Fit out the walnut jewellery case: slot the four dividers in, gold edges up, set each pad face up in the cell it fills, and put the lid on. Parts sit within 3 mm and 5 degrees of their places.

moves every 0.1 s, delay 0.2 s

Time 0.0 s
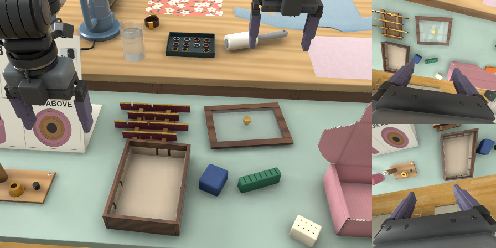C546 R447612358500600500600500493094e439551449 L549597400500600500600500493094e563554489

hold
B503496494
B512487479
B521475462
B527468451
B527467450
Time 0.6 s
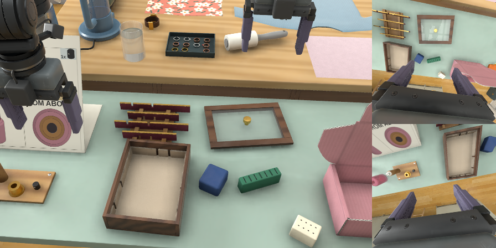C546 R434612358500600500599500487094e431551448 L539597393500600500599500487094e557554481

B521474460
B511486478
hold
hold
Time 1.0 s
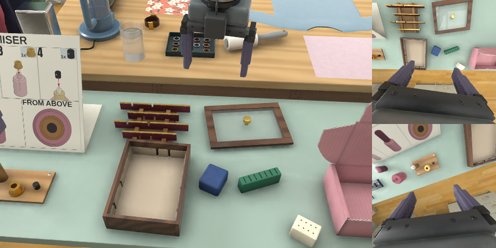C546 R405611358500600500597500475094e415551448 L514597380500600500597500475094e544554465

hold
hold
hold
hold
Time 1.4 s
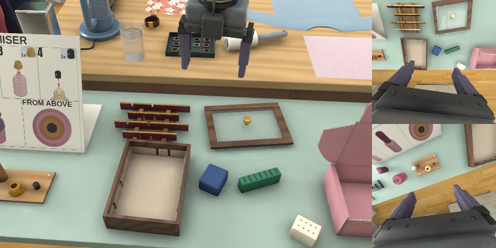C546 R407612358500600500597500476094e416551448 L515597381500600500597500476094e545554466

R500501500 L500501500
R500505500e500505500 L500505500e500505500
R500512500e500513500 L500512500e500513500
R500519500e500519500 L500519500e500519500
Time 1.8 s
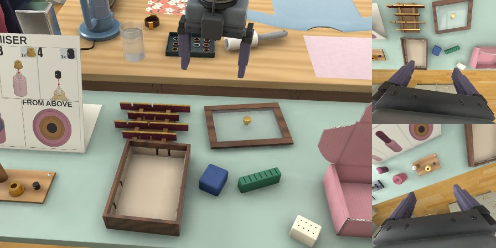C546 R407613358500600500597500476094e416552448 L515598381500600500597500475094e545555466

R500524500e500521500 L500524500e500521500
R500525500e500521500 L500525500e500521501
R500523500e500521500 L500524501e500520501
R500522500e500520500 L500522500e500520500
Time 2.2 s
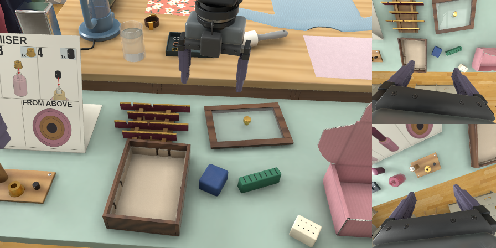C546 R407623358500600500597500476094e416561448 L515608381500600500597500475094e545564466

R500519500e500520500 L500519500e500520500
R500519500e500520500 L500518500e500520500
R500520500e500520500 L500520500e500520500
R500517500e500520500 L500517500e500520499
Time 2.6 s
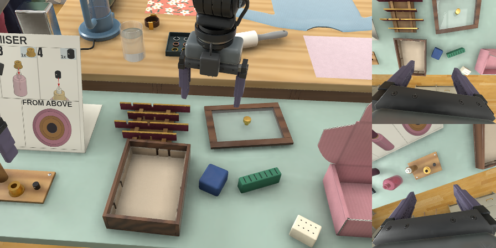C546 R407632358500600500597500476094e416570448 L515617381500600500597500475094e545573466

R500510500e500518500 L500510500e500518499
hold
hold
hold
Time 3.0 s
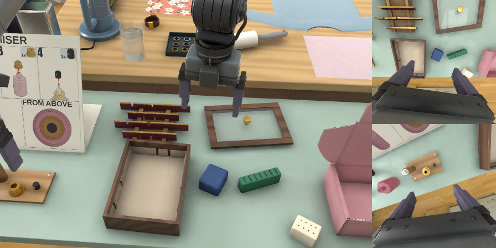C546 R407637358500600500597500476094e416577448 L515622381500600500597500475094e545580466

hold
L500501500
L498504503500500500460
L495509509500500500460
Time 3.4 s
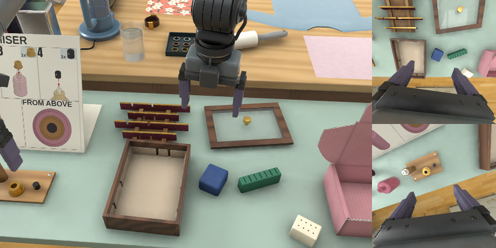C546 R407637358500600500597500476094e416576448 L515622381500600500597500475094e545579466

L490518519500501500460
L485527529500501500460
L480532536500505500460
L477533541500514500465
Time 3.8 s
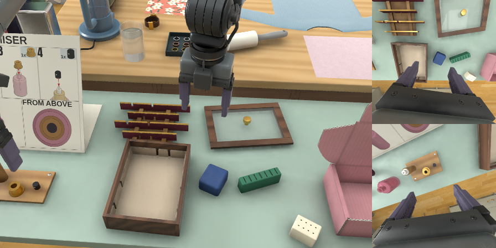C546 R407637358500600500597500476094e416576448 L511630389500600500597500475060e549578471

L475530545500523500500
L474526546500532501500
L474522545500539501500
L474519544500542501500
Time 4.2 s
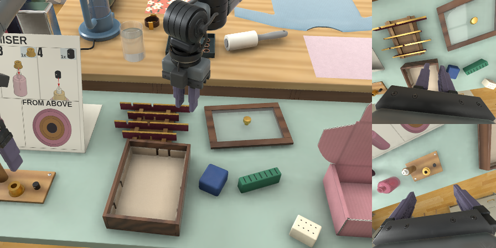C546 R407637358500600500597500476094e416576448 L500643408501600500583499445025e562574473

L475517542500543501500
L475517542500543501500
L477520541501541500500
L479524536501536500500
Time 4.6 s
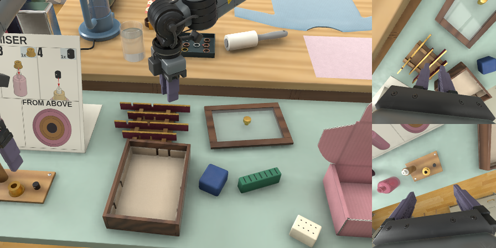C546 R407637358500600500597500476094e415576448 L490651427500600499534499406025e572574459

L484526527500528501500
L492524514500516501500
L497518504
L498508500501501500500
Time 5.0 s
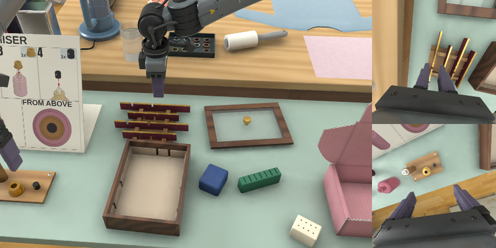C546 R407637358500600500597500476094e415576448 L484662439500600499494499400025e568576446

hold
hold
hold
L500511498
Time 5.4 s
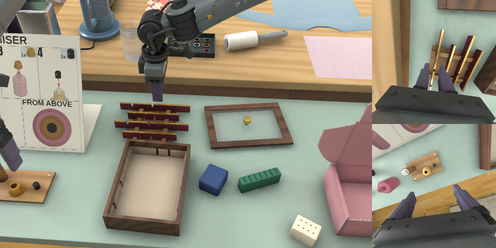C546 R407637358500600500597500476094e416576448 L483664439500600500493500400025e567576446

L500521496
L500523497
L500519499
L500512500
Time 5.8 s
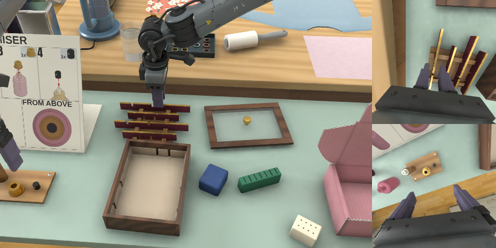C546 R407637358500600500597500476094e415576448 L483671438500600500493500400025e564577445

hold
hold
L500500500500500500475
hold
hold
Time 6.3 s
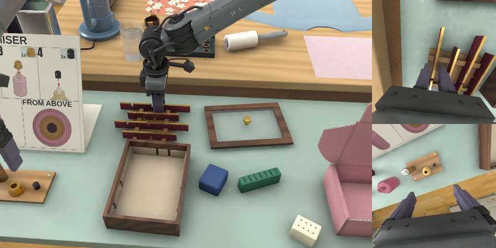C546 R407637358500600500597500476094e416576448 L483674438500600500493500400025e563578444

hold
hold
hold
hold
hold
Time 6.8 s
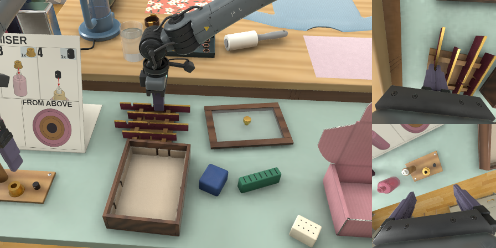C546 R407637358500600500597500476094e416576448 L483674438500600500493500400004e563578444

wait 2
L500488500
L500475499500499500500
L500463491500494500500
L499457480500487500500
L498471460499473501500
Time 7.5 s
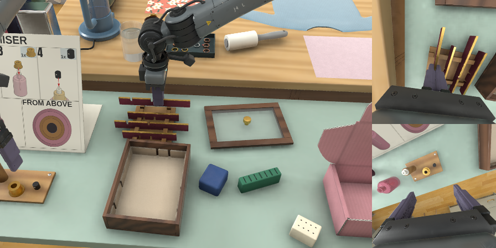C546 R407637358500600500597500476094e416576448 L483664437500600500497500400004e567576447

L498490442499461501500
L498499434500457501500
L498500433499456501500
L498500434498455501500
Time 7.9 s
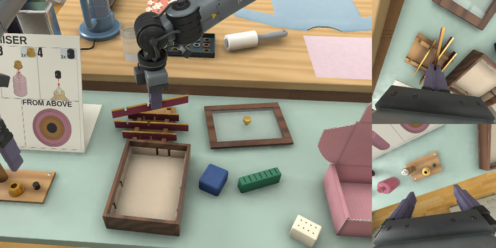C546 R407637358500600500597500476094e416576448 L482657414498600500546501411004e559578458

L498499433498456501500
L498500435498458501500
L498501440498461500500
L498505456498471500500
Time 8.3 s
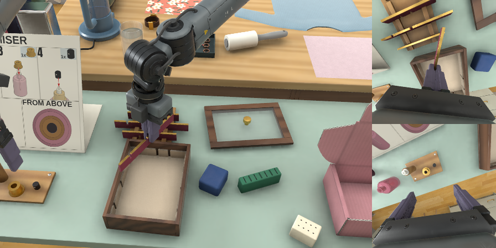C546 R407637358500600500597500476094e415576448 L482657386498600497591500459004e543581452

L499509474499483500500
L500507489499492500500
hold
L500500499
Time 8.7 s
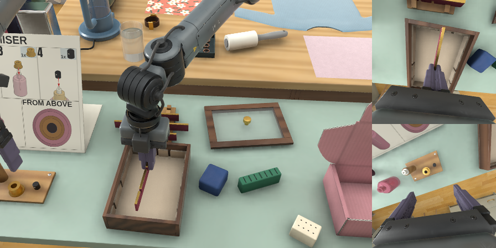C546 R407637358500600500597500476094e415576448 L481660373499600495599500488004e535581445

hold
L500501500
L500504500
L500508500
L501507501
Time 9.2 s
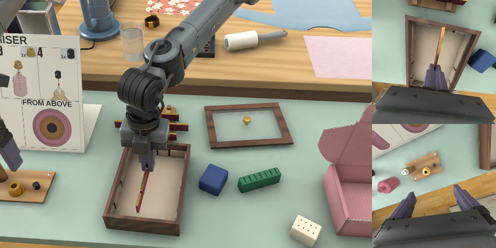C546 R407637358500600500597500476094e416576448 L482660373499600495599500488004e535581444

L501504502501500500500
L501505501503500499500
L500506500505500499500
L499509500
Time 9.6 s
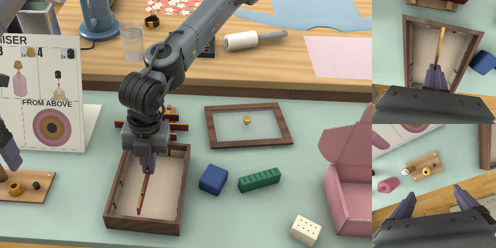C546 R407637358500600500597500476094e416576448 L482663373500600496599500488004e534581444

L499511500
L501510499
L500509499
L500510500
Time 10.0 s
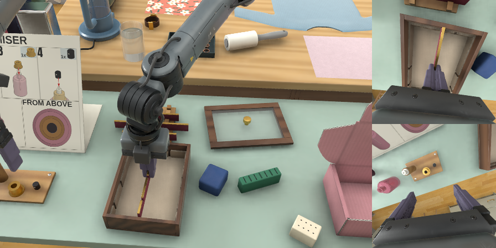C546 R407637358500600500597500476094e415576448 L482667373500600500599500488004e531581442

L500513500
L500512500
L499508500
L500505500
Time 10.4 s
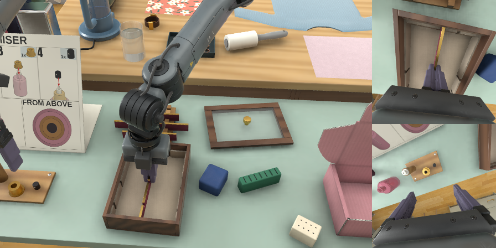C546 R407637358500600500597500476094e415576448 L482672373500600500599500488004e530581440

L500503500
hold
hold
L500501500500500500515
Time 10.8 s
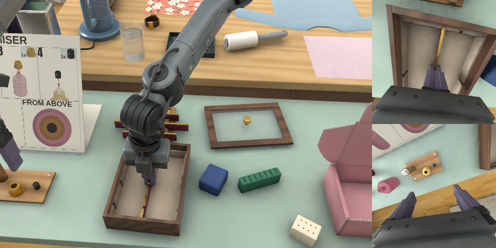C546 R407637358500600500597500476094e416576448 L482674373500600500599500488004e529581439

hold
hold
hold
hold
hold
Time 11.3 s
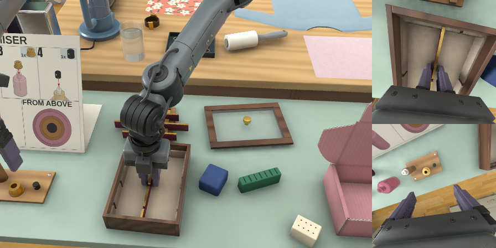C546 R407637358500600500597500476094e416576448 L482674373500600500599500488019e529581439

L500494500
L500483500
L500470505500504500506
L500459512500511500500
L501464525500522500500
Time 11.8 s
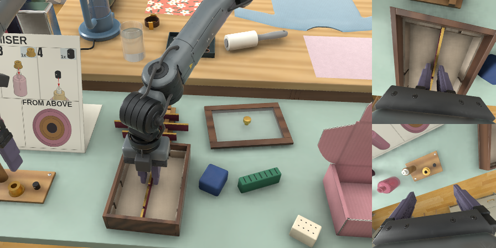C546 R407637358500600500597500476094e416576448 L482669373500600500599500487019e532581442

L501481538500535500500
L501495547501543500500
L501500549501546500500
L501501548500546500500
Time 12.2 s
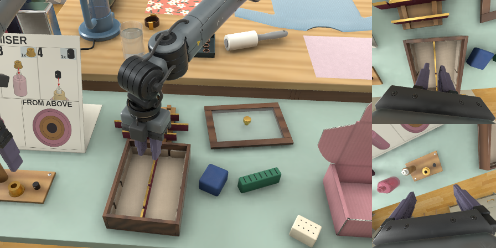C546 R407637358500600500597500476094e416576448 L482657386500600499586500449025e543581452

L501501548500546500500
L500504548500544500500
L500508545501542500500
L500514534501532500500
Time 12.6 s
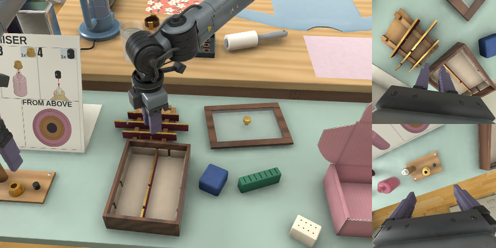C546 R407637358500600500597500476094e416576448 L482657407500600499533499406025e557579454

L499520518500517500500
L500518506500507500500
L500509501
hold
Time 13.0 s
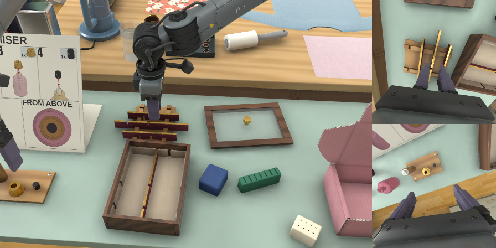C546 R407637358500600500597500476094e415576448 L482664419500600499494499400025e561578448

hold
hold
L500509500
L500519500
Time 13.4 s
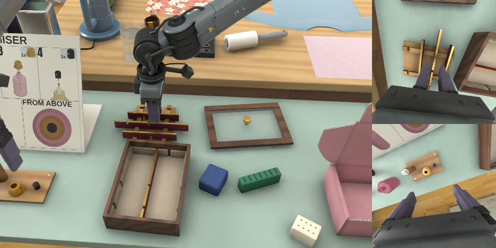C546 R407637358500600500597500476094e416576448 L482665419500600500493500400025e561578448

L500521500
L500518500
L500511500
L500504500
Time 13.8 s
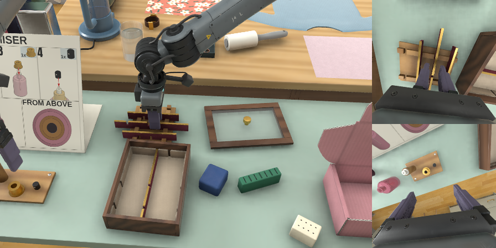C546 R407637358500600500597500476094e415576448 L482673419500600500493500400025e559579445

hold
L500500500500500500475
hold
hold
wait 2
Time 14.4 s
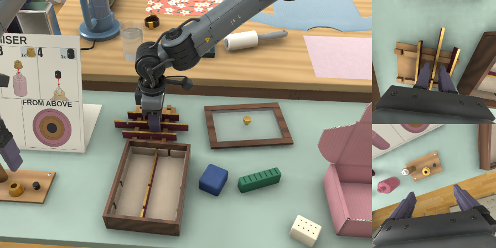C546 R407637358500600500597500476094e416576448 L482674419500600500493500400020e558579444

hold
hold
hold
L501489500
L500476499500499500500
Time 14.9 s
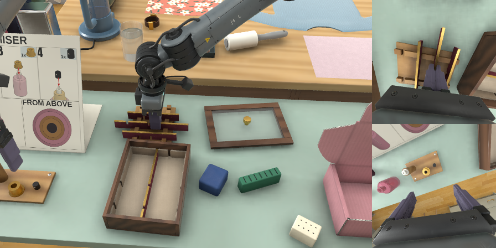C546 R407637358500600500597500476094e416576448 L482674419500600500493500400004e558579444

L501464493500494500500
L502458485500486500500
L505471471500473501500
L506489458500461501500
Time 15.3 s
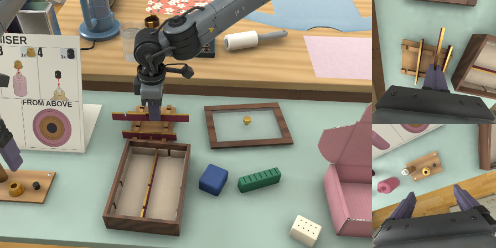C546 R407637358500600500597500476094e416576448 L483660416499600500503500400004e561578452

L507497452500457501500
L507499451499456501500
L507500452498456501500
L507500451498456501500
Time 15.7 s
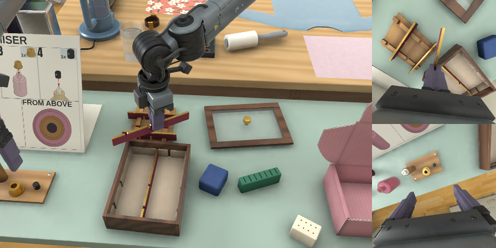C546 R407637358500600500597500476094e416576448 L486657397498600499561501421004e551580457

L507500453498458501500
L506501458498462500500
L504506469499472500500
L503509481499483500500
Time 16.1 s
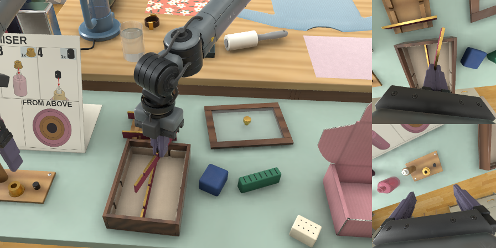C546 R407637358500600500597500476094e415576448 L489657377499600496596500472004e541581451

L501506492499492500500
L501502498
hold
L500500500500500500500
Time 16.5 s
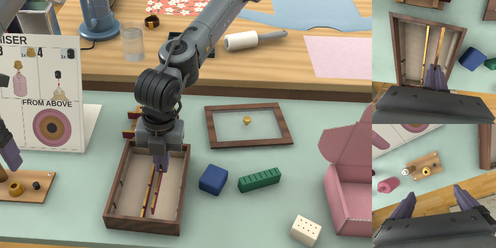C546 R407637358500600500597500476094e416576448 L489660372499600495599500488004e538582447

L500501500
L500504501
L500508501
L499507501
L500504502501500500500
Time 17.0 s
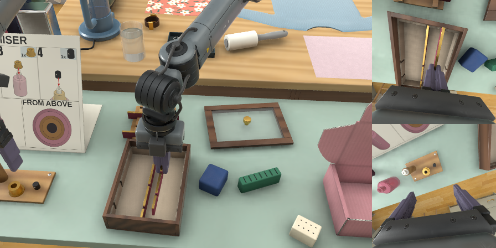C546 R407637358500600500597500476094e416576448 L490661372499600495599500488004e538582447

L500504501503500499500
L500506500505500499500
L500509500
L500511500
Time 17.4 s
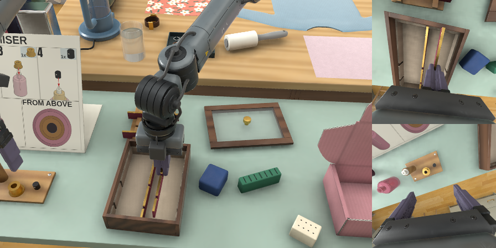C546 R407637358500600500597500476094e416576448 L489664372500600499599500488004e536582446

L500511500
L500509500
L500510500
L500512500
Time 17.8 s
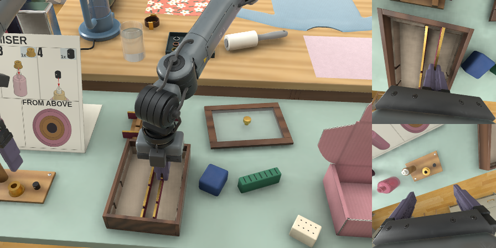C546 R407637358500600500597500476094e416576448 L489668372500600500599500488004e535581444

L499512500
L500509500
L500505500
L500503500
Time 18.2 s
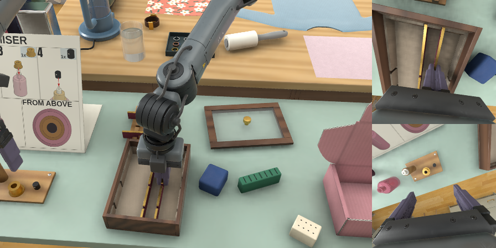C546 R407637358500600500597500476094e416576448 L489673372500600500599500488004e533581442

hold
hold
L500501500500500500515
hold
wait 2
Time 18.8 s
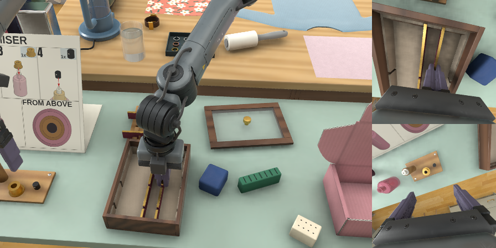C546 R407637358500600500597500476094e416576448 L489674372500600500599500488004e533581442

hold
hold
L500494500
L500484500
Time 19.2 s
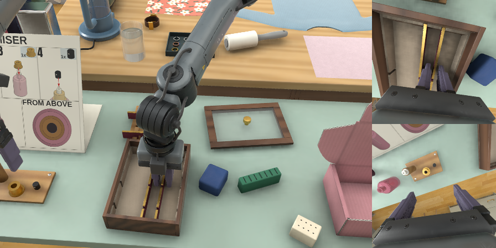C546 R407637358500600500597500476094e416576448 L489674372500600500599500488019e533581442

L500472503500504500506
L499460510500510500500
L497464520500520500500
L496481532500533500500
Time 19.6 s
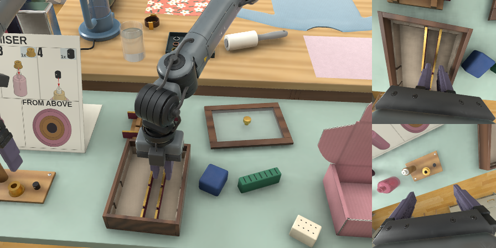C546 R407637358500600500597500476094e416576448 L489662374500600499598500481019e537582447

L495494541501541500500
L494499543501544499500
L494500542500544500500
L494501541500543500500
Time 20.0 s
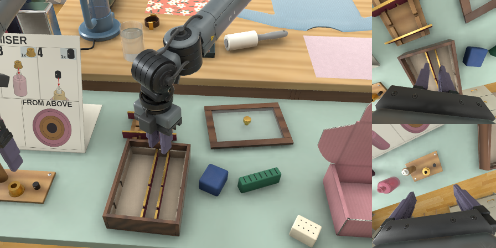C546 R407637358500600500597500476094e416576448 L487657390500600500572499431025e547581454

L494504541501542500500
L494509538501540500500
L495515529501530500500
L498520515500516500500
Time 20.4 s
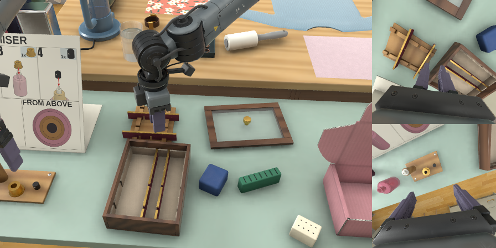C546 R407637358500600500597500476094e416576448 L484659408500600500517500401025e557579454

L499517505500506501500
hold
hold
L500500500
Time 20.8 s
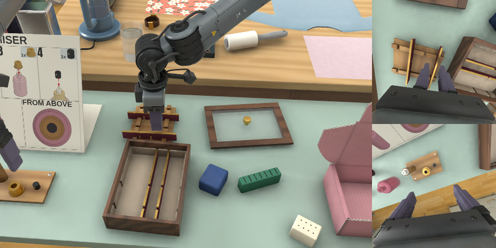C546 R407637358500600500597500476094e415576448 L484665412500600500501500400025e559579449

hold
L500505498500502500500
L500514494500507500500
L500520493500508499500
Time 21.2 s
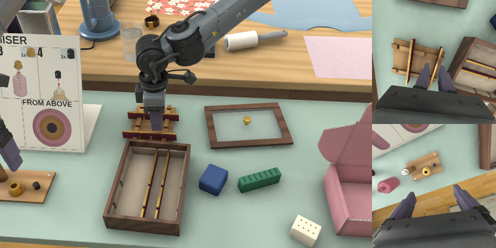C546 R407637358500600500597500476094e416576448 L484666412500600500500500400025e559579449

L499520496
L499515499
L500507501
hold
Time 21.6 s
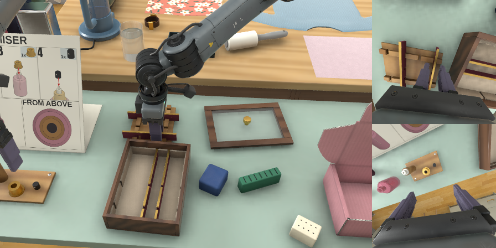C546 R407637358500600500597500476094e415576448 L484674410501600500493500400025e556579444

hold
L501500500500500500475
hold
hold
hold
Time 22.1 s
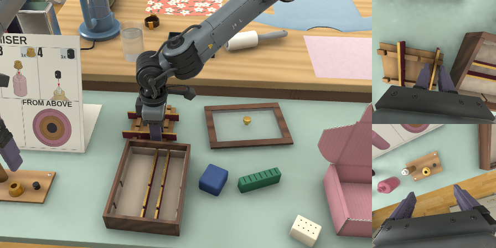C546 R407637358500600500597500476094e416576448 L484674410500600500493500400025e556579443

hold
hold
hold
hold
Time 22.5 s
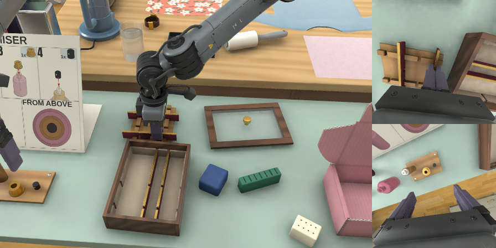C546 R407637358500600500597500476094e416576448 L484674410500600500493500400005e556579443

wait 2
L499500500e501499493
Le503498486
Le503497482
Le503497481
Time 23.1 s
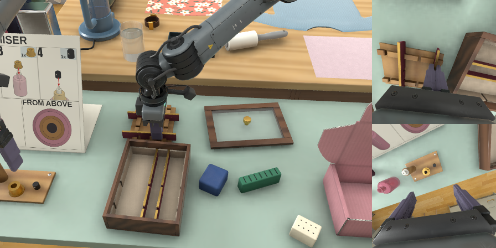C546 R407637358500600500597500476094e416576448 L484674410500600500493500400004e557579440

L500495500e503498487
L500485500e505499499
L499474498500497501500
L498463495501491501500
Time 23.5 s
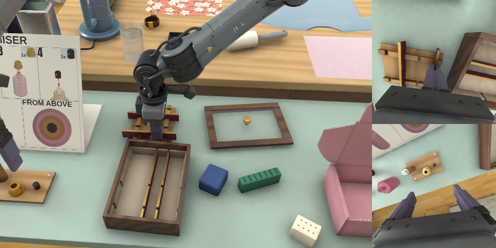C546 R407637358500600500597500476094e415576448 L484671410500600500493500400004e559578435

L498463488501481500500
L497477480500469500500
L496491475499461500500
L496497472499458500500
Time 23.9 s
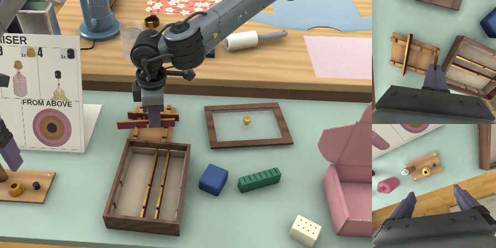C546 R407637358500600500597500476094e416576448 L483657405499600500522500402004e555580447

L495499473499457501500
L495500473499457501500
L495500473499458501500
L496500472499458501500
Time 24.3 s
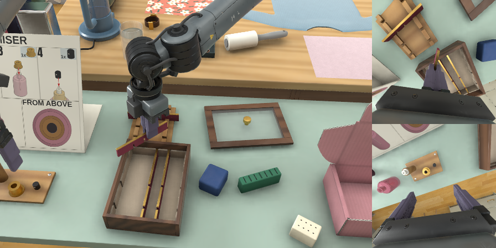C546 R407637358500600500597500476094e416576448 L481657393499600499577500436004e548581449

L496500473498458500500
L496499473498458500500
L496499473499458500500
L495499473499459500500
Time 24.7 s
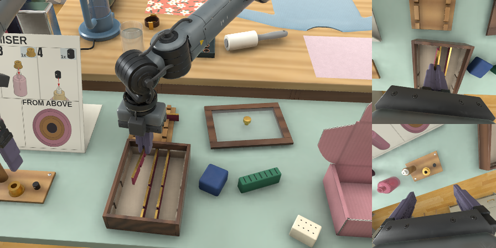C546 R407637358500600500597500476094e415576448 L479657381500600496600500495004e541581445

L495500473499459499500
L497500473499458499500
L496500473498458499500e482496480
L496500474498458499500e480495478
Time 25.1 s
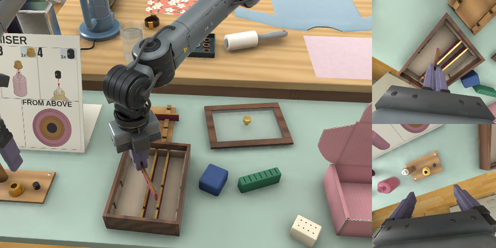C546 R407637358500600500597500476094e415576448 L477657369503600496583500556004e531581438

L497500474499459499500e477493479
L496501476500462499500
L496503481500468499500
L497507487499478500500
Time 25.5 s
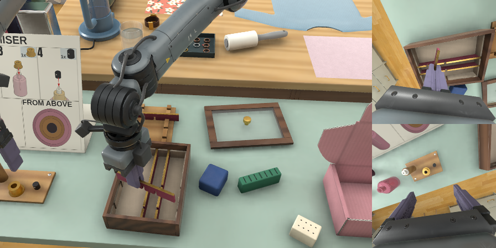C546 R407637358500600500597500476094e415576448 L475657357507600498534499594004e521578429

L499508493499488500500
L500504498500495499500
L500500499
hold
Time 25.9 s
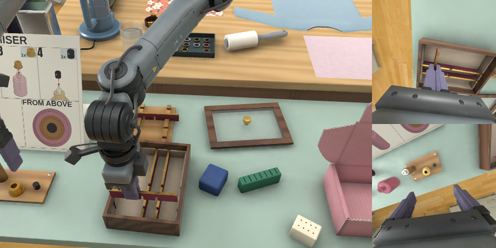C546 R407637358500600500597500476094e415576448 L475660354508600499511500599004e515575425

hold
hold
hold
L501500500
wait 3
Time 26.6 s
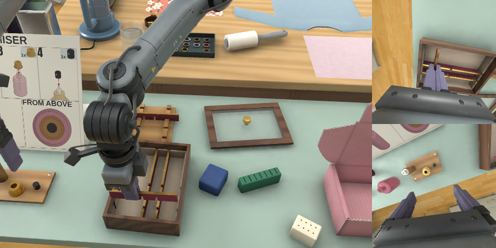C546 R407637358500600500597500476094e416576448 L475660353508600499512500599004e516575425

hold
Le507502499
Le511502499
L501500499e511502498
L499501499500500501500e508501498
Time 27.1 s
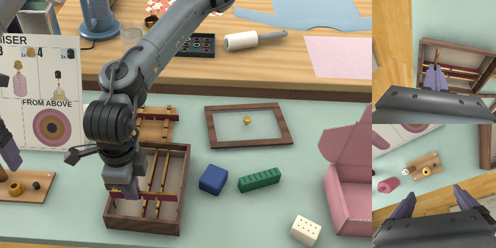C546 R407637358500600500597500476094e416576448 L475660354508600499512500599004e518576424

L500505500e504500498
L501508500e501499498
L499506500500500501500
L498504500500500503500
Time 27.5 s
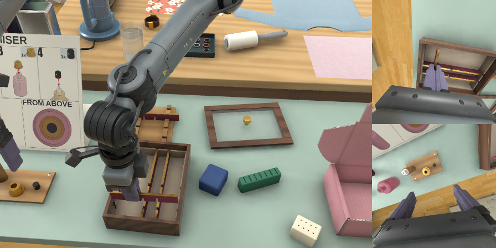C546 R407637358500600500597500476094e416576448 L475662353508600499512500599004e520576423

L499504500501500505500
L501506500501500506500
L501509500500500504500
L501511500
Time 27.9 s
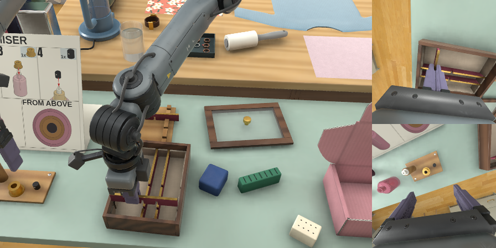C546 R407637358500600500597500476094e416576448 L475664353501600500512500599004e519576424

L500510500
L500509499
L500511500
L500513500
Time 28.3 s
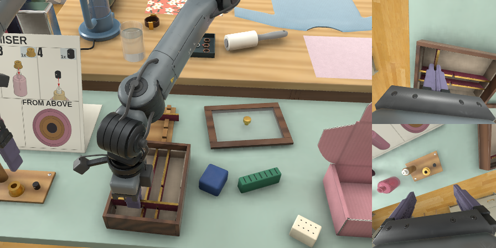C546 R407637358500600500597500476094e415576448 L475668353500600500512500599004e518575423

L500511500
L500509500
L500505500
L500503500
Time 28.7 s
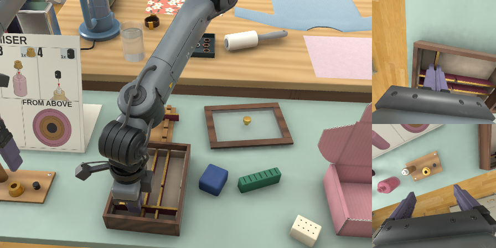C546 R407637358500600500597500476094e415576448 L475673353500600500512500599004e516574421

hold
hold
L500501500500500500515
hold
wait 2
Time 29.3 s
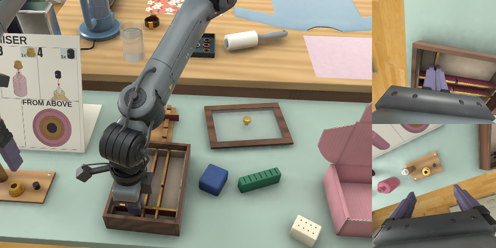C546 R407637358500600500597500476094e416576448 L475674353500600500512500599004e516574420

hold
hold
L500497500
L500487500
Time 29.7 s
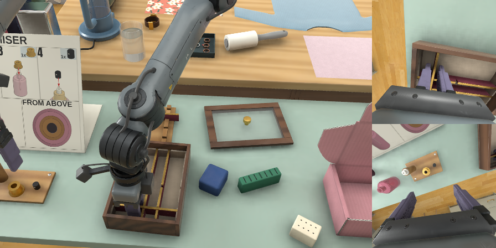C546 R407637358500600500597500476094e416576448 L475674353500600500512500599019e516574420

L501476501500502500506
L502464507500508500500
L502461515500517500500
L503475526500529500500
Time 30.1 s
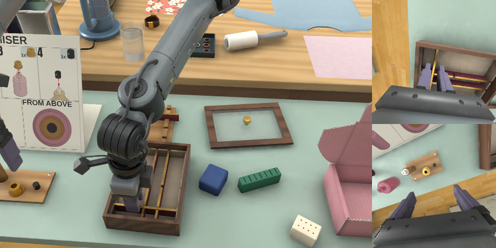C546 R407637358500600500597500476094e416576448 L475664354500600500517500599019e520577426

L505490534500539499500
L506498538501543499500
L506500537501544500500
L505501536500544500500
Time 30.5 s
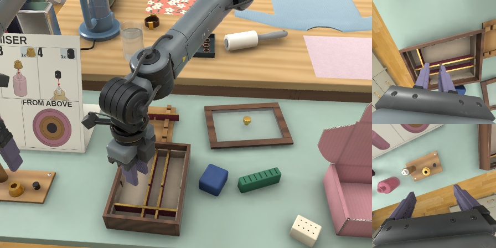C546 R407637358500600500597500476094e416576448 L477657368500600500565500576025e531581437

L505501537500543500500e524501514
L505501537501543500500
L505500536501543500500
L504500537501543500500
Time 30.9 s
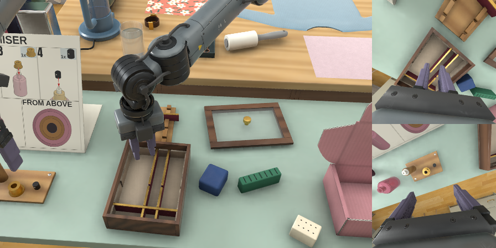C546 R407637358500600500597500476094e416576448 L479657384500600499598500519025e542581444

L505501537501543500500
L506501536500542500500
L505500535500542500500
L505500536501543500500
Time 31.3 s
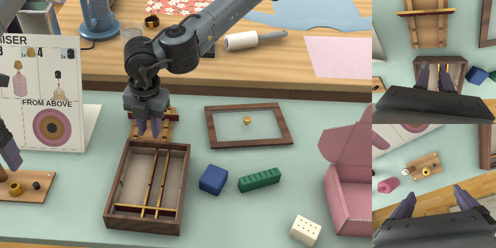C546 R407637358500600500597500476094e416576448 L481657400500600499589500455025e552580447

L504500536501543500500e519495487
L505500536500542500500
L505502534500542500500
L504508534501540500500
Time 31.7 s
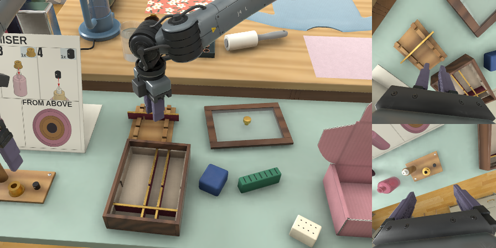C546 R407637358500600500597500476094e416576448 L484657416500600499543499410025e562578441

L503513529501533500500
L502518517500520500500
L501518507500509500500
L501511502
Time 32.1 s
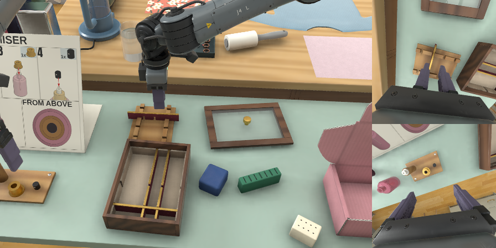C546 R407637358500600500597500476094e415576448 L485662428500600499495499400025e565575430

hold
hold
hold
L499509500
L499519500
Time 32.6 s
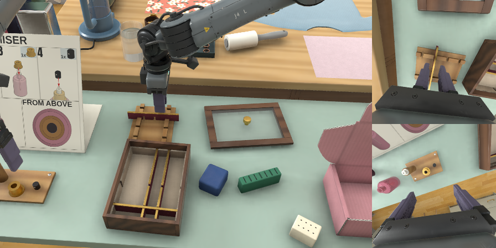C546 R407637358500600500597500476094e416576448 L485665429500600500493500400025e565575428

L500521499
L500518499
L500511500
hold
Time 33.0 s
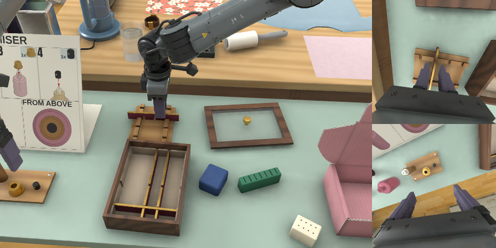C546 R407637358500600500597500476094e415576448 L485672429500600500493500400025e562575426

hold
L501500499500500500475
L500500500
hold
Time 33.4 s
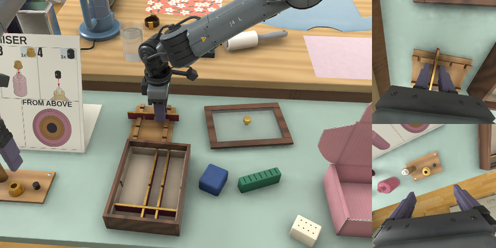C546 R407637358500600500597500476094e416576448 L485674429500600500493500400025e562575426

hold
hold
hold
hold
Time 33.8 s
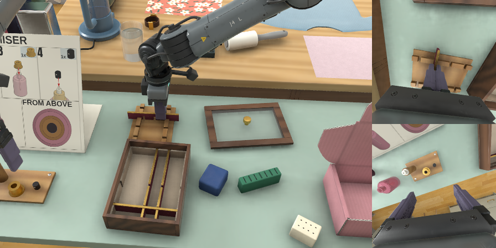C546 R407637358500600500597500476094e416576448 L485674429500600500493500400004e561575426

hold
L500490500
L500478499500499500500
L499466496500494500500
L498460491500486500500
L498471482500473500500
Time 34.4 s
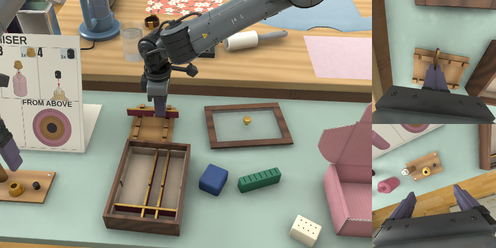C546 R407637358500600500597500476094e416576448 L485667428500600500495500400004e565575429

L497487474500462500500e494507528
L495496471500458501500
L495499470499458501500
L496500471499458501500
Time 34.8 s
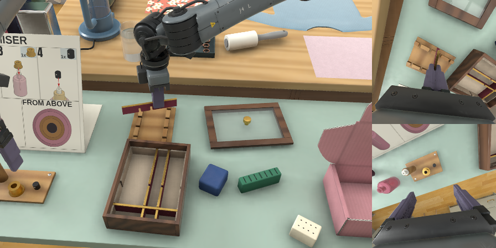C546 R407637358500600500597500476094e416576448 L484657420499600500539500408004e563578442

L496500471499458501500
L496499471499458500500
L496499471498458500500
L496500471498458500500
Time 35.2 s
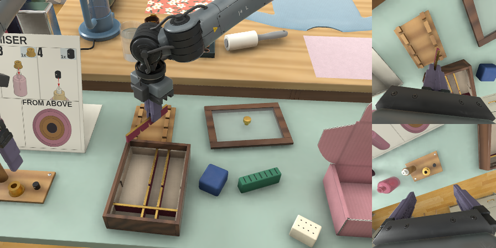C546 R407637358500600500597500476094e416576448 L482657407499600498587500450004e556579448

L496500470498458500500
L496499470498458500500
L496499471498458500500
L496500472499458500500
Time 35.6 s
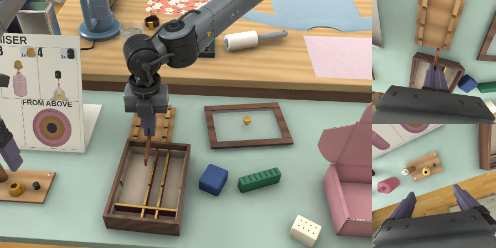C546 R407637358500600500597500476094e415576448 L480657394501600496599500513004e549581448

L496500472499458500500
L496499471499458499500
L497499471499459499500
L496501473499461499500
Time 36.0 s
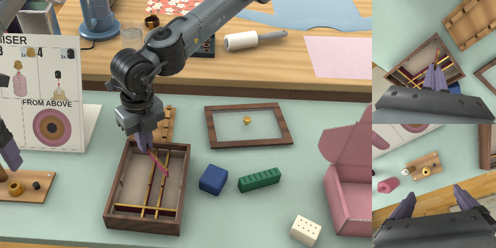C546 R407637358500600500597500476094e415576448 L479657381504600496571500571004e539581443

L497503477499465499500
L497506483499474499500e486497485
L499508490500484499500
L500505495500492500500
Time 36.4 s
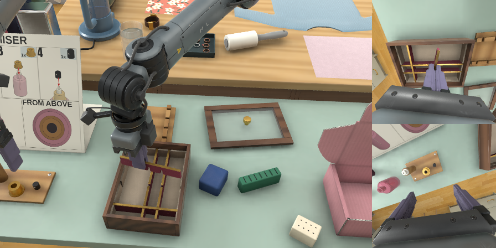C546 R407637358500600500597500476094e415576448 L477658370507600499522500598004e530580436

hold
hold
hold
L500505500
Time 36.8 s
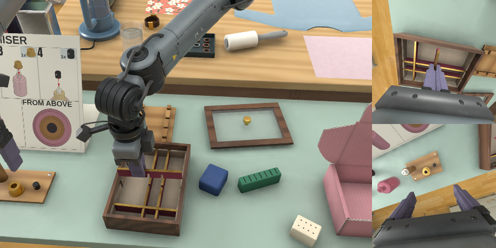C546 R407637358500600500597500476094e415576448 L477659368507600499511500599004e529580435

L500508500
L499506500
L498504500500500501500
L498504500501500504500
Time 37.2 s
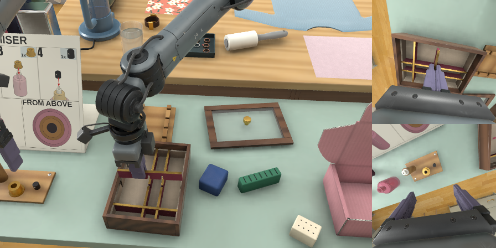C546 R407637358500600500597500476094e416576448 L477662368507600499511500599004e528580435

L500506501501500506500
L501509501500500505500
L501511500
L501510500
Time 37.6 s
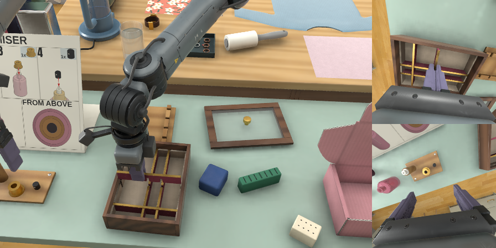C546 R407637358500600500597500476094e416576448 L476664368501600500511500599004e526580438

L500509499
L500511500
L500512500
L500511500
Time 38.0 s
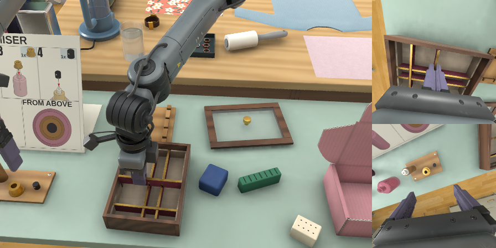C546 R407637358500600500597500476094e416576448 L476669368500600500511500599004e525580437

L500509500
L500506500
L500503500
hold
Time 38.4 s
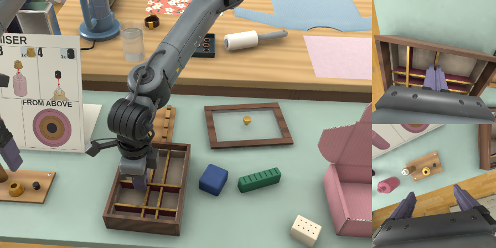C546 R407637358500600500597500476094e415576448 L476673368500600500511500599004e523579435

hold
L500501500500500500515
hold
hold
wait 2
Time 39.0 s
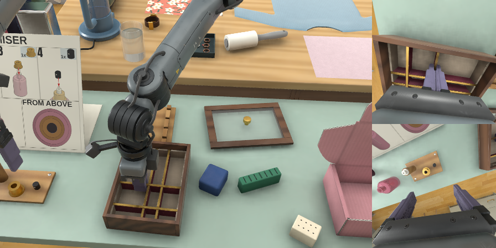C546 R407637358500600500597500476094e416576448 L476673368500600500511500599005e523579435

hold
L500494500
L500484500
L504472500500499500525
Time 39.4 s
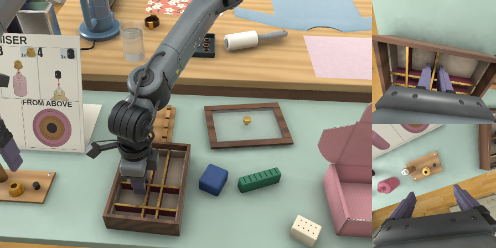C546 R407637358500600500597500476094e416576448 L476673368500600500511500599019e523579435

L511460501
L526464502501496500500
L546481504501492500500
L559495505500490500500
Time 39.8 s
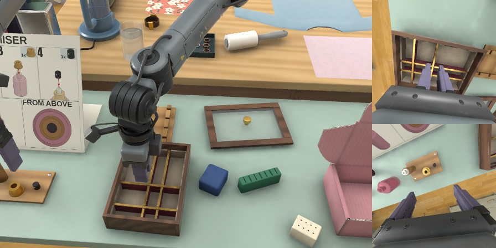C546 R407637358500600500597500476094e416576448 L482658369500600500508500600019e530581442

L564500505500489499500
L563500504500489499500
L562500504500489500500
L562501505500489500500
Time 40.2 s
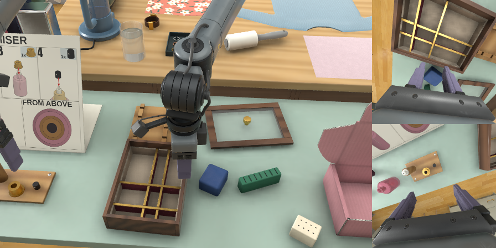C546 R407637358500600500597500476094e416576448 L509657370500600500492500600044e537581454

L562501505500489499500e502499515
L559502505500490499500e500499509
L556506504500490500500e496499503
L541512503500493500500e496500498
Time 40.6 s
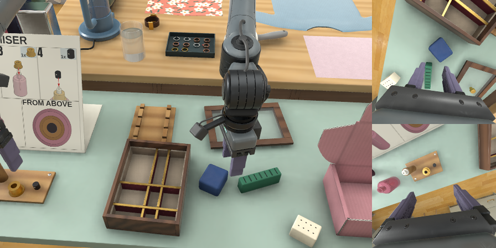C546 R407637358500600500597500476094e416576448 L536657373500600500476500597044e537581461

L522517502500496499500
L507515500
L502507500
hold
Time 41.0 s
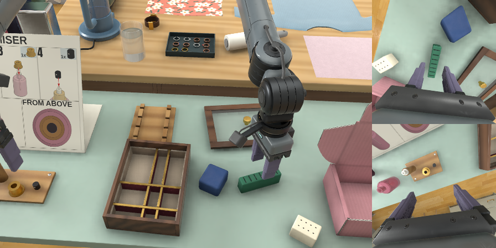C546 R407637358500600500597500476094e416576448 L547663374500600500469500595044e536581459

hold
hold
L499509500
L499517500
L499518500
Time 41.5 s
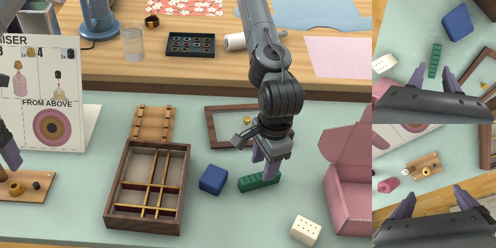C546 R407637358500600500597500476094e416576448 L548664374500600500469500595044e536581459

L500516499
L500510500
hold
hold
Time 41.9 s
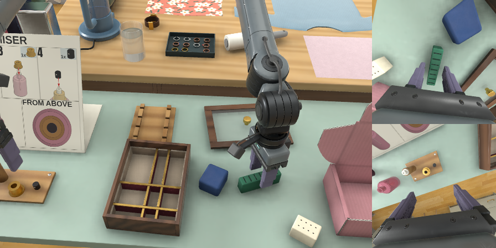C546 R407637358500600500597500476094e415576448 L547671374500600500469500595044e536581456

L500499500500500500460
L500500499500500500460
L500500500500500500460
hold
hold
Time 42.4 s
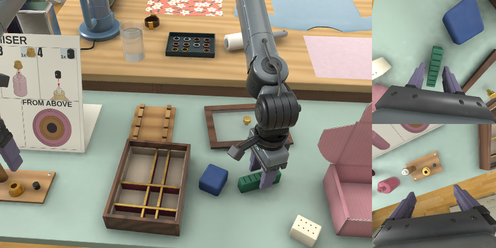C546 R407637358500600500597500476094e416576448 L547672374500600500469500595044e536581456

L500500500500500500466
hold
hold
hold
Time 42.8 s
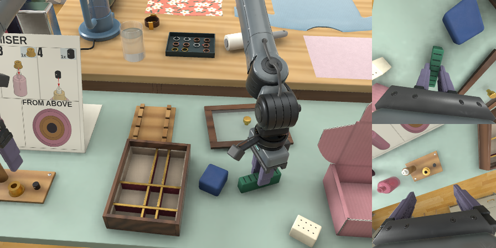C546 R407637358500600500597500476094e416576448 L547672374500600500469500595023e536581456

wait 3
L500488500
L499475500500501500500
L491464501500509500500
L480459502500519500500
L467472504501531500500
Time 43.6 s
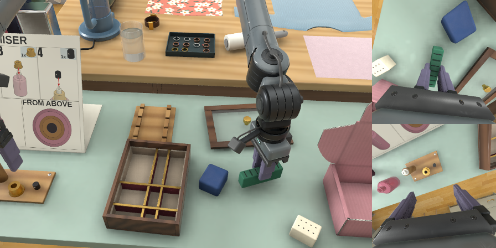C546 R407637358500600500597500476094e416576448 L546662374500600499474501597023e536581460

L456490505501541500500
L451498506501546501500
L451499507500547501500
L451499506500546501500
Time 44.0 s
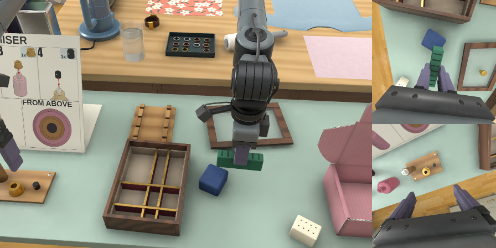C546 R407637358500600500597500476094e416576448 L528654376501600500531500595023e541580463

L451499505500546500500
L451499505500546500500
L452499505501546501500
L453499506501544501500
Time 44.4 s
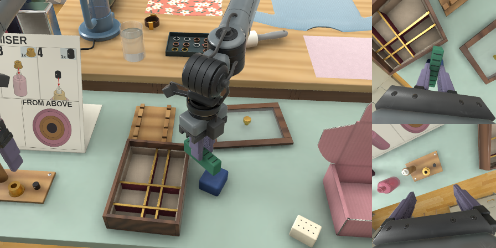C546 R407637358500600500597500476094e415576448 L507654379501600499585500553023e546581457

L456500505500540500500e495502474
L469505504500530500500e497501476
L481509502501519501500
L491507501501509501500
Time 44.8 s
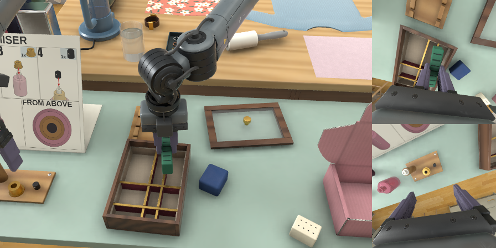C546 R407637358500600500597500476094e415576448 L489654381501600500600499497023e545581447

hold
hold
hold
L500507500
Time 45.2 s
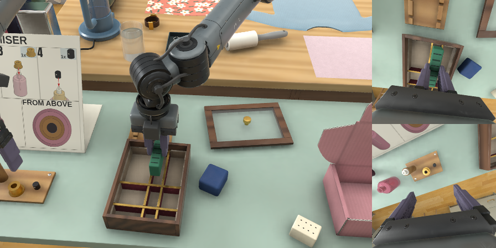C546 R407637358500600500597500476094e416576448 L487656381500600500599500489023e544581445

L500513499
L500515499
L500513500
L500511501
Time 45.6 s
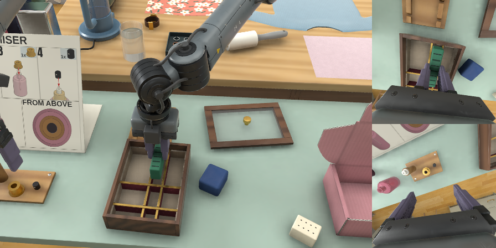C546 R407637358500600500597500476094e416576448 L487661381500600500599500489023e545581443

L500510500
L500512499
L500513500
L500511500
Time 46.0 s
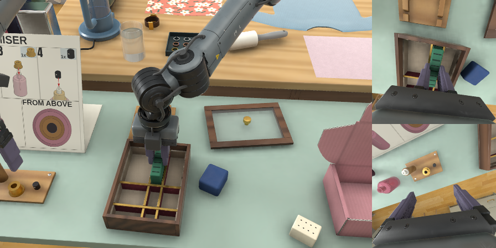C546 R407637358500600500597500476094e416576448 L487666381500600500599500489023e545581440

L500508500
L500505500
L500502500
hold
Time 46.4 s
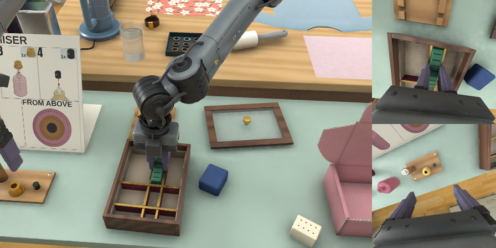C546 R407637358500600500597500476094e415576448 L487670381500600500599500489023e545581438

hold
L500501500500500500511
hold
hold
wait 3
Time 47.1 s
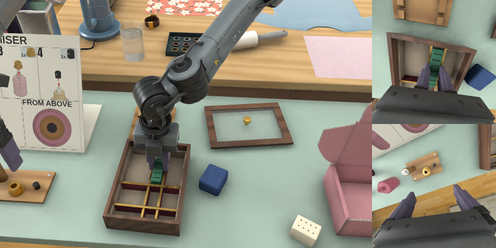C546 R407637358500600500597500476094e416576448 L487670381500600500599500489034e545581438

L500494500
L500484501
L507475499500503500539
L520469496500507500500
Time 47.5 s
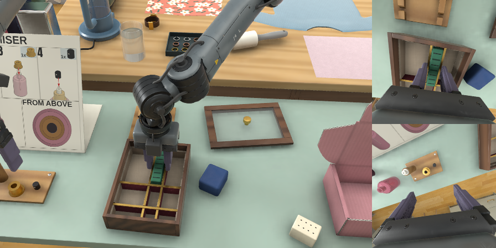C546 R407637358500600500597500476094e416576448 L487667381500600500599500489034e546581440

L538475492500512500500
L552489489500516499500
L558500488500518499500e519497501
L555506488500518500500
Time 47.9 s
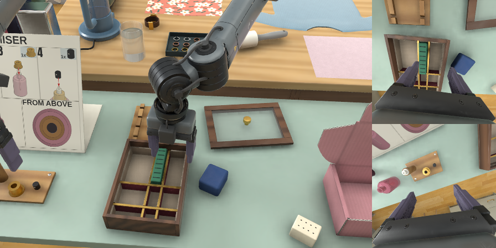C546 R407637358500600500597500476094e416576448 L502657378500600500596500472073e549581447

L542511491500514500500
L522517496500507500500
L507516498
hold
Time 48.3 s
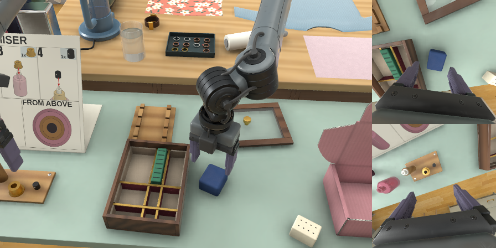C546 R407637358500600500597500476094e416576448 L519662374500600500588500453073e559579444

hold
L500500500
hold
L500504500
L499512500
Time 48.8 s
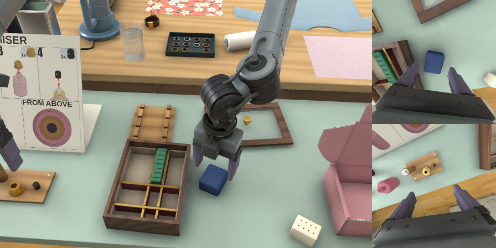C546 R407637358500600500597500476094e416576448 L520664374500600500588500453073e560578443

L499517500
L500518500
L501513500
L500506500
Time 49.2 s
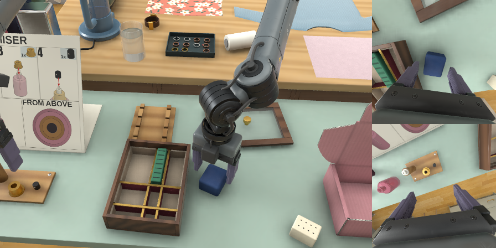C546 R407637358500600500597500476094e415576448 L520669374500600500589500453073e561578440

hold
hold
L500500500500500500460
L500500500500500500460
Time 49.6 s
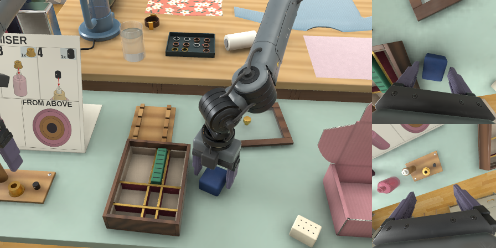C546 R407637358500600500597500476094e415576448 L520672374500600500588500453073e561578440

L500500500500500500460
hold
L500500500500500500460
L500500500500500500490
L500500500500500500490
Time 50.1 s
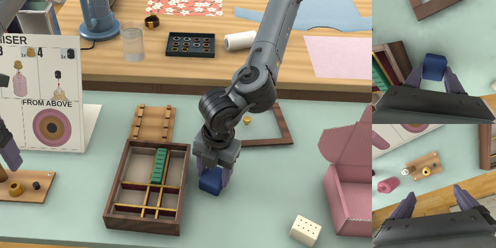C546 R407637358500600500597500476094e416576448 L520672374500600500588500453052e561578440

L500500500500500500490
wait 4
L500488500
L498476500501501500500
L491464498501507500500
L481459495500514500500
L462471490500527499500
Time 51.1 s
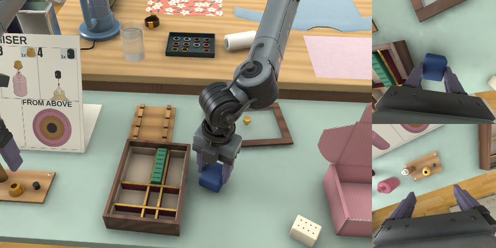C546 R407637358500600500597500476094e416576448 L519664374500600500587500452052e559579443

L445488485500539499500
L437495482500544500500
L438497483500544500500
L440498485500543500500
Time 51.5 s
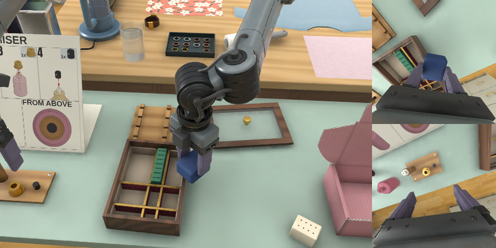C546 R407637358500600500597500476094e415576448 L500654369500600500556499417052e548579429

L446499486500539500500
L461504490500528501500
L477508495500516501500
L491507498500507500500
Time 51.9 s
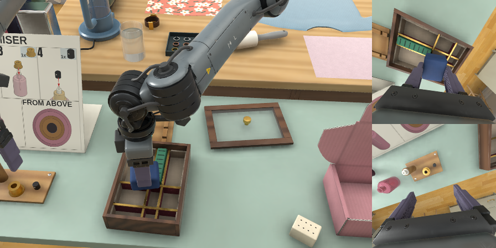C546 R407637358500600500597500476094e415576448 L475654362501600500499500400052e536573410

L497502499
hold
hold
L501507501
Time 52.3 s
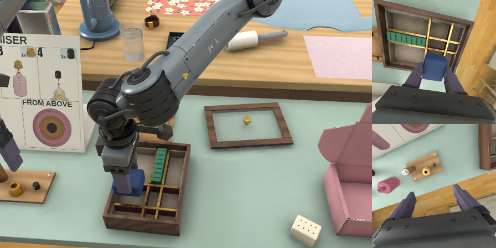C546 R407637358500600500597500476094e416576448 L472656361500600500489500401052e534571408

L501513500
L501515500
L500513500500500501500
L500511499
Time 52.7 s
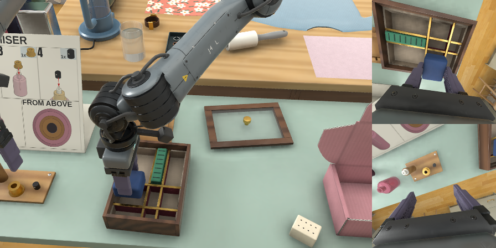C546 R407637358500600500597500476094e416576448 L472660361500600500489500401052e533571407

L500510499
L500511500
L500513500
L500511500
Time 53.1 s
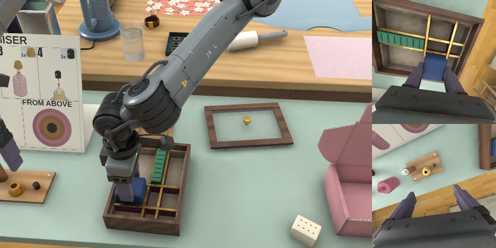C546 R407637358500600500597500476094e416576448 L472665361500600500489500401052e532570406

L500508500
L500505500
L500502500
hold
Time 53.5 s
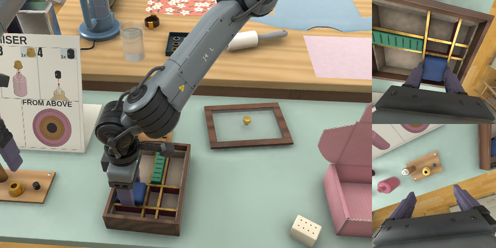C546 R407637358500600500597500476094e415576448 L472670361500600500489500401052e531570406

hold
L500501500500500500511
hold
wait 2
L500498500
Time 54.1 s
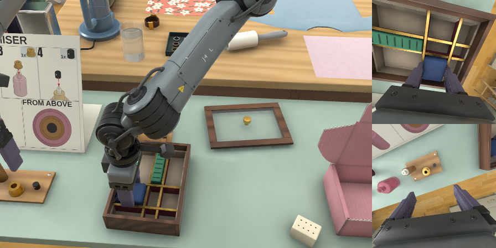C546 R407637358500600500597500476094e416576448 L472670361500600500489500401060e531570406

L500488500
L503477500500499500510
L518471496500494500500
L536472492500489499500
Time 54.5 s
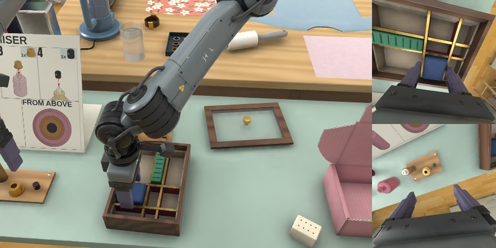C546 R407637358500600500597500476094e416576448 L472666361499600500489500401070e533571407

L553483489500483499500
L562495487501480500500
L567500486501479500500
L566500485500478500500
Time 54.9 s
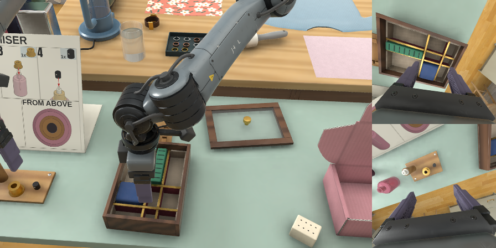C546 R407637358500600500597500476094e416576448 L489657358500600499509499400073e547573412

L565500486500478500500
L565501487500479500500
L565500486500479499500
L565500485500478500500
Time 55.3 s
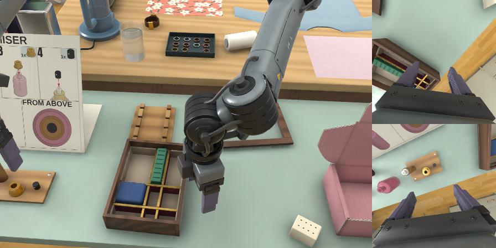C546 R407637358500600500597500476094e416576448 L518657351500600500541500409073e560572416

L565500485500478500500
L565501486500479500500
L561503487500480500500
L554507488500482500500
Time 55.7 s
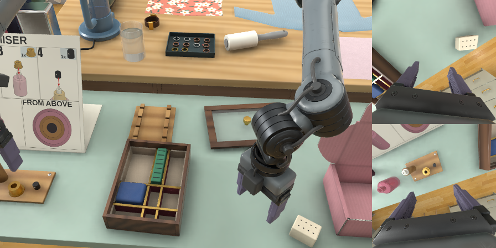C546 R407637358500600500597500476094e416576448 L547657345500600500568500427073e570569416

L535514492500488499500
L516518497500495499500
L504513500
hold
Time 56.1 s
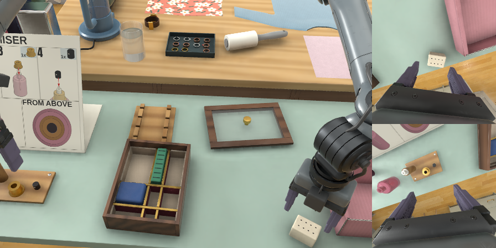C546 R407637358500600500597500476094e416576448 L567661341500600500583500444073e573565412

L500500499
hold
L499502500
L499509500
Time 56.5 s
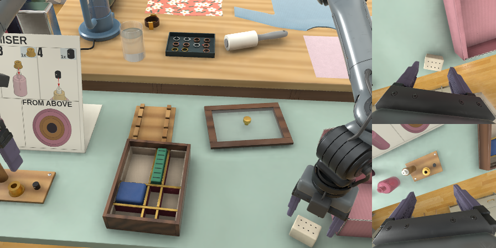C546 R407637358500600500597500476094e416576448 L567663340500600500583500444073e573565412

L499516501
L500518501
L500516500
L500509499
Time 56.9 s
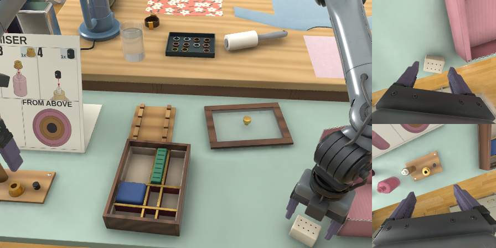C546 R407637358500600500597500476094e415576448 L567668341500600500583500444073e570565410

hold
L500500500
L500500500500500500460
L500500500500500500460
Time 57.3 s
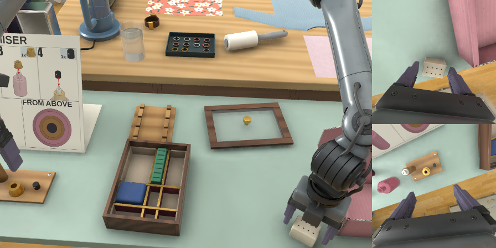C546 R407637358500600500597500476094e415576448 L567672341500600500583500444073e569565409

L500500500500500500460
hold
L500500500500500500460
L500500500500500500490
L500500500500500500490
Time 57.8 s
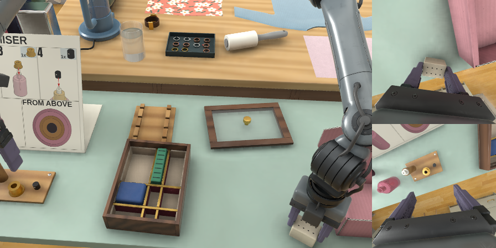C546 R407637358500600500597500476094e416576448 L567672341500600500583500444052e569565409

L500500500500500500490
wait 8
L499489500
L498477500
L493465502500503500500
L484458504500507500500
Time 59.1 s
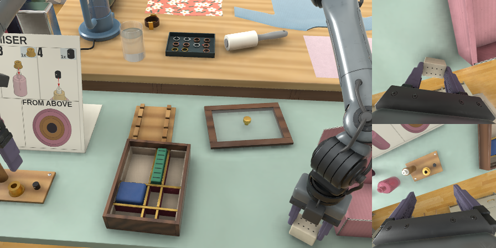C546 R407637358500600500597500476094e416576448 L566667341500600500583500444052e571566411

L466471509501515500500
L448488514501523500500
L437497516501526500500
L437499516500526501500
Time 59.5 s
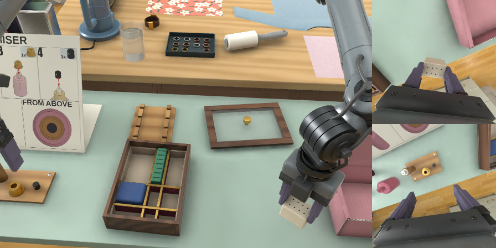C546 R407637358500600500597500476094e416576448 L552654344501600500569499427052e572568416

L439499515500526501500
L439499515501526500500
L438499515500527500500e474506495
L439498514500526500500
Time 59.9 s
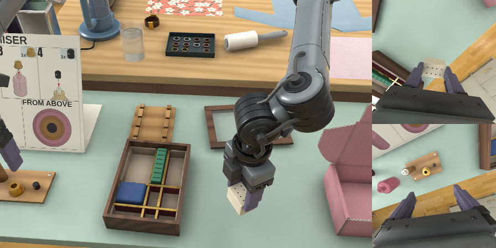C546 R407637358500600500597500476094e415576448 L525654351500600500535500406052e563571416

L443499515500524500500
L448500512500522501500
L463505509500516501500
L478509506500510500500
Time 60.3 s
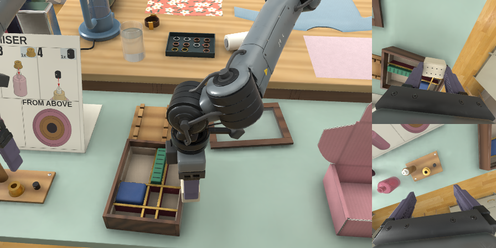C546 R407637358500600500597500476094e415576448 L500654357500600500498500400052e552572413

L491507503
hold
hold
hold
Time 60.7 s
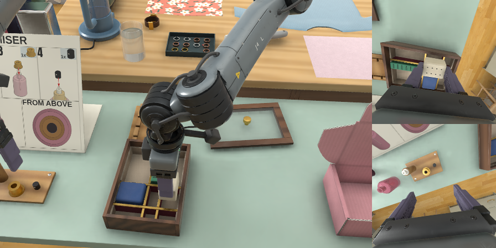C546 R407637358500600500597500476094e415576448 L494656359500600500489500401052e549572411

L500507500
L500513500
L500515500
L500513500
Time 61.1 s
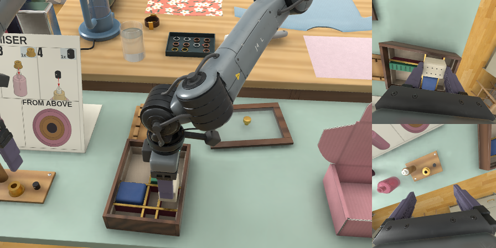C546 R407637358500600500597500476094e416576448 L494659359500600500489500401052e549572411

L500511500
L500510500
L500511500
L500513500
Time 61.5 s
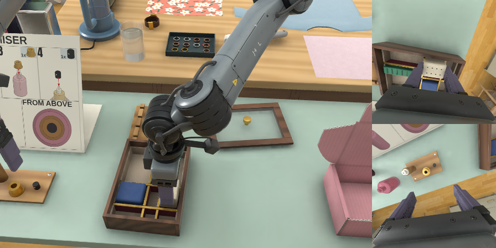C546 R407637358500600500597500476094e416576448 L494664359500600500489500401052e549572410

L500511500
L500508500
L500505500
hold
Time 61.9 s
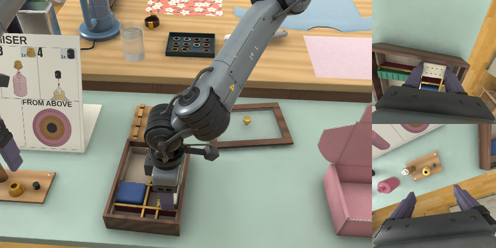C546 R407637358500600500597500476094e415576448 L494669359500600500489500401052e547572409

L500501500
L500501500
hold
hold
L500501500500500500511
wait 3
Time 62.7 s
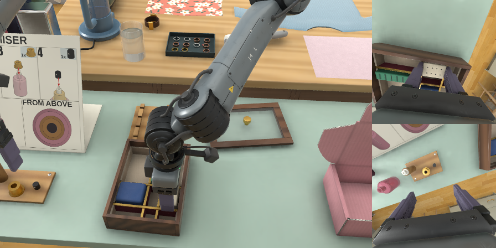C546 R407637358500600500597500476094e416576448 L494670359500600500489500401052e547571409

hold
hold
L500494500
L500485500
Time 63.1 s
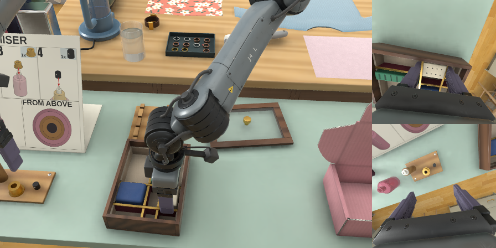C546 R407637358500600500597500476094e416576448 L494670359500600500489500401063e547571409

L504476505500500500479
L511469514500501500500
L522474526
L532487538500501500500
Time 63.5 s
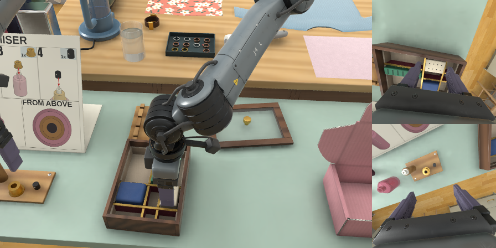C546 R407637358500600500597500476094e416576448 L496660362500600500488500401062e552573413

L538498546
L539501548501502500500
L538501547
L537501546e543486535
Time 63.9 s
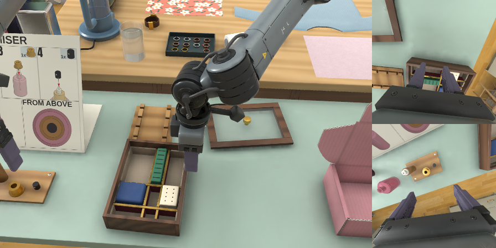C546 R407637358500600500597500476094e416576448 L511657380500600500486499401042e570573428

L537501547500501500500e543481533
L538500547500502500500e545473529
L538500546500502500500
L537500546500502500500
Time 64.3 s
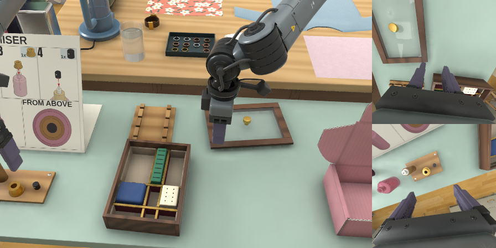C546 R407637358500600500597500476094e416576448 L527657400500600500484500401042e589564442

L535504544
L532510539500501500500
L523515528500501500500
L511518514
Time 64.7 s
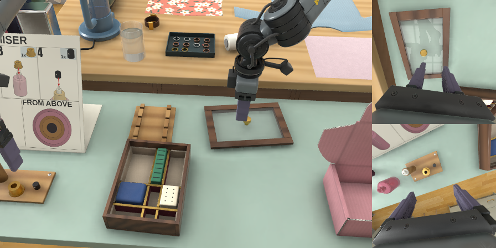C546 R407637358500600500597500476094e416576448 L543659419500600500482500402042e605549449

L503515504
L500507501
hold
L500500500
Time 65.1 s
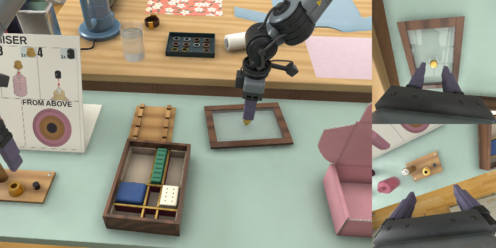C546 R407637358500600500597500476094e415576448 L546664423500600500482500402042e605548451

hold
hold
L500510500
L499519500
L499521501
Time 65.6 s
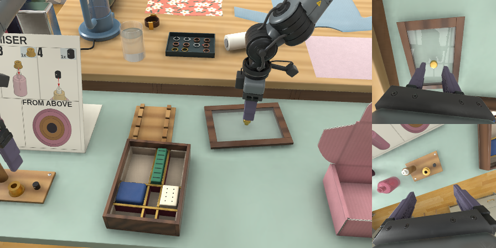C546 R407637358500600500597500476094e416576448 L546666423500600500482500402042e604549451

L500518500
L501511500
hold
hold
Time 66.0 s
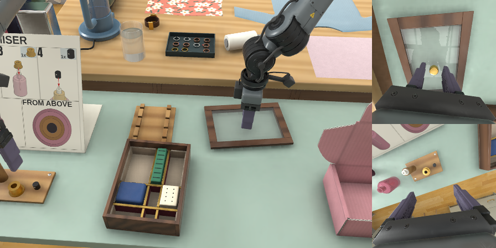C546 R407637358500600500597500476094e415576448 L546674423500600500482500402042e601554451

L500500500500500500460
L500500500500500500460
L500500500500500500460
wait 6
L500500500500500500468
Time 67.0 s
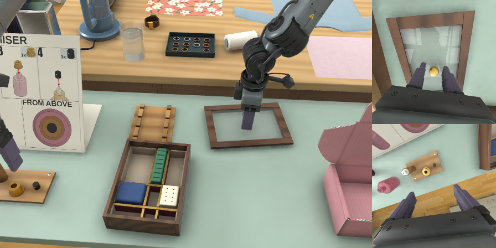C546 R407637358500600500597500476094e416576448 L546674423500600500482500402032e601554451

hold
hold
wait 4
L499490500
L499478499
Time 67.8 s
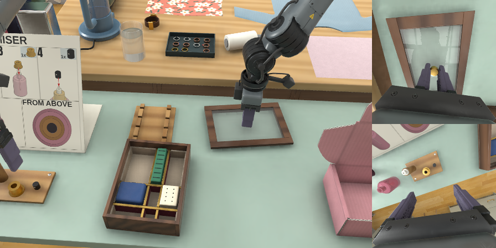C546 R407637358500600500597500476094e416576448 L546674423500600500482500402021e601554451

L497465496500498500500
L491458492501494500500
L476468480501485500500
L461484467501476500500
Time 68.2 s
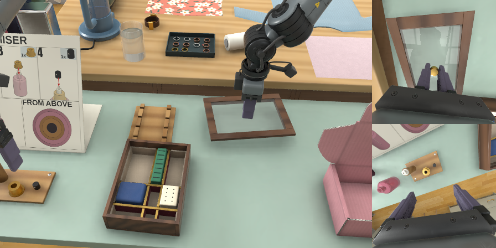C546 R407637358500600500597500476094e416576448 L544660422500600500486500401021e605548450

L453494462501472500500e449550506
L453497461501471499500e438550503
L453498461501471500500e433544497
L452497460501472500500e431537492
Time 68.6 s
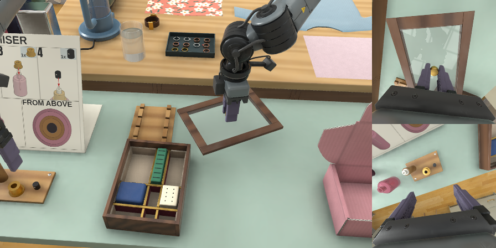C546 R407637358500600500597500476094e415576448 L526656407501600502526502403021e586567452

L453497461501472500500e432528488
L453497461501471500500e437519484
L454497461501471501500e445512480
L454496462501472501500
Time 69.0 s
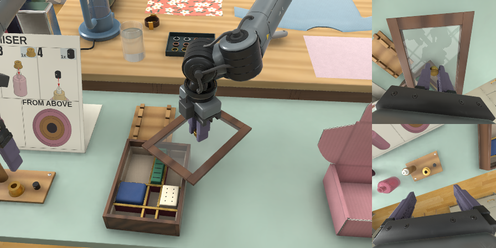C546 R407637358500600500597500476094e415576448 L505655389500600504565503424021e556579447

L457497464501474501500
L461499468500477501500
L473503477499484500500
L485507486499491500500
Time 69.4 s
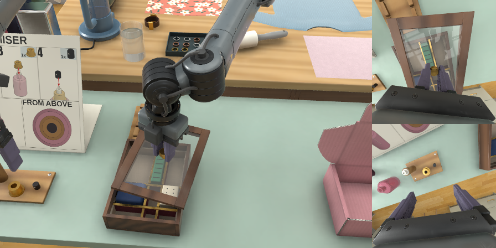C546 R407637358500600500597500476094e415576448 L486655374497600505589505456021e539581436

L494506494500496500500
hold
L500500500500500501500
hold
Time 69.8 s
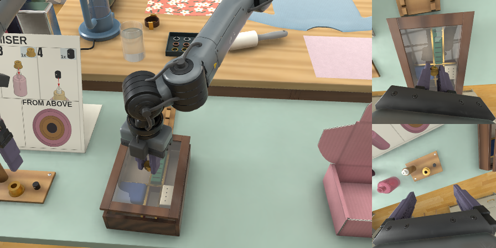C546 R407637358500600500597500476094e415576448 L482657370497600504593505464021e537580431

L501499500
L500499500
L500504500
L501508499501500499500
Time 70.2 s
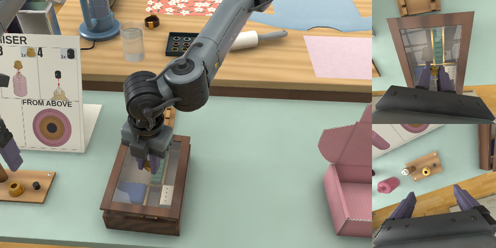C546 R407637358500600500597500476094e416576448 L482657370496600504593505464021e537580431

L502506498
L501503497
L501502498499500499500
L501503499498500498500
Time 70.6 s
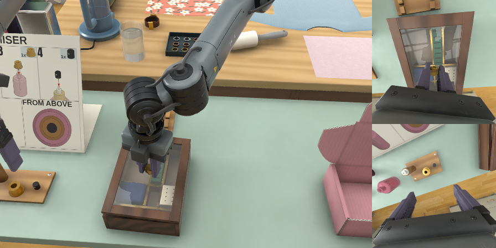C546 R407637358500600500597500476094e416576448 L483660370497600505593505464021e537579429

L500504500497500498500
L499504501497500498500
hold
hold
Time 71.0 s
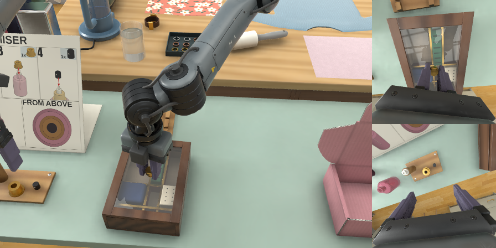C546 R407637358500600500597500476094e416576448 L483662370500600501593500464021e540579428

L500500501500500500500
hold
hold
L500501500500500500515
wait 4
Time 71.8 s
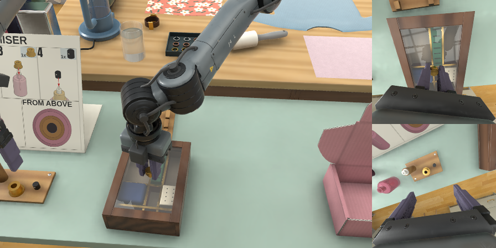C546 R407637358500600500597500476094e416576448 L483662370501600501593500464021e540579428

L500500500
L500497500500500500509
L500487500
L500475500500500500517
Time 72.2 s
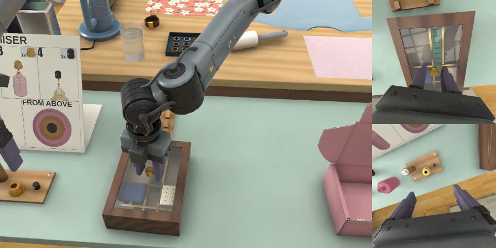C546 R407637358500600500597500476094e416576448 L483662370501600501593500464045e540579428

L499460500
L499450500500500500511
L500457500
L501470500501500499500
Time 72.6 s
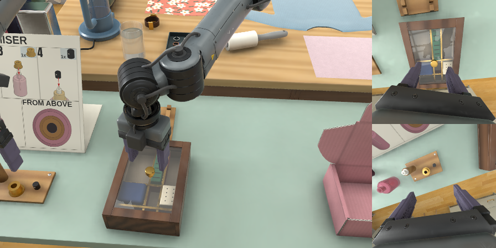C546 R407637358500600500597500476094e416576448 L482645370500600500593500464070e533581437

L501484500
hold
hold
hold
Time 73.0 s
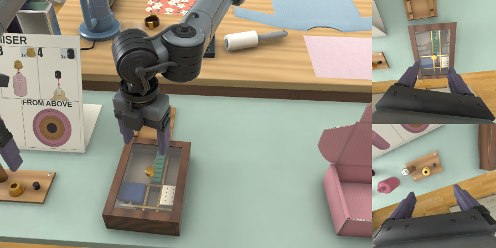C546 R407637358500600500597500476094e416576448 L483637370500600501593500464070e527580441

hold
hold
hold
hold
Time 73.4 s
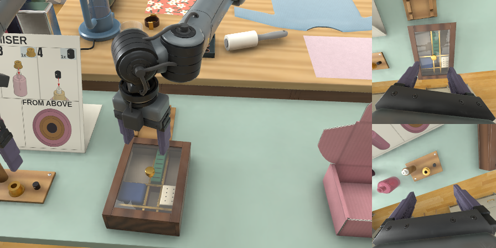C546 R407637358500600500597500476094e416576448 L483637370501600501593500464070e527580441

hold
hold
hold
hold
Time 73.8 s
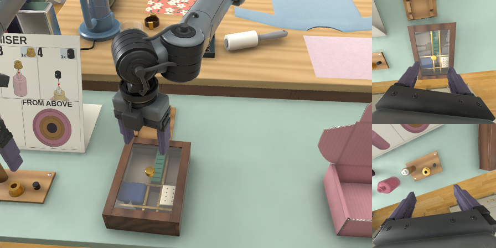C546 R407637358500600500597500476094e416576448 L483637370501600501593500464070e527580441

done
